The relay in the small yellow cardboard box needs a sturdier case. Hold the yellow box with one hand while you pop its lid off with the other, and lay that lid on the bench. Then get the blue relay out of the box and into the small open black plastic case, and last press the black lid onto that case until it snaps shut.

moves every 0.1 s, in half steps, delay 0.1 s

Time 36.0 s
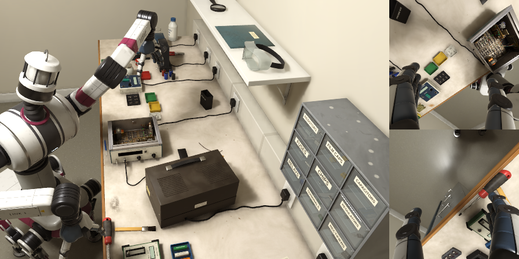C540 R424739383500600500552500586126t500425645i523574647m500574647r477574647e344683375 L456689587500600500449500414126t500576645i523426647m500426647r477426647e428659518

hold
R499492502e497484507 L497494501e485484504
R497476501499500497500e492452523 L494482504499500497500e450450512
R496454505e488424541 L490464507e424422522
R492442503499500497500e492412551 L488450508499500497500e417412532
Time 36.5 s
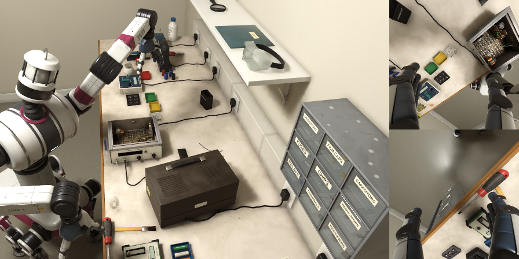C540 R424736383501600500552500586126t500425645i523574647m500574647r477574647e344679378 L455687588501600499449500414126t500576645i523426647m500426647r477426647e423654519

R497440503498500499500e497414556 L494444504e422416537
R500446500e501426551 L501446498e432426537
R501454498e502440543 L503452499e447438533
R500462500e503452537 L500462500499500497500e459446527
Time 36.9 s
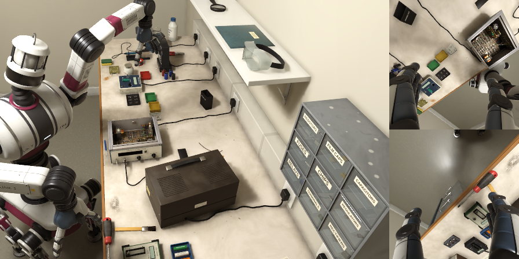C540 R423722383502600499552500586126t500425645i523574647m500574647r477574647e342661389 L453675588501600499449500414126t500576645i523426647m500426647r477426647e407637527

R500464500e504456535 L501464498e463448527
R501466498e505458533 L503464499500500500500e465448528
R503464499e507458534 L503460499e466446531
R503464499e510460535 L503460497e468446532
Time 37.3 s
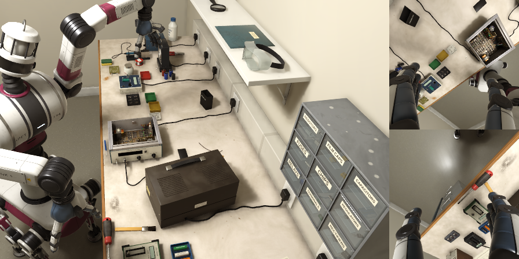C540 R423714383502600499552500586126t500425645i523574647m500574647r477574647e343651396 L454667588502600499449500414126t500576645i523426647m500426647r477426647e398625533

R503466499500500500500e511464534 L505462498500500500500e472448533
R503470499502500501500e514468533 L506464496501500503500e473450534
R503476497501500503500e516472532 L507470494e476450533
Re516478527 L506482496e479456528
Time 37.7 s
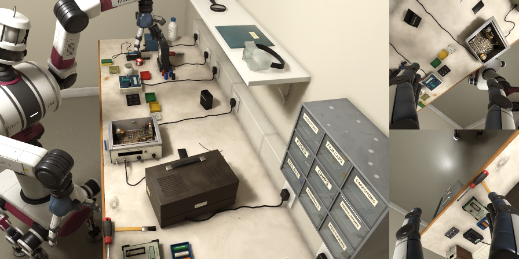C540 R423707383501600500552500586126t500425645i523574647m500574647r477574647e346643404 L455658588501600500449500414126t500576645i523426647m500426647r477426647e392614540

R503500499 L505494498500500500500e486474522
R503506499500500500500 L503500497e493492510
Le497500503
R500496500500500500500
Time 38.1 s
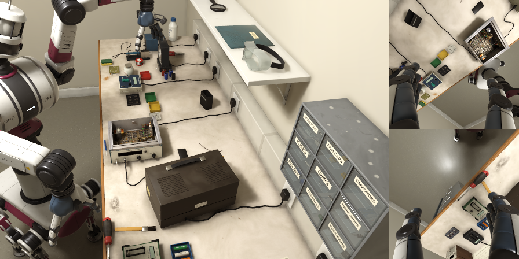C540 R424707383500600500552500586126t500425645i523574647m500574647r477574647e348641407 L456657587500600500449500414126t500576645i523426647m500426647r477426647e389608544

hold
hold
Li500495498r500495498
R501500498 Li500485492r500485492
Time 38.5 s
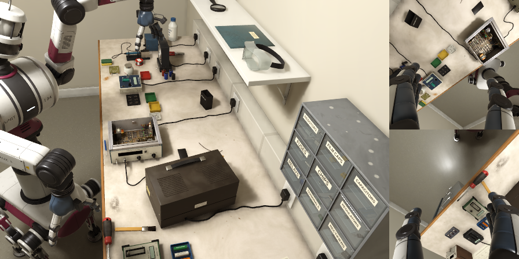C540 R424707383500600500552500586126t500425645i523574647m500574647r477574647e348641407 L456657587500600500449500414126t500576645i523426647m500426647r477426647e389608544

Li500483491r500483491
Li500477486r500477486
hold
Li500489491r500489491
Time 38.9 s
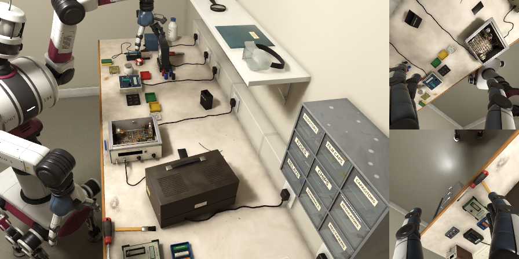C540 R424707383500600500552500586126t500425645i523574647m500574647r477574647e348641407 L455657587500600500449500414126t500576645i523404635m500426647r477404635e389608544

hold
Li500496497r500496497
L502502501502500501500t500495500i500497497m500505500r500497497
L511512505503498499500t500488500m500512500e514508489
L523524513506494496500t500488500m500512500
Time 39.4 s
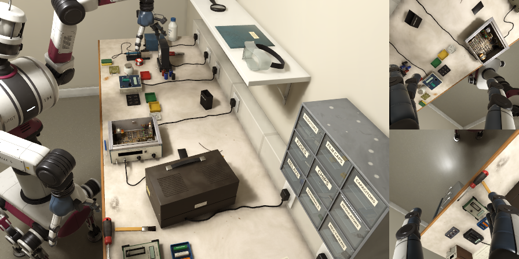C540 R424707383500600500552500586126t500425645i523574647m500574647r477574647e348641407 L456657587500600500449500414126t500575645i523399630m500427647r477399630e389608544

L540542523509488491500t500490500i500499499m500511500r500499499
L553556529512484488500t500492500m500510500
L562566533515482487500t500494500m500504500
L566572534516480485500t500494500m500504500
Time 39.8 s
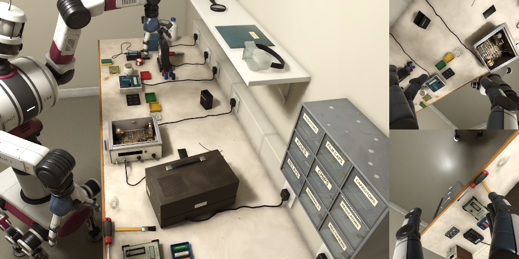C540 R424707383500600500552500586126t500425645i523574647m500574647r477574647e348641407 L464665592505600506456508411102t500562646i523398629m500442647r477398629e396611542

L567574535515480482500t500503500m500503500
L565576536514480480500t500500501i500503503m500510500r500503503
L563576535514480480500t500498499i500499500m500501500r500499500
L563578535513478477500t500495499m500499500e550542488
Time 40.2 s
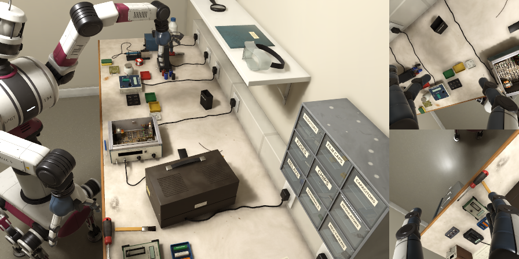C540 R424707383500600500552500586126t500425645i523574647m500574647r477574647e348641407 L478681600514597518471522407095t500560646i523398629m500447647r477398629e406618541

L564580534512480475500t500498499i500499499m500500499r500499499e547544489
L560582532511480472500t500498499m500498499
L558584531510480469500m500499500
L557584528507480466500i500498498r500498498
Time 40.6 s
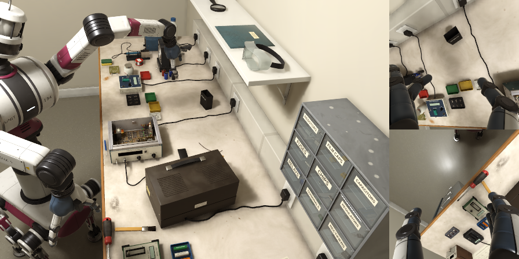C540 R424707383500600500552500586126t500425645i523574647m500574647r477574647e348641407 L491698607527592529490533406090t500557645i523399631m500449646r477399631e417627539

L556588528506480463500
L555588525503480460500
L550588521498482455500
L542588519495482454500
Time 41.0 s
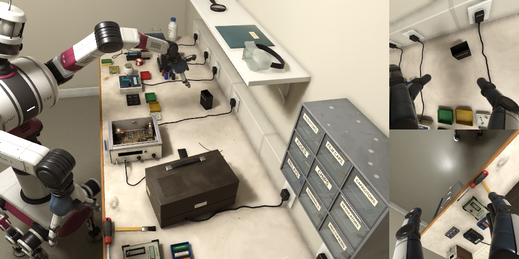C540 R424707383500600500552500586126t500425645i523574647m500574647r477574647e348641407 L504716613544581538513536408091t500555645i523399631m500447647r477399631e425635543

R499498502 L528580515492482455500e490482718
L523568506490484454500e483512730
L524556496487488452500e487552696
L519548493484492453500e491574654
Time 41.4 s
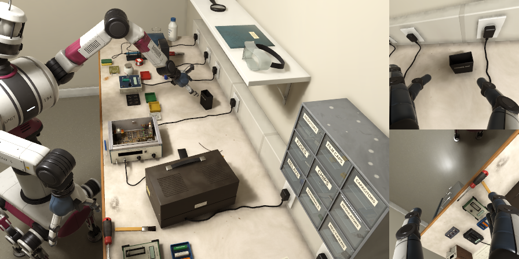C540 R424706383500600500552500586126t500425645i523574647m500574647r477574647e348641407 L511733617562566542535525410091t500555645i523399631m500447647r477399631e425634579

L512540492484494458500e492576617
L506528496488496468500e495562579
L503516497492498479500
hold
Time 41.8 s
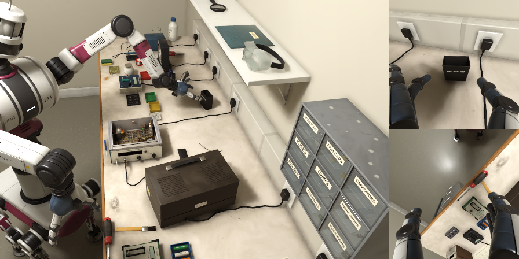C540 R424706383500600500552500586126t500425645i523574647m500574647r477574647e348641407 L514741616577550540544504410091t500555645i523399631m500447647r477399631e424648604

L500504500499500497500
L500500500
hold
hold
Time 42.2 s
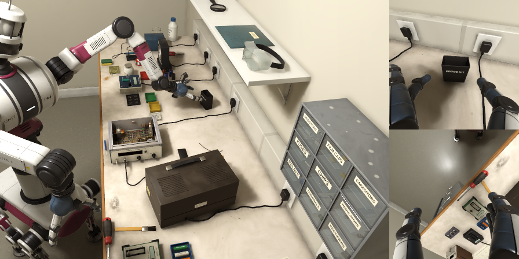C540 R424707383500600500552500586126t500425645i523574647m500574647r477574647e348641407 L514742616579547540545501411091t500555645i523399631m500447647r477399631e423651607

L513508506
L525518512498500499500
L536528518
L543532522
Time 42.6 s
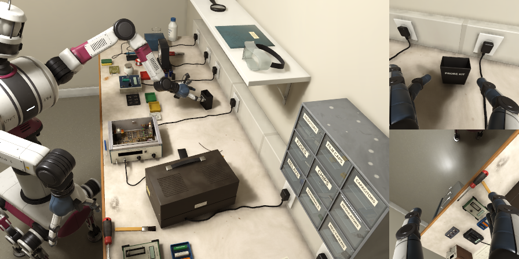C540 R424707383500600500552500586126t500425645i523574647m500574647r477574647e348641407 L518745618579547540545500411091t500555645i523399631m500447647r477399631e425653607

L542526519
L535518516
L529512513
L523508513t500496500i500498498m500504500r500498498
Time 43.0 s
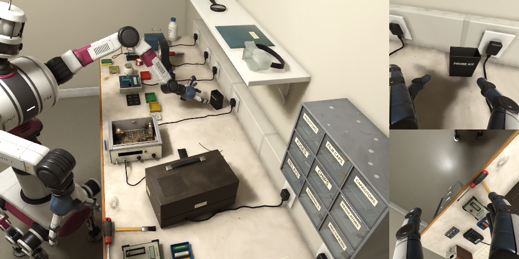C540 R424707383500600500552500586126t500425645i523574647m500574647r477574647e348641407 L526750622579547540545500411091t500555645i523399631m500447647r477399631e429661606

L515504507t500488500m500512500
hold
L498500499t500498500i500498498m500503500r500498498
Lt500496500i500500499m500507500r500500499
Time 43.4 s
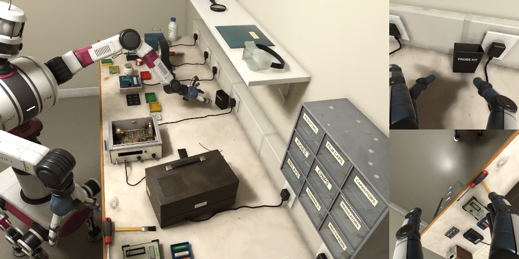C540 R424707383500600500552500586126t500425645i523574647m500574647r477574647e348641407 L528751623579547540545500411072t500546645i523400632m500457647r477400632e430664605

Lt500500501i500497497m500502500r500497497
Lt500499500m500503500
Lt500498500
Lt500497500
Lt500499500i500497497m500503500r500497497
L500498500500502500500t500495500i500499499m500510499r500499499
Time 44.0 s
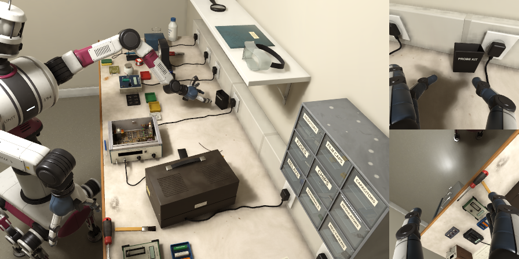C540 R424707383500600500552500586126t500425645i523574647m500574647r477574647e348641407 L528751623579547540545500411068t500545645i523401632m500459647r477401632e430664605

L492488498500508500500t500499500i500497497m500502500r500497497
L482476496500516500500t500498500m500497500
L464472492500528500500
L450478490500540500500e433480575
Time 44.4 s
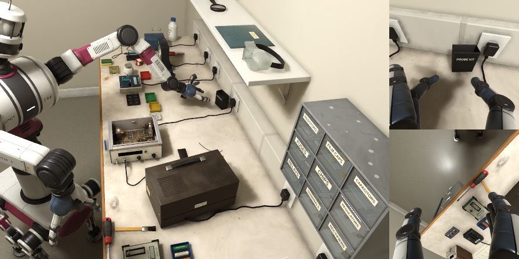C540 R424707383500600500552500586126t500425645i523574647m500574647r477574647e348641407 L526747622582547533537500407064t500543645i523402633m500462647r477402633e427661609

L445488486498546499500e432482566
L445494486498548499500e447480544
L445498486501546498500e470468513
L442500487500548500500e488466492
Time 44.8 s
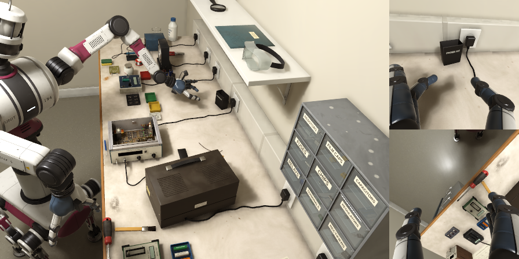C540 R424707383500600500552500586126t500425645i523574647m500574647r477574647e348641407 L514745619588546504505500400066t500543645i523402633m500459647r477402633e414656621

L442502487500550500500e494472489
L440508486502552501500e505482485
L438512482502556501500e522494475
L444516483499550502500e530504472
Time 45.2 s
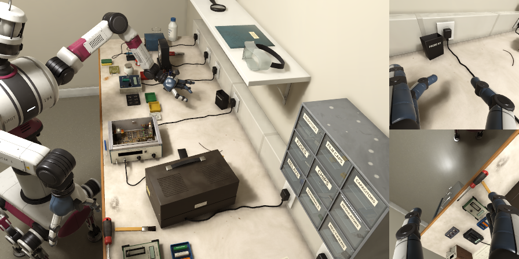C540 R424707383500600500552500586126t500425645i523574647m500574647r477574647e348641407 L501746615584546473469501405066t500543645i523402633m500459647r477402633e412651619

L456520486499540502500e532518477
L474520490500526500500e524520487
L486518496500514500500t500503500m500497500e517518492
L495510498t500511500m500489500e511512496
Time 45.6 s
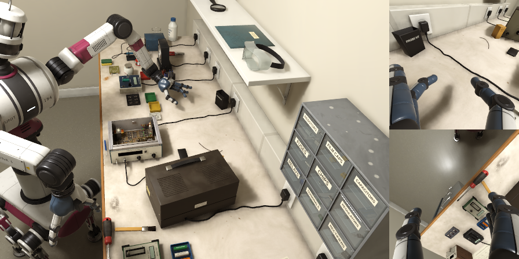C540 R424707383500600500552500586126t500425645i523574647m500574647r477574647e348641407 L493750612574547452446500416066t500543645i523402633m500459647r477402633e418653615

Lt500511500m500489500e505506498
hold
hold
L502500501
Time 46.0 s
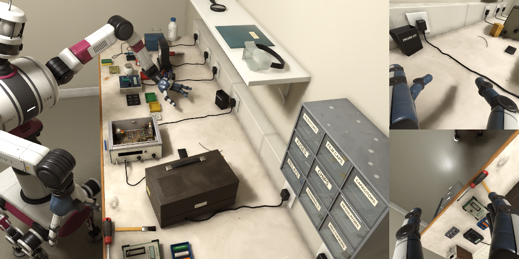C540 R424707383500600500552500586126t500425645i523574647m500574647r477574647e348641407 L492751612574547451445500416087t500553645i523402633m500448647r477402633e419654614

hold
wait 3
L513498500499490497500t500502500m500498500e508496488
L529498498499476497500e515492476
L547498497501460498500e513490477
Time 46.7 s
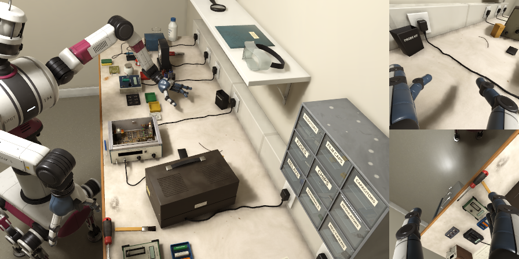C540 R424707383500600500552500586126t500425645i523574647m500574647r477574647e348641407 L493750612575546453447500415088t500554645i523402633m500448647r477402633e420654613

L563498498500446496500e508490482
L575494499500436496500e519492467
L581494500500430496500
L582496498502428496500
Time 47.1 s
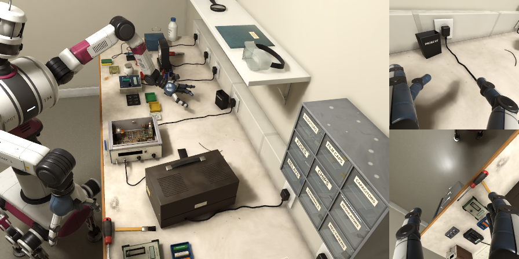C540 R424706383500600500552500586126t500425645i523574647m500574647r477574647e348641407 L507749613588544483481501402091t500555645i523402633m500446647r477402633e423652608

L584498499502428496500
L583500501501434498500
L583500505499442497500
L581500511500458496500
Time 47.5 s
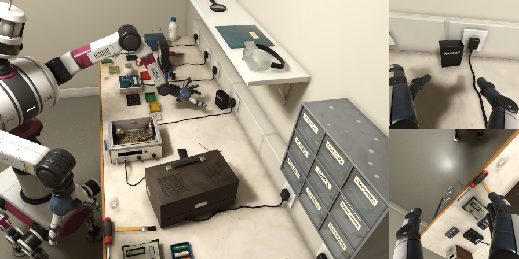C540 R424707383500600500552500586126t500425645i523574647m500574647r477574647e348641407 L524749614586542529531501405091t500555645i523402633m500446647r477402633e436656586

L575504519501478498500
L563504526501492498500
L551502528
L542500524
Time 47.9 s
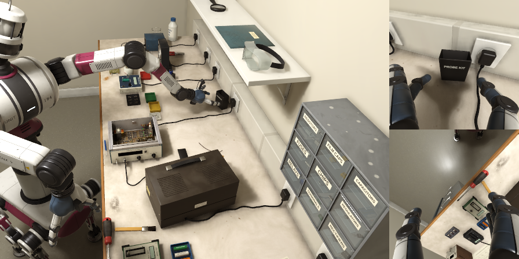C540 R424707383500600500552500586126t500425645i523574647m500574647r477574647e348641407 L540750618579541545550499413091t500555645i523402633m500446647r477402633e442668573

L535502520
R500500500 L530502520
L527502517500500500500
L518502508
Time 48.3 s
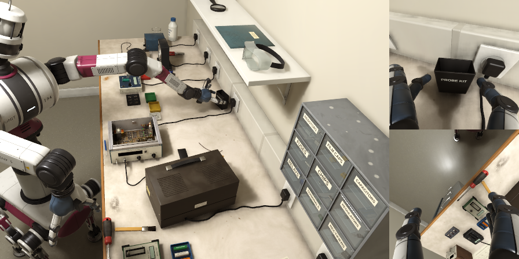C540 R424707383500600500552500586126t500425645i523574647m500574647r477574647e348641407 L548750623579541545550500413091t500555645i523402633m500446647r477402633e443677573

L508500502
hold
R500500500
hold
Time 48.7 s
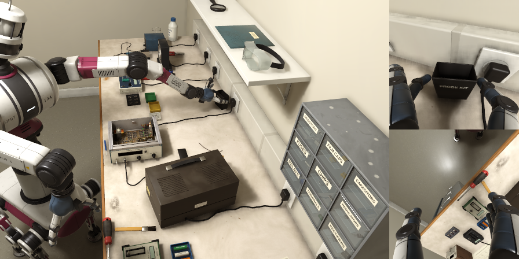C540 R424707383500600500552500586126t500425645i523574647m500574647r477574647e348641407 L550750624579541545550500413091t500555645i523402633m500446647r477402633e444681573

hold
Lt500494500m500505500
Lt500488500m500512500
hold
Lt500499500m500503500
Lt500497500i500498498m500506500r500498498
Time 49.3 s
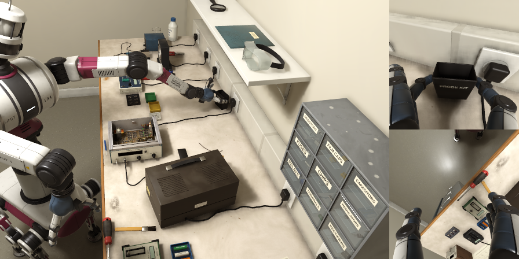C540 R424707383500600500552500586126t500425645i523574647m500574647r477574647e348641407 L550750624579541545550500413074t500547645i523402633m500455647r477402633e444680573

Lt500493499i500501501m500513499r500501501
L498498499t500488499i500504503m500516498r500504503
L489486495t500487499i500506504m500516498r500506504
L476476495500504500500t500487499i500506504m500517498r500506504
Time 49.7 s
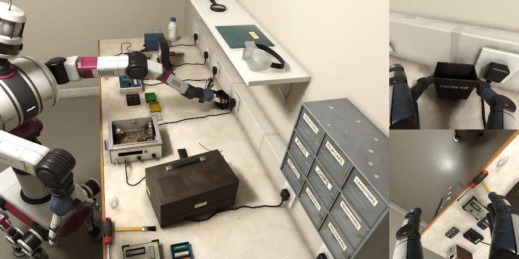C540 R424707383500600500552500586126t500425645i523574647m500574647r477574647e348641407 L550750624579541545550500413070t500546645i523404635m500458647r477404635e444680573

L454474494502516501500t500487499i500507504r500507504
L437480493502530501500i500507504r500507504
L421486490500546500500i500507504r500507504
L407490488498556499500i500507504r500507504
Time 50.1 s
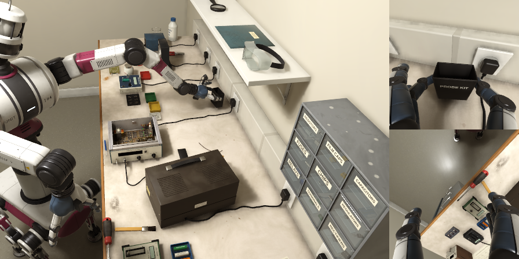C540 R424707383500600500552500586126t500425645i523574647m500574647r477574647e348641407 L541746623584540537540501408070t500545645i523412640m500458647r477412640e439665584

L399496485497560501500i500507504r500507504
L399502480498560499500e405488626
L399510480498560499500e440486565
L400512483500558500500e475478515
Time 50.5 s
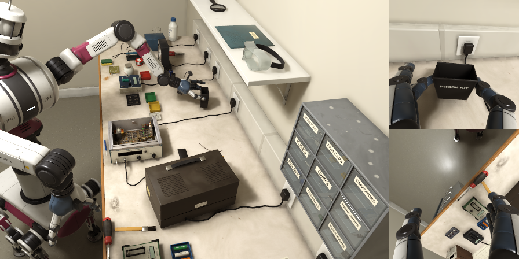C540 R423706383500600500552500586126t500425645i523574647m500574647r477574647e348641407 L521744619592540500500500400070t500545645i523420644m500458647r477420644e420657616

L403512486501554503500e504478482
L407510488499550502500e525488465
L421514490499542502500e530504468
L442518493499534502500e521514483
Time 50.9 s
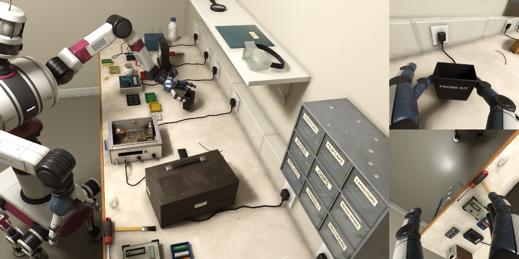C540 R424707383500600500552500586126t500425645i523574647m500574647r477574647e348641407 L500746614585540465462500408070t500545645i523421645m500458647r477421645e419653614

L463522499500522500500e508520502
L482520501500510500500t500489499m500515498e502520510
L494512499500504500500t500496500m500506500
Lt500501500m500499500
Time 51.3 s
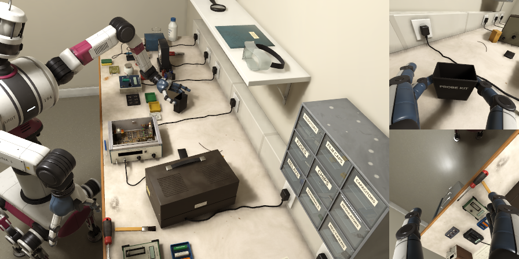C540 R424707383500600500552500586126t500425645i523574647m500574647r477574647e348641407 L491750612577540451446499416070t500545645i523421645m500458647r477421645e421656613

Lt500502500m500498500
L501502503t500503501m500497500
hold
hold
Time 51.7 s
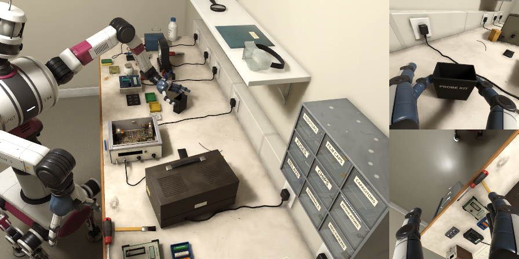C540 R424707383500600500552500586126t500425645i523574647m500574647r477574647e348641407 L491751612577540450446499416074t500547645i523421645m500455647r477421645e421657614

Lt500504500i500491495m500493500r500491495
Lt500505500i500486492r500486492
Lt500504499i500483489r500483489
Lt500503499i500487491r500487491
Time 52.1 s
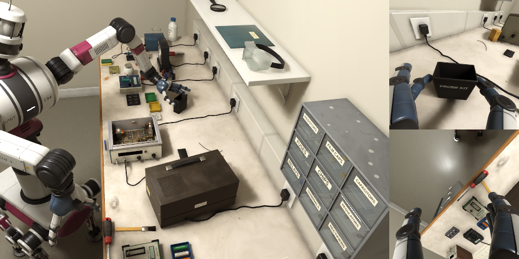C540 R424707383500600500552500586126t500425645i523574647m500574647r477574647e348641407 L491751613577540450446499416085t500551646i523411640m500449647r477411640e421657614

Lt500502499i500490492r500490492
Lt500502500i500493494r500493494
hold
Ri500503499r500503499 Li500497498r500497498
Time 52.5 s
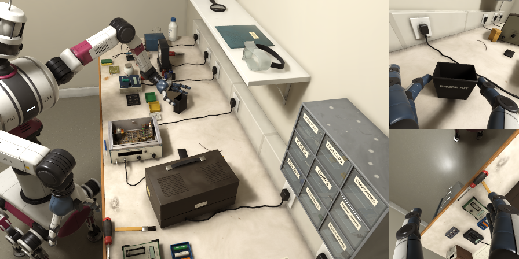C540 R424707383500600500552500586126t500425645i523574647m500574647r477574647e348641407 L491751613577540450446499416089t500554645i523400631m500448647r477400631e421657614

Ri500511495r500511495
Ri500517491r500517491
Ri500521487r500521487
Ri500517489r500517489
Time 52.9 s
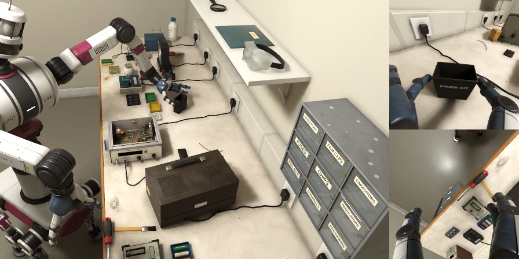C540 R424707383500600500552500586126t500425645i523586641m500574647r477586641e348641407 L491751613577540450446499416089t500555645i523397629m500448647r477397629e421657614

Ri500512492r500512492
Ri500508494r500508494
hold
Rt500501500m500499500 Lt500501500m500499500
R501500503500506500500t500509500m500491500 L500490500t500506500m500494500
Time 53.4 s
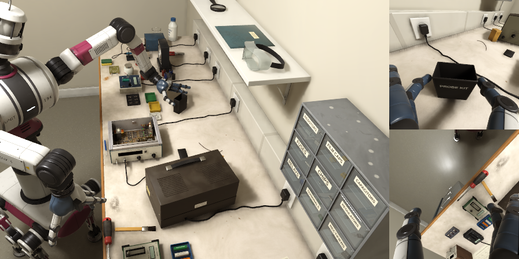C540 R424707383500600500552500586126t500424645i523602630m500574647r477602630e348641407 L491751613577540450446499416089t500555645i523397629m500448647r477397629e421657614

R501502507501516498500t500512500m500488500 L500474500t500504500m500499500
R501502516499534497500t500511500m500489500 L502452496t500490500m500510500
R501502522500550496500t500509499m500490499 L504432491t500486500m500511500e506448452
R502502529500564496500t500508499m500489499 L515432467m500511500e513448438
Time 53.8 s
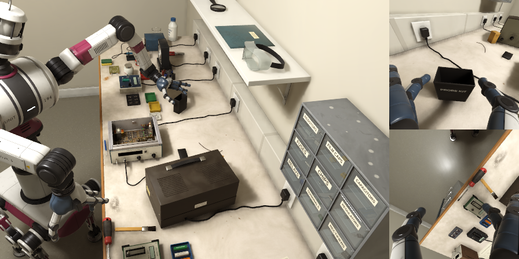C540 R424707384501600500562500578109t500435645i523602629m500562647r477602629e348640408 L491745612577541450446499416092t500557645i523397629m500447647r477397629e421653611

R503506532502572495500t500507500m500489500 L529450436502498501500m500511500
R504506535502576495500t500506500m500488500 L535474415500496500500m500512500
R503504537502576495500t500507500m500487495 L531494400500496500500t500496500m500512500
R503504537503576493500t500508500m500488492 L526504395500494500500t500494500m500505500
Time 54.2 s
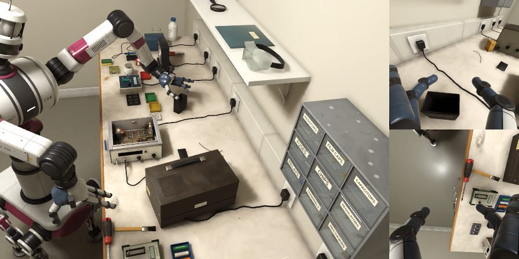C540 R425708391505600499593496538089t500442645i523602629m500550647r477602629e347634413 L496734601578541452447500415066t500545646i523397629m500461647r477397629e423643598

R504504535503578493500t500509500m500487485 L527506393500494500500t500492500m500505500
R504504535505578494500t500509499m500493490 L528508392502494501500m500501500
R504506535505576494500t500509495m500497493 L527508393502494501500t500498499i500501501m500508498r500501501
R504506535508576493500t500509492m500498497 L527508393499494502500t500496499i500500499m500501499r500500499
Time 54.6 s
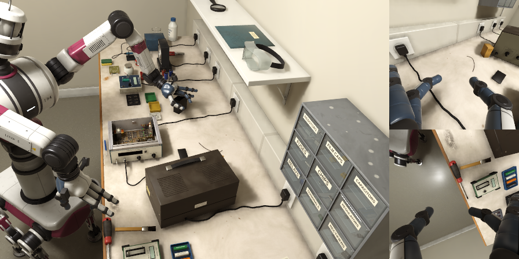C540 R425709399509600498598491481064t500451645i523602629m500533634r477602629e347628421 L502736578580541456451500413053t500539646i523397629m500468647r477397629e426640588

R504504535508576493500t500509489 L527508393499494502500t500499500m500501500
R503504537508576493500t500511488m500500499 L527508393500494500500t500495500i500501501m500504500r500501500e518506438
R505504537508576493500t500507497i500499500m500496498r500499500 L527506393502494501500i500498498m500499501r500498498e515506430
R506506536509576491500t500499501i500500499m500499500r500500499 L526506395502494501500t500497500m500502500r500497497e513508418
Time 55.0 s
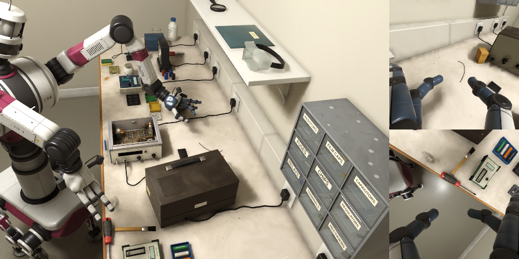C540 R426710406513599497572489431050t500463635i523602629m500531631r477602629e348624431 L508737555581542460456500410047t500536645i523400632m500471646r477401632e430640575

R504506535510576492500t500500497i500501499r500501499 L525506393500496500500t500498500i500497497m500497500e511512408
R502506534512576492500t500501496 L527508393500494500500i500496497
R504504535512574492500t500501499i500499501m500497499r500499501 L527508393500494500500
R505504533510568492500t500500499i500499501m500501500r500499501 L529510403500494500500i500497497
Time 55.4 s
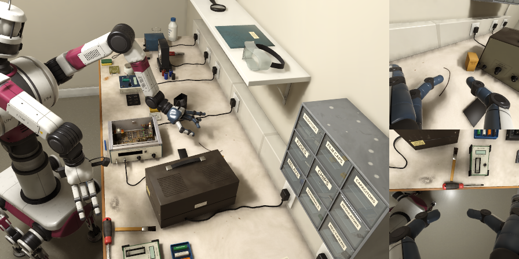C540 R427711415517598496516493402046t500466630i523603628m500530631r477603628e351621445 L515739530583542464460500408045t500533645i523399630m500470646r477402633e432643551

R503504528510558493500t500501499m500501500e500496533 L532514416i500499499
R502502521507544494500e497496516 L535520433500498500500
R500502513506528496500e496496505 L539526448500498500500
R501500507503516499500e496498498 L537524467
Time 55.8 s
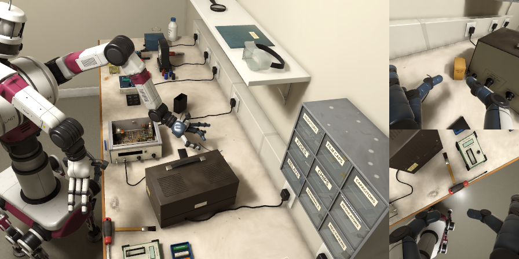C540 R428712420520598495479499402046t500467630i523602629m500531631r477602629e351620450 L521742514584543466462500407045t500533645i523397629m500470646r477402633e433649541

R500500504 L529520480
L518512489
R500500500 L508506497
L502500501
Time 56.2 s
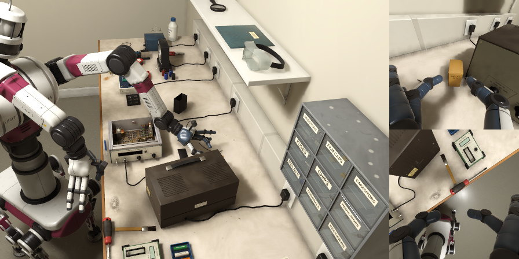C540 R428712421520598494472500404046t500467629i523602629m500531631r477602629e350620450 L528747509584542466463500407045t500533645i523397629m500470646r477402633e435656538

hold
hold
L502502501
L510510498
L518520495
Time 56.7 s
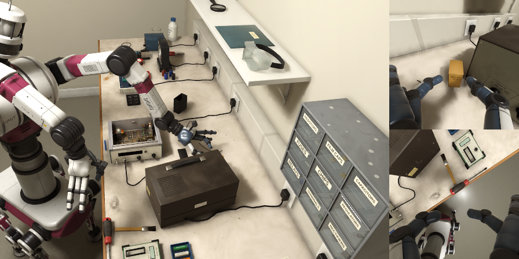C540 R428712421520598494473500404046t500467629i523602629m500531631r477602629e350620450 L528747509584542466463500407045t500533645i523397629m500470646r477402633e435656538

L524524491
L525524489
L523520488
L520518489
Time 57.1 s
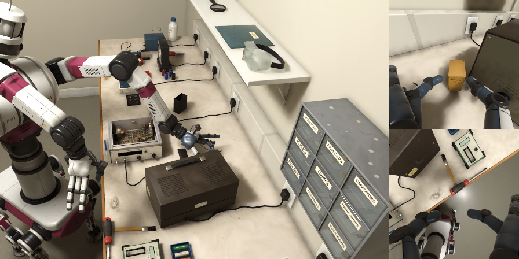C540 R428712421520598494473500404046t500467629i523602629m500531631r477602629e350620450 L533751507584542466463500407045t500533645i523397629m500470646r477402633e437663537

L518516489
L516514490
hold
L503502499
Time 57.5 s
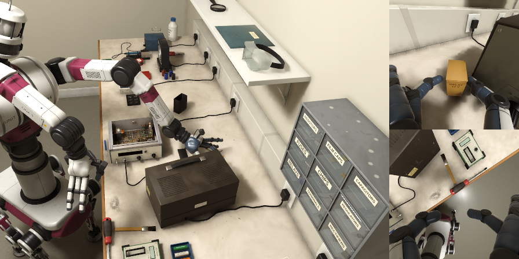C540 R428712421520598494473500404046t500467629i523602629m500531631r477602629e350620450 L537755505584542466463500407045t500533645i523397629m500470646r477402633e439669537

hold
Lt500495500m500505500
hold
Lt500495500
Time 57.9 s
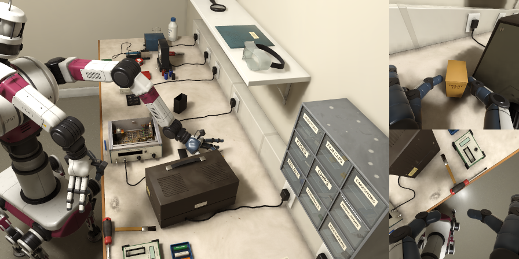C540 R428712421520598494473500404046t500467629i523602629m500531631r477602629e350620450 L537755505584542466463500407042t500531645i523397629m500472646r477402633e439669537

Lt500494500m500504500
Lt500494500m500504500
Lt500494500m500504500
Lt500497499i500501501m500504499
Lt500493498i500504504m500512497r500498498
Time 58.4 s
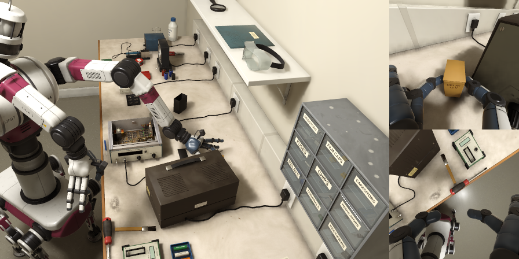C540 R428712421520598494473500404046t500467629i523602629m500531631r477602629e350620450 L537755505584542466463500407033t500525646i523397629m500475647r477402633e439669537

Lt500489496i500506505m500519494r500501501
Lt500488496i500506505m500520493r500504503
L495494502t500486496i500506505m500521493r500505504
L487482509i500506505r500505504
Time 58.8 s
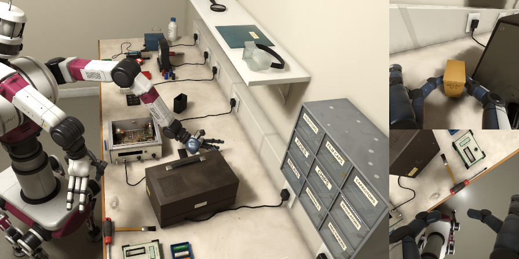C540 R428712421520598494473500404046t500467629i523602629m500531631r477602629e350620450 L537755505584542466463500407030t500525645i523403634m500477646r477405636e439669537

L475466515i500506505r500506504e489454504
L464454521i500506504r500504502e484440506
L451450520e477430503
L441450515i500503502r500504502
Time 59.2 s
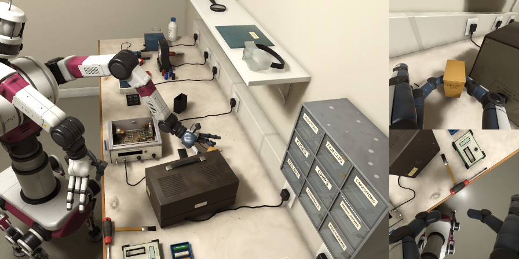C540 R428712421520598494473500404046t500467629i523602629m500531631r477602629e350620450 L531747508584542466463500407030t500524645i523410639m500477646r477412640e437660538

L425456505i500504503r500507504
L411456492500498500500
L401460485i500502501r500506503
L399462480502496501500i500499499e440440457
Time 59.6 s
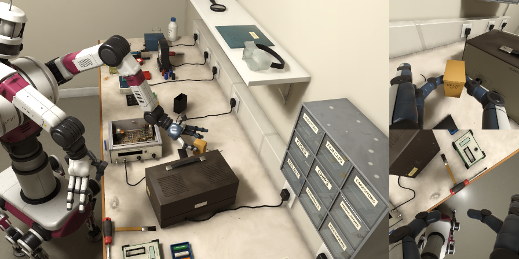C540 R428712421520598494473500404046t500467629i523602629m500531631r477602629e350620450 L513738508584542467464500407030t500524645i523413642m500477646r477417643e429645536

L402468473e437450449
L402474464500496500500r500503501e436460447
L404482456e434466443
L405490448500496500500
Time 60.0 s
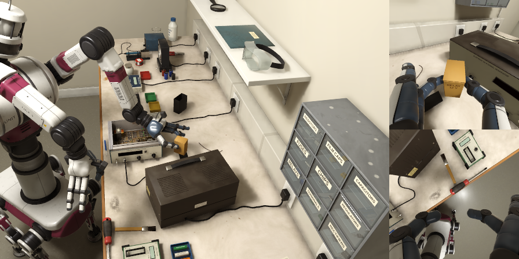C540 R428712421520598494473500404046t500467629i523602629m500531631r477602629e350620450 L492731502585542469466500406030t500524645i523416643m500477646r477421645e416633527

Re493498486 L428494456
Re487496461 L464498477
Re481496441
Re482502434
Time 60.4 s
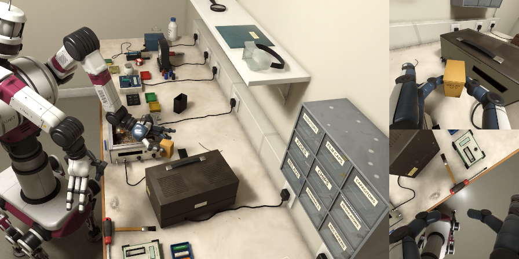C540 R428712421520598494473500404046t500467629i523602629m500531631r477602629e349619446 L480730495586542471468500405030t500524645i523416643m500477646r477422645e405630517

Re482508434
Re482512434
Re484516433
Re486520434
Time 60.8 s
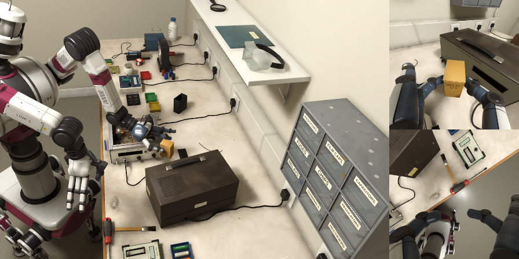C540 R428712421520598494473500404046t500467629i523602629m500531631r477602629e345621432 L481730495586542471467500405030t500524645i523416643m500477646r477422645e406630517

R506502507e494518455 L477500483e494496499
R512506521e508512488 L440500457500498500500e487490499
R521510536 L417500440500496500500e487490499
R529510551 L414500434500496500500e494496499
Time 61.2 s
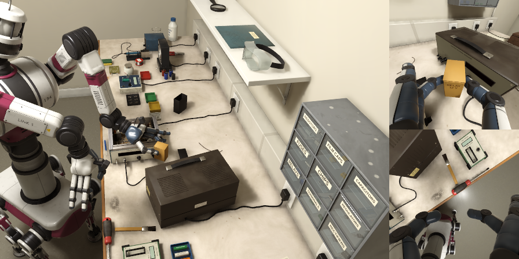C540 R430713424520598494472500404046t500467629i523602629m500531631r477602629e345624424 L472730490586542471468500405030t500524645i523416643m500477646r477422645e404629517

R534514560 L418506429e507506499
R539516564501500498500 L424510426500498500500e507518485
R542516567 L428512421500498500500e507528475
R540516567 L432516418500498500500e514542469
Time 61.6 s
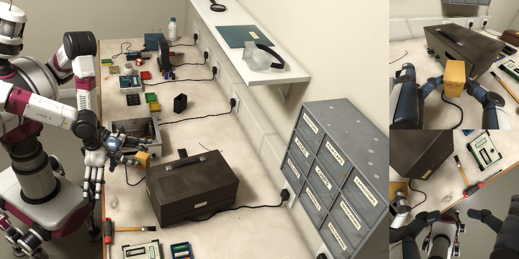C540 R438716436520598495472500404046t500467629i523602629m500531631r477602629e352627431 L455732474587542474471501404030t500524645i523416643m500477646r477422645e404631515

R537514563 L442520421e525548474
R534514555e531524529 L453520430e523550473
R527512543e526522521 L465516447500500500500e516542479
R520506533e518516519 L475510462e519534487
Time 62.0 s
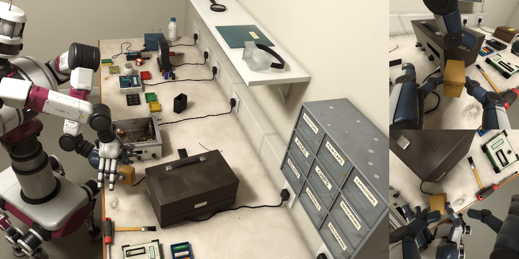C540 R445719449520598494473500404046t500467629i523602629m500531631r477602629e360632439 L443736459587543475472501404030t500524645i523416643m500477646r477422645e408640509

R512504521e511508514 L486506478498500499500e514524498
R507502510e504504506 Le512510499
hold
R498500499
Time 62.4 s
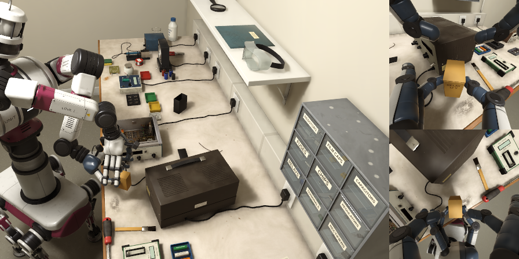C540 R448720453520598495473500404046t500467629i523602629m500531631r477602629e363634442 L441737455587542475473501404030t500524645i523416643m500477646r477422645e410645507

hold
hold
hold
R499518497500502500500
R499534497500504500500
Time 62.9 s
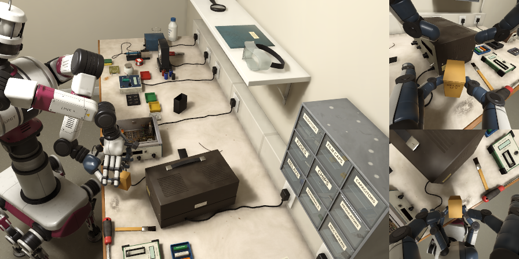C540 R447720453520598495472501404046t500467629i523602629m500531631r477602629e363634442 L441737455587542475472500404030t500524645i523416643m500477646r477422645e410645507

R498544499500504500500
R497544501498504499500
R500536500498504499500
R500526500
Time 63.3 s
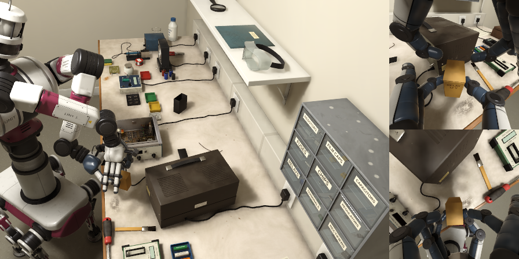C540 R447729453520598493470500405046t500467629i523602629m500531631r477602629e365636443 L441737455587542475472500404030t500524645i523416643m500477646r477422645e410645507

R500516500
hold
hold
Rt500503500m500496500
Rt500510500m500488500
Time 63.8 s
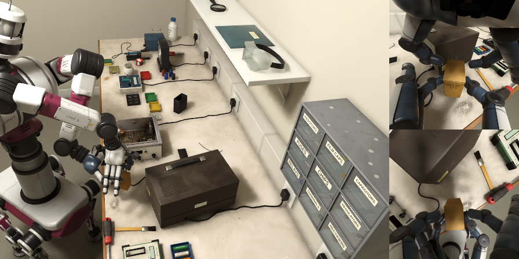C540 R447732453520598493469500405046t500467629i523602629m500531631r477602629e366638444 L441737455587542475472500404030t500524645i523416643m500477646r477422645e410645507

Rm500488500
Rt500502499m500499499
Rt500504498i500498502m500497498r500498502
Rt500506497i500494505m500493496r500494505
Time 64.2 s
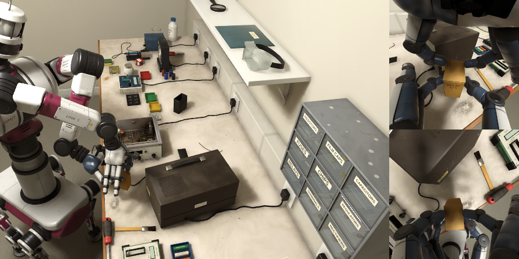C540 R447732453520598493469500405030t500474629i523602629m500522631r477602629e366638444 L441737455587542475472500404030t500524645i523416643m500477646r477422645e410645507

Rt500509497m500489495
Ri500494505r500494505
Ri500494505m500488495r500494505
R500498500i500493505r500493505
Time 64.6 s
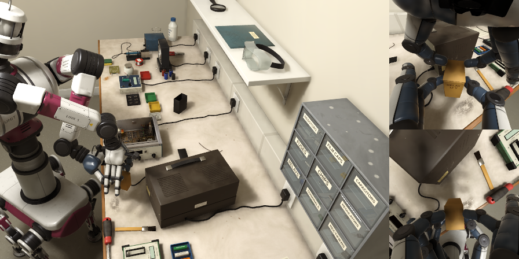C540 R447732453520598493469500405029t500475629i523597634m500523630r477597634e366638444 L441737455587542475472500404030t500524645i523416643m500477646r477422645e410645507

Ri500493505r500493505
R500496500t500508496
Ri500495503r500495503
R500496500
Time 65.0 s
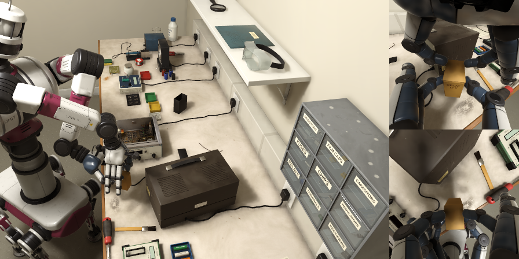C540 R447731453520598493469500405029t500475629i523590639m500522630r477590639e366638444 L441737455587542475472500404030t500524645i523416643m500477646r477422645e410645507

R500496500
R500494500i500497502r500497502
R500494500
R500490500
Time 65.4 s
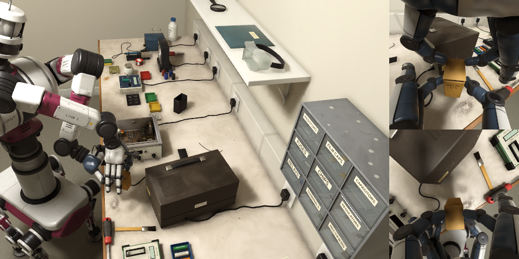C540 R447730453520598493469500405029t500476629i523586642m500522630r477586642e366637444 L441737455587542475472500404030t500524645i523416643m500477646r477422645e410645507

R500486500
R500480500e495496491
R500474500i500501499r500501499
R500472500
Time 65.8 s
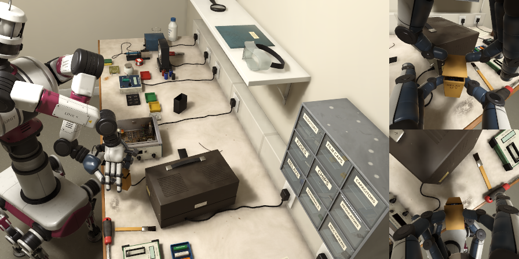C540 R447727453520598493469500405029t500476629i523584643m500522630r477584643e365636443 L441737455587542475472500404030t500524645i523416643m500477646r477422645e410645507

R500476500
R500486500i500498501r500498501
hold
hold
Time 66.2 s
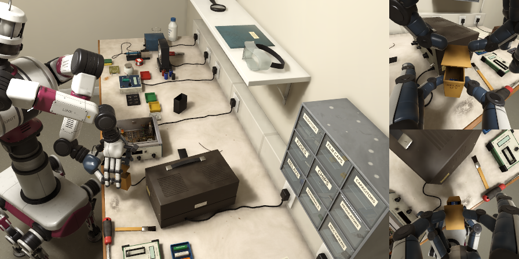C540 R447723453520598493469500405029t500476629i523585642m500522630r477585642e363635443 L441737455587542475472500404030t500524645i523416643m500477646r477422645e410645507

hold
L503496517500496500500
L509492537500494500500
L517488565500490500500
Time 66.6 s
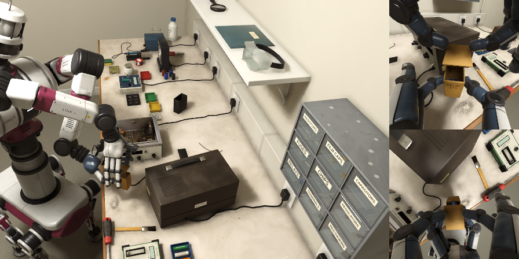C540 R447723452520598493469500405029t500476629i523583643m500522630r477583643e363635443 L441736456587542476473500404030t500524645i523416643m500477646r477422645e411645508

R499500502 L524484586500484500500
L535480597500478500500
R500502500499498502500 L543476599500472500500
R498516499499492502500 L548474597502468501500
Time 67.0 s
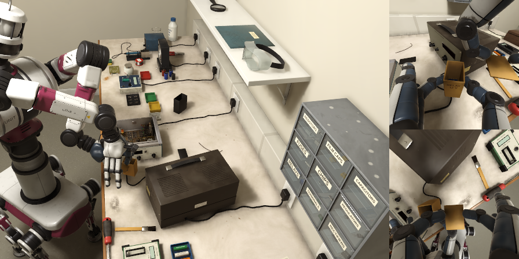C540 R447723453520598493469500405029t500476629i523583643m500522630r477583643e363634443 L446733473589542485484500401030t500524645i523416643m500477646r477422645e415640516

R496534498497484501500 L553474597502466501500
R493552497496474500500 L555476596500466500500
R493566497494464499500 L555476596500466500500
R491578496494460499500 L553480597500468500500
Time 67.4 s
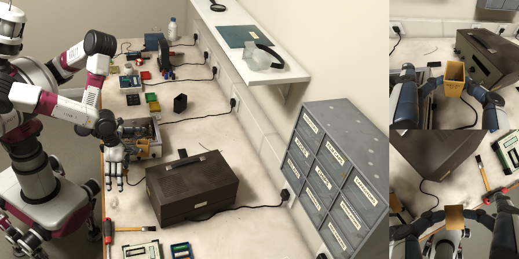C540 R446729452520598494480498402029t500476629i523583643m500522630r477583643e365637442 L457728494590543507507500400030t500524645i523416643m500477646r477422645e419635529

R489586495494458499500e517536477 L549486599501468498500
R489586495494456499500e520542476 L546492602501468498500
R489584495494456499500e517542477 L546498602502468501500
R490578498494460499500e515542482 L543504603502470501500
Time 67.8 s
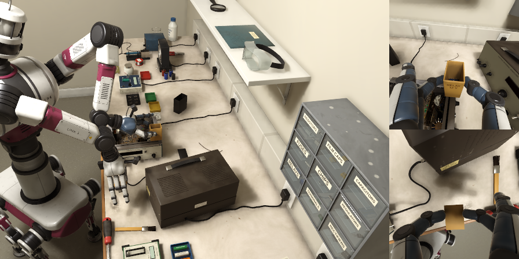C540 R444747451522597496511493401029t500476629i523583643m500522630r477583643e368644437 L468725516586543527530500405030t500524645i523416643m500477646r477422645e423633542

R492568498494466499500 L540508604501472498500
R495552498496474500500 L538510605501474498500
R495538498498482499500 L535514606500474500500
R498526499498492499500 L535516606500472500500
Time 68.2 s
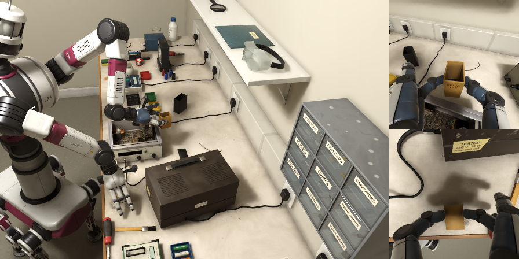C540 R442761451523597497536489407029t500476629i523583643m500522630r477583643e372653434 L476726539579543545549501413030t500524645i523416643m500477646r477422645e426634555

R500518500t500506497i500499500m500491496r500499500 L534516604500474500500
R500508500t500502499m500497499 L532514594500478500500
R498502499500500500500t500499500i500501500m500501500r500501500 L527512581501480498500
Rt500497500i500501500m500502500r500501500 L519508559501484498500
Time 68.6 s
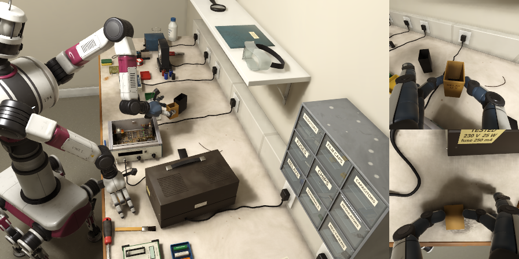C540 R442765451523597498540488409029t500476629i523581644m500522630r477581644e373655435 L484730561569543558564500424030t500524645i523416643m500477646r477422645e429637566

Rt500496500m500504500 L513506539502490501500
Rt500493500i500506496m500507500r500506496 L507502519
Ri500513492r500513492 L500500504500498500500
Ri500515490r500515490
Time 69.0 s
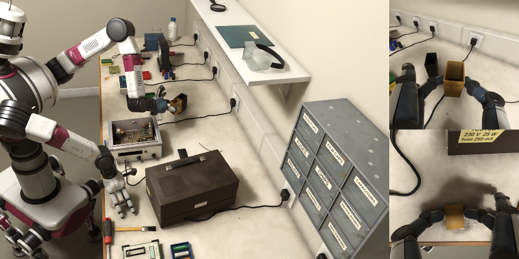C540 R442765451523597498540488409036t500472629i523584643m500526630r477583643e373655435 L487731571564543564570501429030t500524645i523416643m500477646r477422645e430639570

Rt500498500i500511492r500511492
Ri500508494r500508494
L500500500
R500498500t500498501m500503502 L501500503502502501500
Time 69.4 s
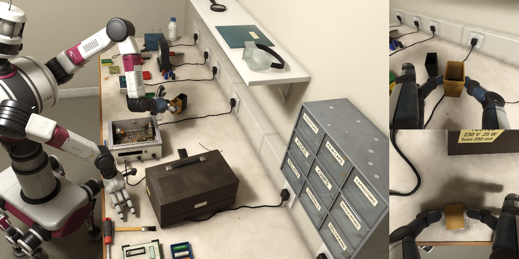C540 R442765451523597498540488409043t500468629i523598634m500530630r477598634e373655435 L486731571564543564571501429030t500524645i523416643m500477646r477422645e430639570

R500484500t500497502i500503497r500503497 L501496516504506506500
R498464499 L504492535508512517500
R487442490t500498501 L506484560513520528500
R473428481e463446474 L507478580520528538500
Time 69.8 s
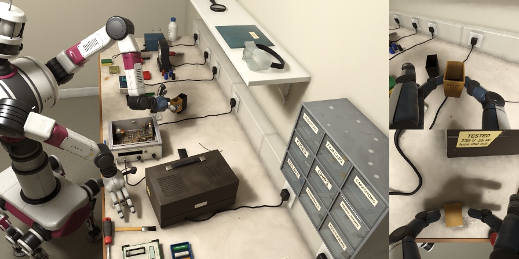C540 R442762450523597498540488409048t500466630i523601630m500532632r477601630e372652434 L487730574564544563567507426030t500524645i523416643m500477646r477422645e428637574

R461426471e452440465 L509474595524532544500
R451432462e444442459 L510474599525534547500
R449440461e444448463 L511476602526534549500e443454520
R455444464 L511476600526536549500e458448461
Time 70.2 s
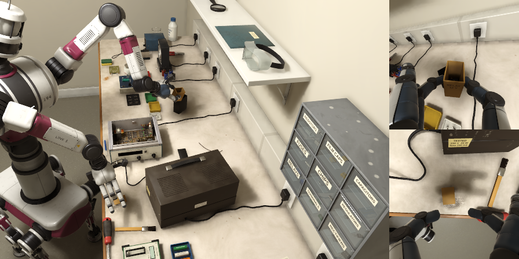C540 R434747445524597498540488409049t500465631i523602629m500532632r477602629e362640428 L489726593562554556542537417030t500524645i523416643m500477646r477422645e417628587

R464456473 L513476592530538549500e485456403
R475472482 L510484579535542549500e513482372
R491488491 L512500556538544546500e528508390
R500496496 L510512535541546545500e532524431
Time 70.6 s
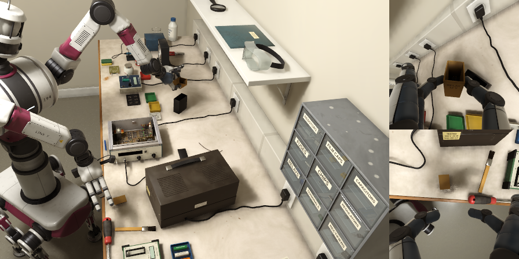C540 R426737439524597498540488409049t500465631i523602629m500532632r477602629e352632423 L491722613556564552500563422030t500524645i523416643m500477646r477422645e413620572

L507522519543546542500e531528457
L504526506542548539500e528528467
L504528500540548538500e526526472
L504524500541546536500e522524475
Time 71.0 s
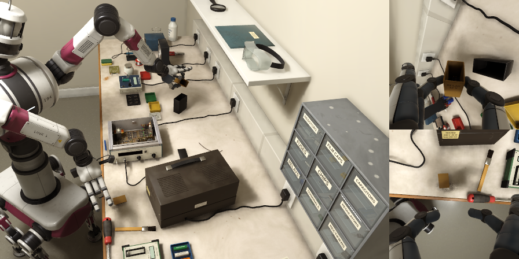C540 R426737438523597498540488409049t500465631i523602629m500532632r477602629e352632422 L493725618554565553456576452030t500524645i523416643m500477646r477422645e419625561

L505518498537544535500
L503514497533542533500
L503512497531540534500
L503510497533538535500
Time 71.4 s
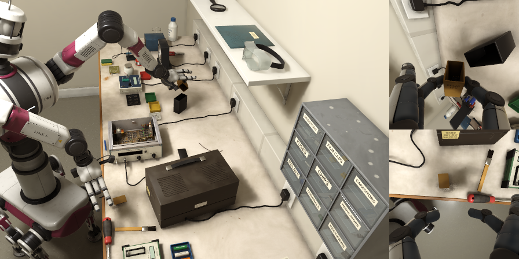C540 R426737438523597498540488409049t500465631i523602629m500532632r477602629e352632422 L494730618555565553427568493030t500524645i523416643m500477646r477422645e423630556

L504506495532536530500
L503506493530532525500
L503506493530530520500
L502506490531528519500
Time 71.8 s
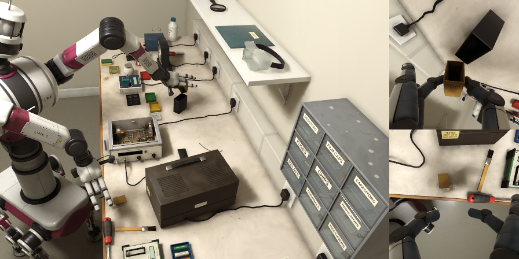C540 R426737438523597498540488409049t500465631i523602629m500532632r477602629e352632422 L495731617554565554416547528030t500524645i523416643m500477646r477422645e426634549

L503506488532526517500
L501506487534524513500t500488496m500521492
L500508487534520507500
L499508484536518499500
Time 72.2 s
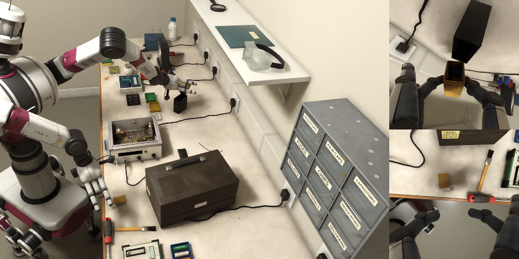C540 R426737438523597498540488409049t500465631i523602629m500532632r477602629e352632422 L495733615558558557420527553030t500524645i523416643m500477646r477422645e428640539

L494508484535512490500
L493508486534506483500e504594420
L491510487534504478500e500604428
L491510487534502478500e495610434
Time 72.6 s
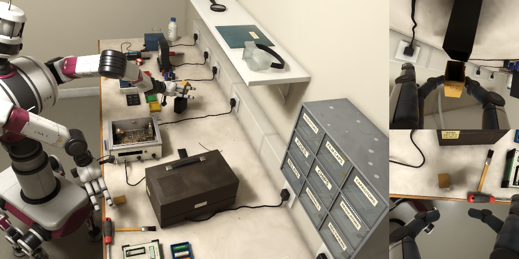C540 R426737438523597498540488409049t500465631i523602629m500532632r477602629e352632422 L494734612566539564426515566030t500525645i523416643m500477646r477422645e429657523

L492508490528502482500e492594450
L493506492519500487500e491570467
L496502498510500492500e493538481
L498502499
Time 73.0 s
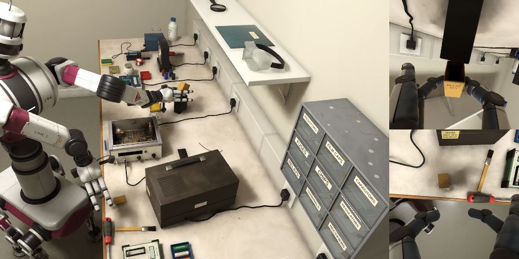C540 R426737438523597498540488409049t500465631i523602629m500532632r477602629e352632422 L493735610571517569429511570030t500525645i523416643m500477646r477422645e428675512

hold
hold
hold
L503490503493500506500
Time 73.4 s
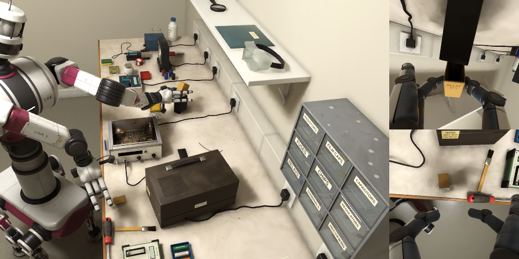C540 R426737438523597498540488409049t500465631i523602629m500532632r477602629e352632422 L493735610571515569429511570030t500525645i523416643m500477646r477422645e427677511

L506480505482500511500
L513470495465500508500
L522466477452500500500
L534472445442502482500
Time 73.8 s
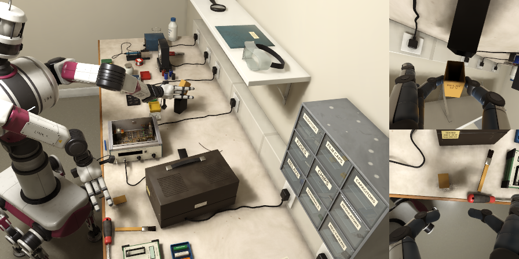C540 R426737438523597498540488409049t500465631i523602629m500532632r477602629e352632422 L495731609570530565429520567030t500525645i523416643m500477646r477422645e428663517

L542482418435502468500
L543488405429500463500
L542492403426498464500
L541498405425498466500
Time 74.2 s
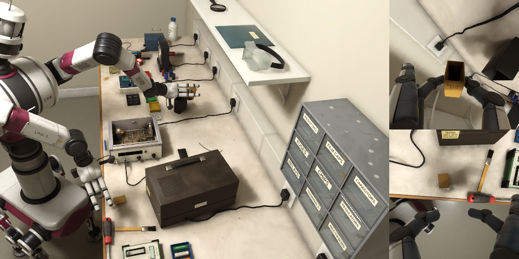C540 R426737438523597498540488409049t500465631i523602629m500532632r477602629e352632422 L503727591578541547438564546030t500525645i523416643m500477646r477422645e424641530

L542502403424498469500
L542506403421496475500
L541510405421496481500
L543516405422496484500
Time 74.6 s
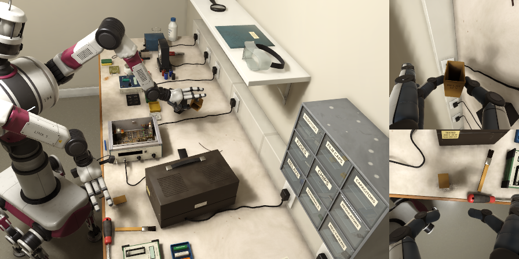C540 R426737438523597498540488409049t500465631i523602629m500532632r477602629e352632422 L512728570586545526454589500030t500525645i523416643m500477646r477422645e424633548

L543520405420496488500
L543526405420496492500
L542528407420496496500
L542530409420496501500
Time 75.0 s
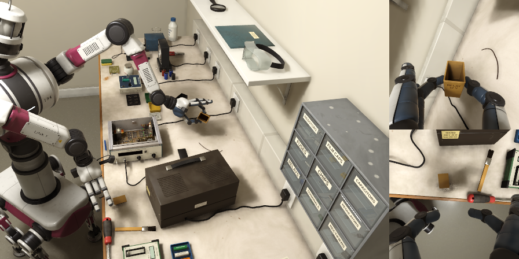C540 R426737438523597498540488409049t500465631i523602629m500532632r477602629e352632422 L522732549589546503462577449030t500525645i523416643m500477646r477422645e430638566

L541534411421496505500
L540540413423496509500
L538542416427496511500
L534542425437498513500
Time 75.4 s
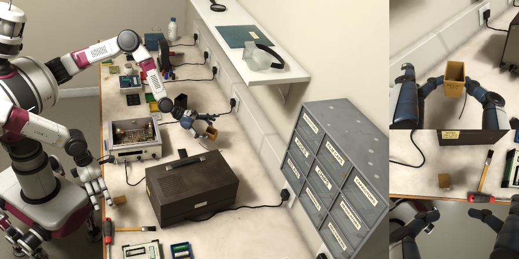C540 R426737438523597498540488409049t500465631i523602629m500532632r477602629e352632422 L531739529587545480462536414030t500525645i523416643m500477646r477422645e437655579

L530544439448500513500
L523548454463500509500
L516552470478498505500
L509548480
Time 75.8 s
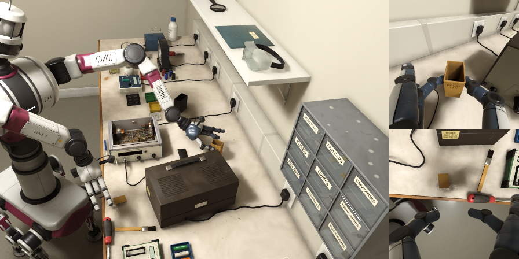C540 R426737438523597498540488409049t500465631i523602629m500532632r477602629e352632422 L537747517584542467462503407030t500525645i523415643m500477646r477422645e442672580

L506542487
L502530495
L501522498t500490497i500497498m500516495
Lt500497499i500499499m500506498
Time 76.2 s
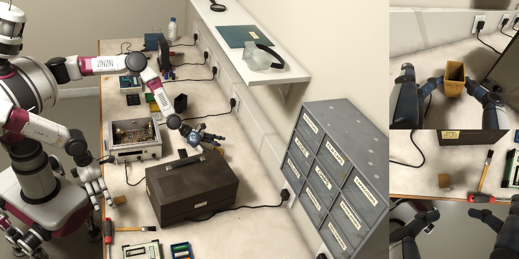C540 R426737438523597498540488409049t500465631i523602629m500532632r477602629e352632422 L538754514584542466463500407030t500525645i523415643m500477646r477422645e443680577

L498504499t500501500i500499500m500499500
Lt500502500m500498500
Lt500503500i500498499m500497500
Lt500504500m500496500
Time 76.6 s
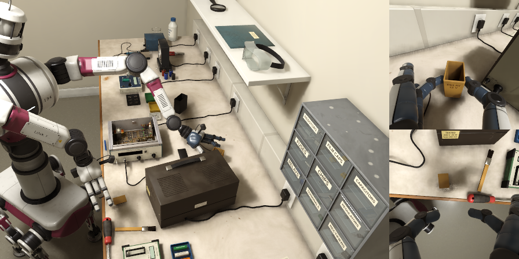C540 R426737438523597498540488409049t500465631i523602629m500532632r477602629e352632422 L538755514584542466463500407034t500527645i523416643m500475646r477422645e443681576

Lt500508500i500491494m500493500r500488494
Lt500506500i500489492m500495500r500483491
Li500491494r500482489
Li500489491r500488491
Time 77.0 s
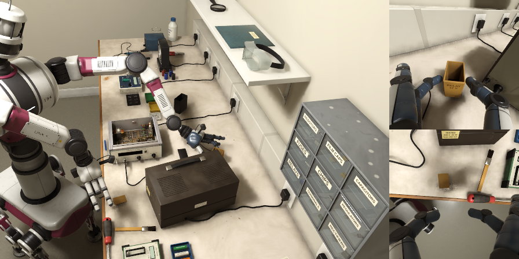C540 R426737438523597498540488409049t500465631i523602629m500532632r477602629e352632422 L538755514584542466463500407046t500533645i523409639m500469646r477410639e443681576

L500498500t500504500m500496500r500492493
L495490502t500509500i500492493m500490500r500493494
L487476505t500509500m500491500
L478458510
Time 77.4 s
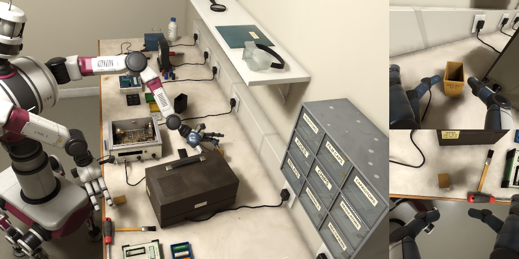C540 R426737438523597498540488409049t500465631i523602629m500532632r477602629e352632422 L537754515584542466462500407057t500538645i523399631m500463647r477399631e443680577

L472446513
L470444513
L473450512
L481462509
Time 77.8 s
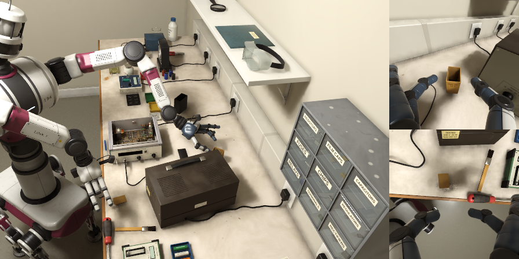C540 R426737438523597498540488409049t500465631i523602629m500532632r477602629e352632422 L531743517584542466463500407065t500542645i523398630m500459646r477398629e441671583

L489474506
L495488502
hold
hold
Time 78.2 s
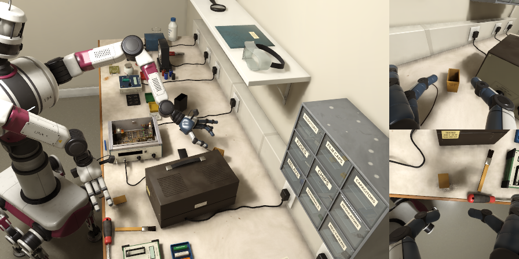C540 R426737438523597498540488409049t500465631i523602629m500532632r477602629e352632422 L529738518584542466463500407065t500542645i523398630m500459646r477398629e439666587

hold
Lt500502501m500498501
Lt500510502m500490502
Lt500521502m500479502
Lt500528500m500473500
Lm500476498
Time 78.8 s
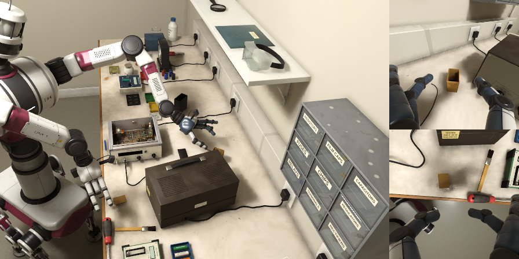C540 R426737438523597498540488409049t500465631i523602629m500532632r477602629e352632422 L529738518584542466463500407092t500555647i523398630m500445649r477398629e439666586

hold
Lt500509498
hold
Lt500503499
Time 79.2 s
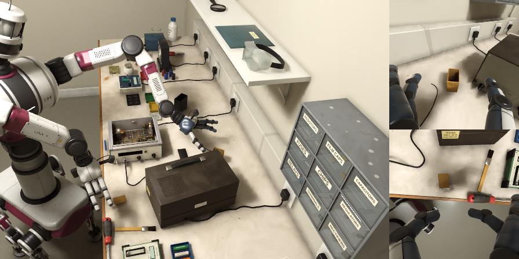C540 R426737438523597498540488409049t500465631i523602629m500532632r477602629e352632422 L529738518584542466463500407126t500574646i523398630m500427647r477398629e439666586

L497500501503504503500t500492500m500508500
L492502503507510508500t500488500m500512500
L488504503518516515500
L480506504527524523500t500491499m500510499
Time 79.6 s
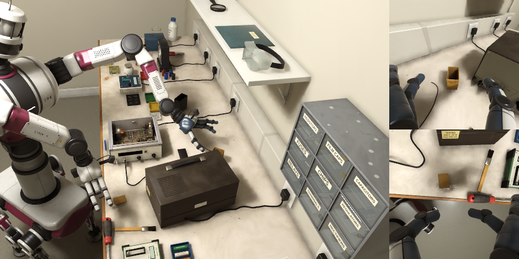C540 R426737438523597498540488409049t500465631i523602629m500532632r477602629e352632422 L527739518579549464456504410110t500565646i523398630m500437647r477398629e438662585

L476506504533530528500t500493499m500511499
L475506506536534532500t500494500m500511500
L474506508538534533500t500494499m500512500
L471508506538534533500t500493500m500513496
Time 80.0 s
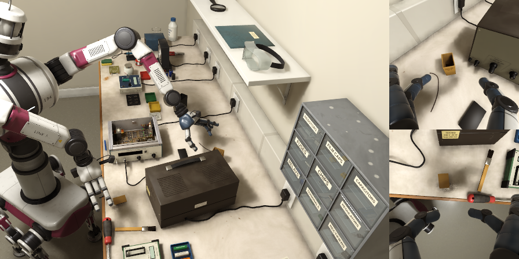C540 R426737438523597498540488409049t500465631i523602629m500532632r477602629e352632422 L522741519560570462437512423093t500559645i523398630m500448646r477398629e436650574

L467512505540534534500t500492500m500512493
L462518502540536534500t500492500m500513486
L458524501540536534500t500491499m500505493
L454530499540534534500t500491496m500504493
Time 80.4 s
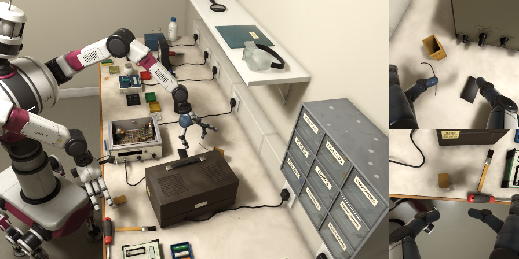C540 R426737438523597498540488409049t500465631i523602629m500532632r477602629e352632422 L514744521532591473417513446069t500551645i523398630m500465637r477398629e433644553

L453530496538534533500t500490493m500502495
L453530496534532531500t500491490
L463534499527524523500t500491489
L476540500518516515500t500496493
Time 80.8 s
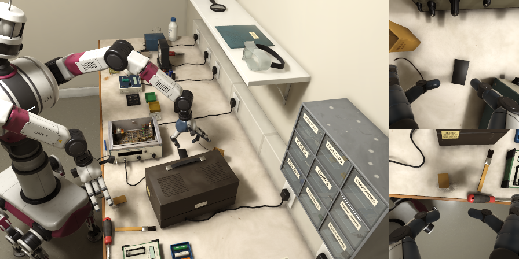C540 R426737438523597498540488409049t500465631i523602629m500532632r477602629e352632422 L504750521506600493405504470054t500539638i523398630m500468631r477398629e433651539

L487542500509510509500t500498495
L494538499505504504500t500499497
L498526499t500499500m500502500
Lt500498503i500502502m500506499r500502502
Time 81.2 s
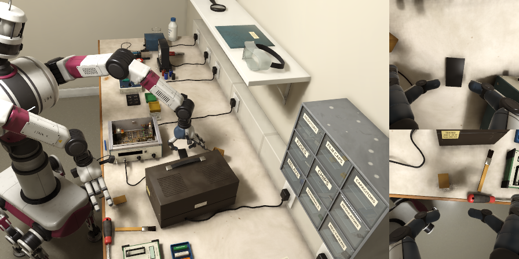C540 R426737438523597498540488409049t500465631i523602629m500532632r477602629e352632422 L501759521500600500403500476049t500535630i523398630m500468630r477398629e435658535

Lt500499499i500499500m500500501r500499500
Lt500499499m500499500
Lt500500498
Lt500500499m500498500
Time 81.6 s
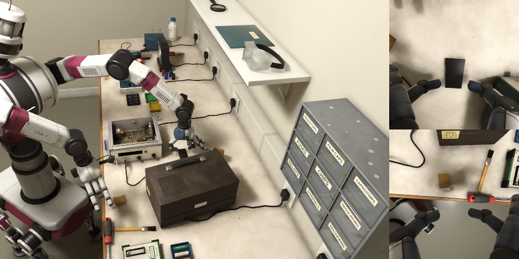C540 R426737438523597498540488409049t500465631i523602629m500532632r477602629e352632422 L501759521500600500403500476047t500533630i523398630m500469631r477398630e435659534

Lt500500499m500499500
hold
Li500498498r500498498
L501508498
L501518498
L501526498
L501526498
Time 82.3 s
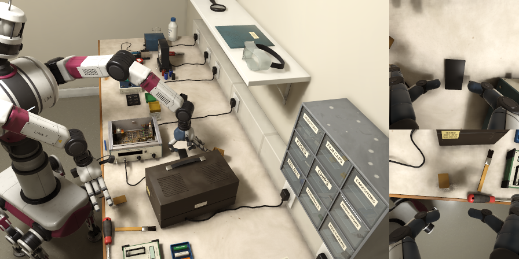C540 R426737438523597498540488409049t500465631i523602629m500532632r477602629e352632422 L501761520500600500403500476048t500533629i523399631m500468631r477399631e436660534

L501522498
L500518500
L500514500
hold
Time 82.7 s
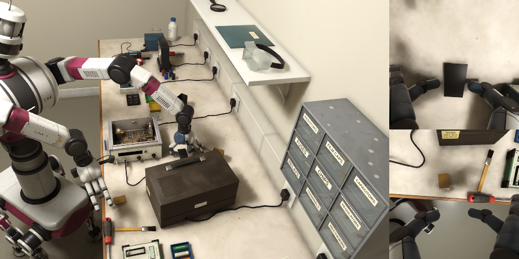C540 R426737438523597498540488409049t500465631i523602629m500532632r477602629e352632422 L502766520500600500403500476048t500533629i523399631m500468631r477399631e437664534

Lt500493500i500498498m500508500r500498498
Lt500489500m500512500
hold
Lt500495499i500498498m500505500
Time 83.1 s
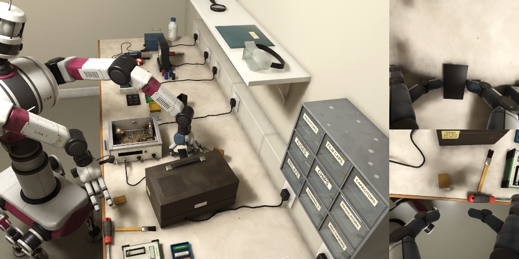C540 R426737438523597498540488409049t500465631i523602629m500532632r477602629e352632422 L502767520500600500403500476038t500529629i523399631m500474631r477399631e437664534

Lt500500499m500502499r500498498
Lt500499498i500501500m500505497r500501500
Li500502502r500502502
L498500499t500497499i500503502m500506498r500503502
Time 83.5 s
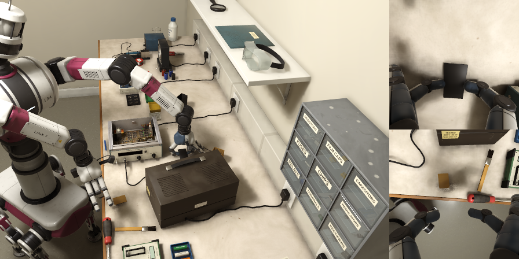C540 R426737438523597498540488409049t500465631i523602629m500532632r477602629e352632422 L502766520500600500403500476032t500527629i523400632m500476630r477401632e437664534

L500496500i500502501r500502501
L500492500
L500484500
L500470500
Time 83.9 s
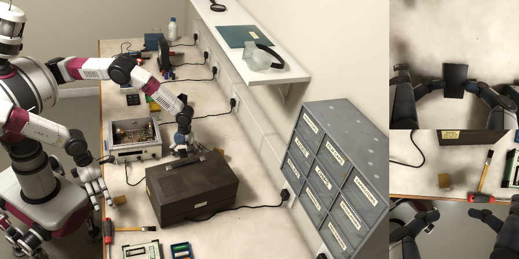C540 R426737438523597498540488409049t500465631i523602629m500532632r477602629e352632422 L502766520500600500403500476032t500527629i523408638m500477630r477408638e436664534

L499454513499502502500
L498440532499508502500
L498442563500514500500i500496497r500496497
L496458595502522501500
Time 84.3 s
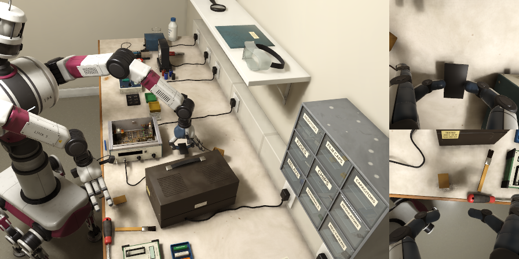C540 R426737438523597498540488409049t500465631i523602629m500532632r477602629e352632422 L501757523500600499402500478032t500527629i523409639m500477630r477409639e435657537

L494472614502528501500
L495478621500530500500
L493478620500528500500
L494478618500528500500
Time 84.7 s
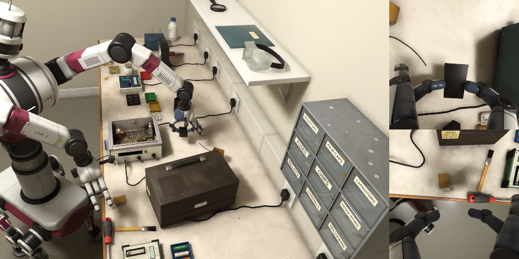C540 R426737438523597498540488409049t500465631i523602629m500532632r477602629e352632422 L500749546500600500400500497032t500527629i523408638m500477630r477408638e434647552

L494478618502528501500
L494478618502528501500
L494476618502528501500
L494476618500528500500
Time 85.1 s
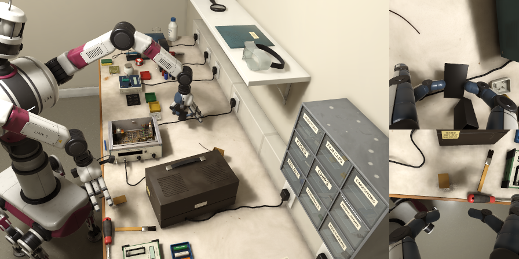C540 R426737438523597498540488409049t500465631i523602629m500532632r477602629e352632422 L499744571500600500402500518032t500527629i523408638m500477630r477408638e432643570

L495478621500528500500
L496478619502528501500
L496480610502528501500
L493482596502524501500
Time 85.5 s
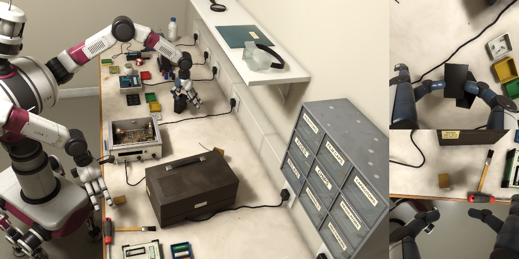C540 R426737438523597498540488409049t500465631i523602629m500532632r477602629e352632422 L498740597500600499408500538032t500527629i523408638m500477630r477408638e429643587

L494486574502518501500
L498490552502512501500
L500494529
L501498512500502500500
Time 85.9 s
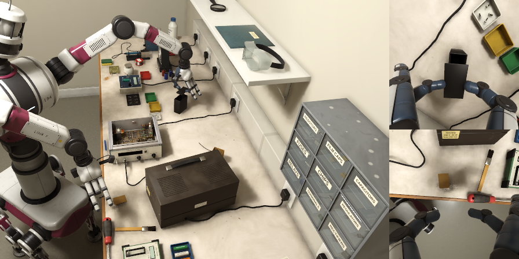C540 R426737438523597498540488409049t500465631i523602629m500532632r477602629e352632422 L497736613499600500414500551032t500527629i523408638m500477630r477408638e426646597

hold
hold
hold
hold
hold
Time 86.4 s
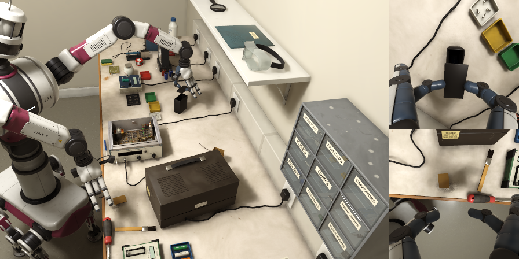C540 R426737438523597498540488409049t500465631i523602629m500532632r477602629e352632422 L497736615499600500415500552032t500527629i523408638m500477630r477408638e426646598

hold
L493508486493500497500
L490516473484500493500
L489522475484500493500
L491524485489500495500
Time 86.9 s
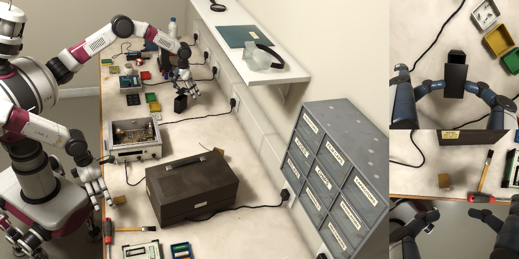C540 R426737438523597498540488409049t500465631i523602629m500532632r477602629e352632422 L496738612502600494415505552032t500527629i523408638m500477630r477408638e424646600

L497524492495500498500
L499522497
L500516500
L500510500
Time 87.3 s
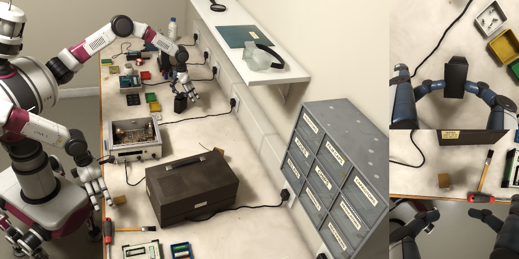C540 R426737438523597498540488409049t500465631i523602629m500532632r477602629e352632422 L495743610504599489415509552032t500527629i523408638m500477630r477408638e424647603

L500504504
L498502508
L498502508
L498502505504500502500
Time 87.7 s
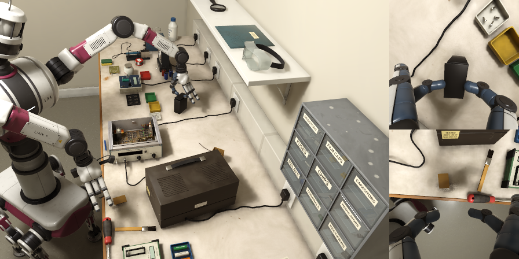C540 R426737438523597498540488409049t500465631i523602629m500532632r477602629e352632422 L495744610504599489415509552032t500527629i523408638m500477630r477408638e424648603

L499504502509500504500
L501504498513502506500
L501506498515502507500
L501506498514500504500
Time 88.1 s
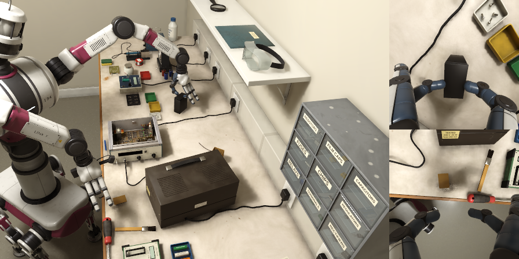C540 R426737438523597498540488409049t500465631i523602629m500532632r477602629e352632422 L495745611502600494415504552032t500527629i523408638m500477630r477408638e426648600

L500506500508500502500
L500506500
hold
hold
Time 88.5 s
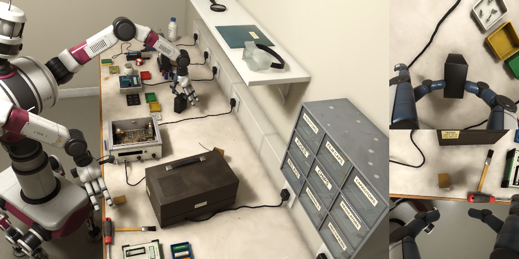C540 R426737438523597498540488409049t500465631i523602629m500532632r477602629e352632422 L495745611500600501415499553032t500527629i523408638m500477630r477408638e428647596

L500504500
L500500500t500498499i500498498m500503499r500498498
Lt500499500i500499499m500501500r500499499
Lt500501500i500499500m500499500r500499500
Lt500502500m500498500
Lt500504500m500496500
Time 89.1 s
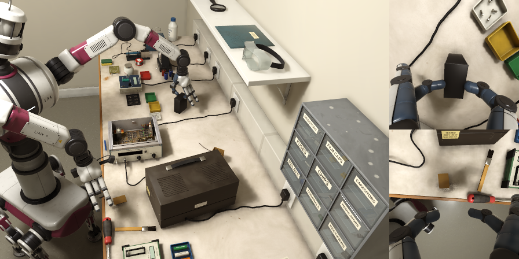C540 R426737438523597498540488409049t500465631i523602629m500532632r477602629e352632422 L495745611500600501415499553032t500527629i523410639m500477630r477410639e427647596

Lt500506501i500499499m500495500r500499499
Lt500508501i500494496m500493500r500494496
Lt500504500i500492494r500492494
Li500492493r500492493
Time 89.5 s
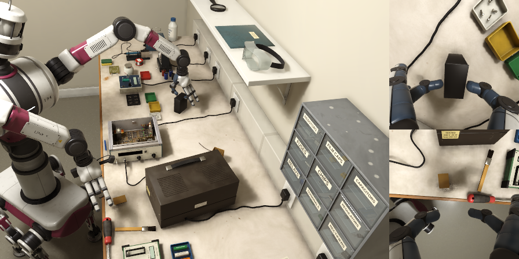C540 R426737438523597498540488409049t500465631i523602629m500532632r477602629e352632422 L495746611500600501415499553042t500532629i523407637m500472630r477407637e427647596

Li500494495r500494495
L500498500i500497497
L500488500i500496496r500496496
L500476500
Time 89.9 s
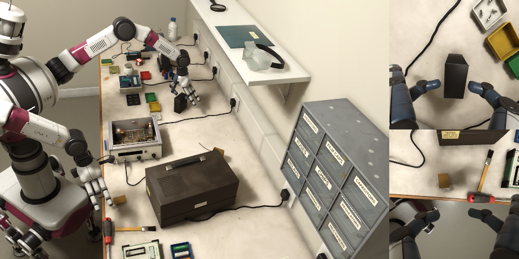C540 R426737438523597498540488409049t500465631i523602629m500532632r477602629e352632422 L495745611500600501415499553047t500534629i523400632m500469630r477400632e427647596

L497464501499498502500t500499500i500496496
L494458504i500496496
L494462504r500498498
L497472503
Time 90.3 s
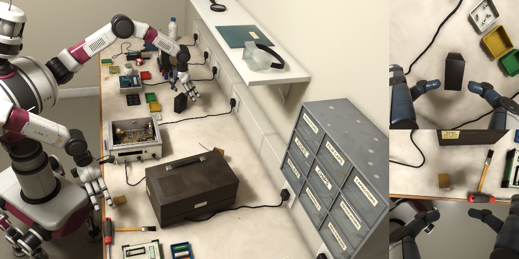C540 R426737438523597498540488409049t500465631i523602629m500532632r477602629e352632422 L494739611499600500415499552047t500533629i523401632m500469630r477401633e425644596

L499486502
Lr500498498
hold
hold
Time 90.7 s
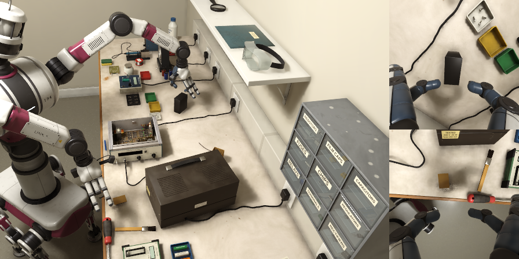C540 R426737438523597498540488409049t500465631i523602629m500532632r477602629e352632422 L494735612499600500415499552047t500533629i523401632m500469630r477403634e424642596

Lt500496503i500499500m500501503r500501501
Lt500483509i500515510m500504511r500520512
Lt500463512i500552524m500511521r500551522
Lt500447506i500580522m500519521r500574520
Lt500438491m500520514r500562511
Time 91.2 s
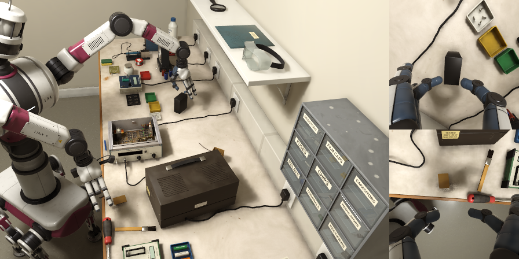C540 R426737438523597498540488409049t500465631i523602629m500532632r477602629e352632422 L494735612499600500415499552026t500515641i523427649m500471647r477432651e424642596

Lt500454487r500538502
Lt500471487r500517499
Lt500482488i500507499m500512498r500501500
Lt500494495i500509492m500525490r500507494
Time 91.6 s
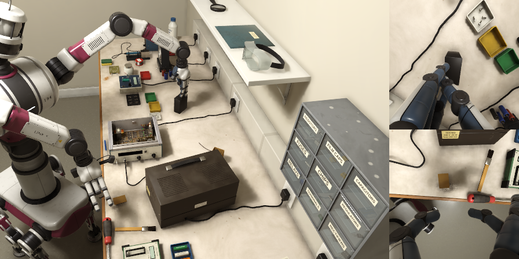C540 R426737438523597498540488409049t500465631i523602629m500532632r477602629e352632422 L494735612499600500415499552000t500479643i523482657m500468658r477486657e424642596

Lt500508499i500510476m500526474r500507478
Lt500520502i500504458m500524458r500507458
Lt500522501i500498460m500517460r500495458
Li500493478m500515465r500491475
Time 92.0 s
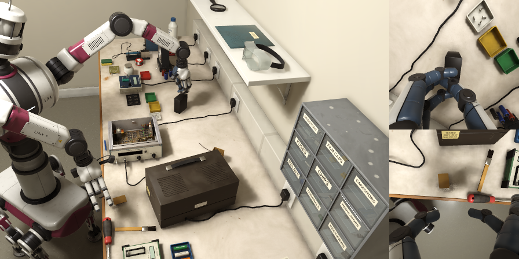C540 R426737438523597498540488409049t500465631i523602629m500532632r477602629e352632422 L494735612499600500415499552000t500482638i523496625m500472641r477499627e424642596

Lt500512502i500495491m500509477r500493492
Lt500507501i500497497m500500492r500496497
Lt500503501i500498497m500500497r500498497
L500500500504506502500m500501498
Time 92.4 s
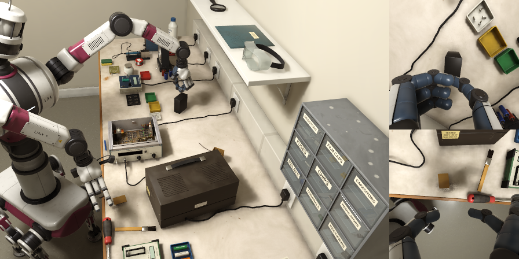C540 R426737438523597498540488409049t500465631i523602629m500532632r477602629e352632422 L494735612499600500415499552000t500501643i523490609m500487611r477490610e424642596

L501500498509520504500t500500501
L502500496515534505500
L500502496520542505500t500499501m500501499
L500502496526556505500
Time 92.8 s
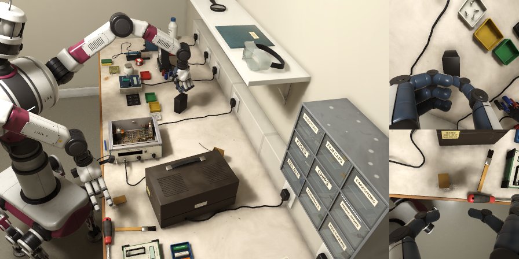C540 R426737438523597498540488409049t500465631i523602629m500532632r477602629e352632422 L494735612497600509425492566000t500501644i523489608m500487609r477489608e425642594

L500502496533572509500
L500502496538582509500t500499501m500501499
L498502495540588509500e495470449
L498502495542588510500t500499500
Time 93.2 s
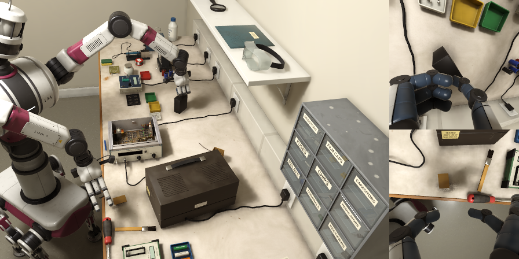C540 R426737438523597498540488409049t500465631i523602629m500532632r477602629e352632422 L494736611503594534470469590000t500501645i523489608m500488608r477489608e426638584

L498504495540584509500
L498504495534576507500
L499502497528564506500
L498508499522546506500
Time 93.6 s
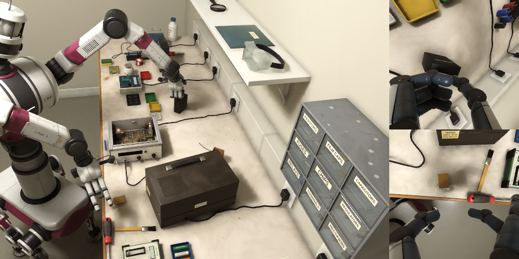C540 R426737438523597498540488409049t500465631i523602629m500532632r477602629e352632422 L494736611524583550525445579000t500500645i523489608m500489608r477489608e425632572

L498522499514530504500
L500528500508518502500
L500526500
L500522500
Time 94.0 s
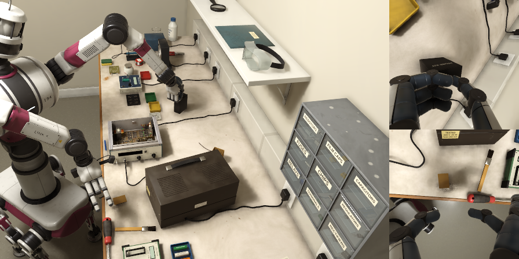C540 R426737438523597498540488409049t500465631i523602629m500532632r477602629e352632422 L494740611532579552542438567000t500500645i523489608m500489608r477489608e426633561

L500518500e509512500
L499522502
L501526503
L502528505t500497499
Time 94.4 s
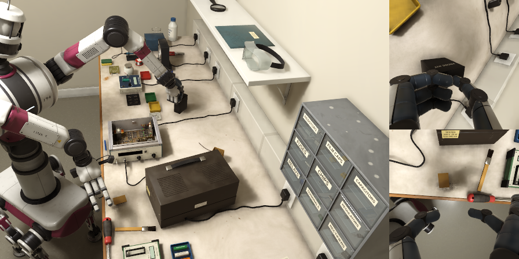C540 R426737438524597498540488409049t500465631i523602629m500532632r477602629e352632422 L494742610533578553542438566000t500503646i523489608m500489608r477489608e428635559

Lt500496500
hold
hold
L503518508t500494499
L503512508
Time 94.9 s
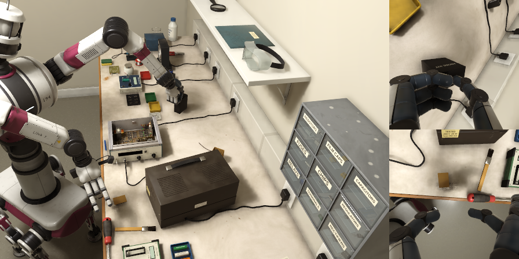C540 R426737438524597498540488409049t500465631i523602629m500532632r477602629e352632422 L493742610534578553541437566000t500504646i523489608m500489608r477489608e428636558

L503506508t500492498
L502500505t500492498
L502488505
L499474502t500494498
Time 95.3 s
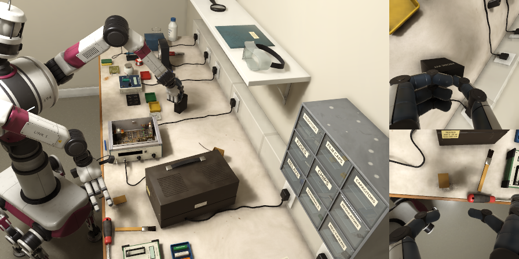C540 R426737438523597498540488409049t500465631i523602629m500532632r477602629e352632422 L494741610533578553542438566000t500501646i523489608m500489608r477489608e427635560

L487452494t500499499
L472438489t500503500
L456434482t500504501
L442436478
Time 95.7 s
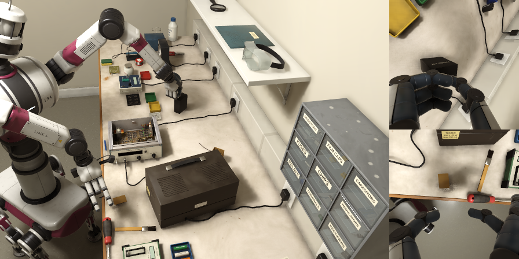C540 R426737438523597498540488409049t500465631i523602629m500532632r477602629e352632422 L491732610533579552542438567000t500497644i523489608m500489608r477489608e421627563

L442444478
L452456480
L466470487
L479480493
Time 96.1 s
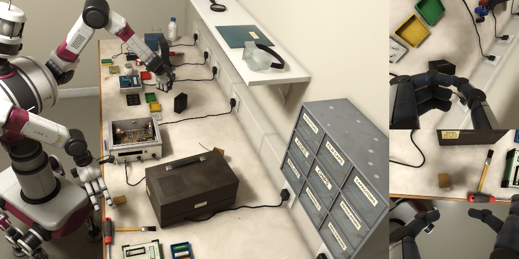C540 R426737438523597498540488409049t500465631i523602629m500532632r477602629e352632422 L480720605533579552542438567000t500499645i523489608m500489608r477489608e408616560

hold
L498498499
hold
hold
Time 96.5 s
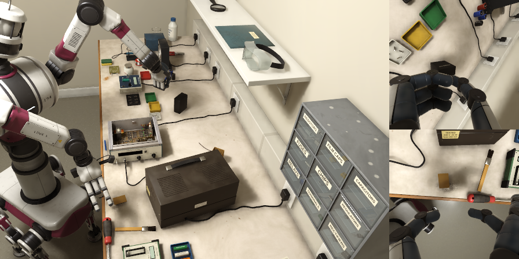C540 R426737438523597498540488409049t500465631i523602629m500532632r477602629e352632422 L477717604533579552542438567000t500500645i523489608m500489608r477489608e405614560

hold
hold
hold
hold
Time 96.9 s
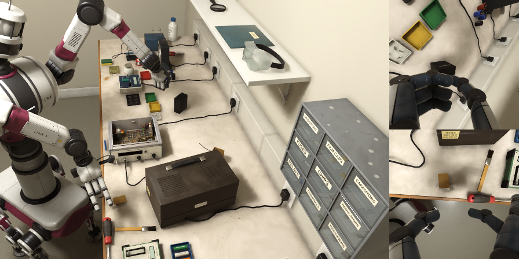C540 R426737438523597498540488409049t500465631i523602629m500532632r477602629e352632422 L477717604533579552542438567000t500500645i523489608m500489608r477489608e405614560

hold
hold
hold
hold
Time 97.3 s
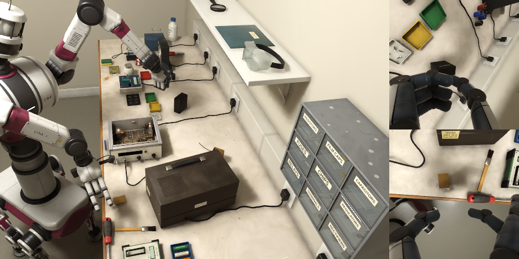C540 R426737438523597498540488409049t500465631i523602629m500532632r477602629e352632422 L477718604533579552542438567000t500500645i523489608m500489608r477489608e405614560

done
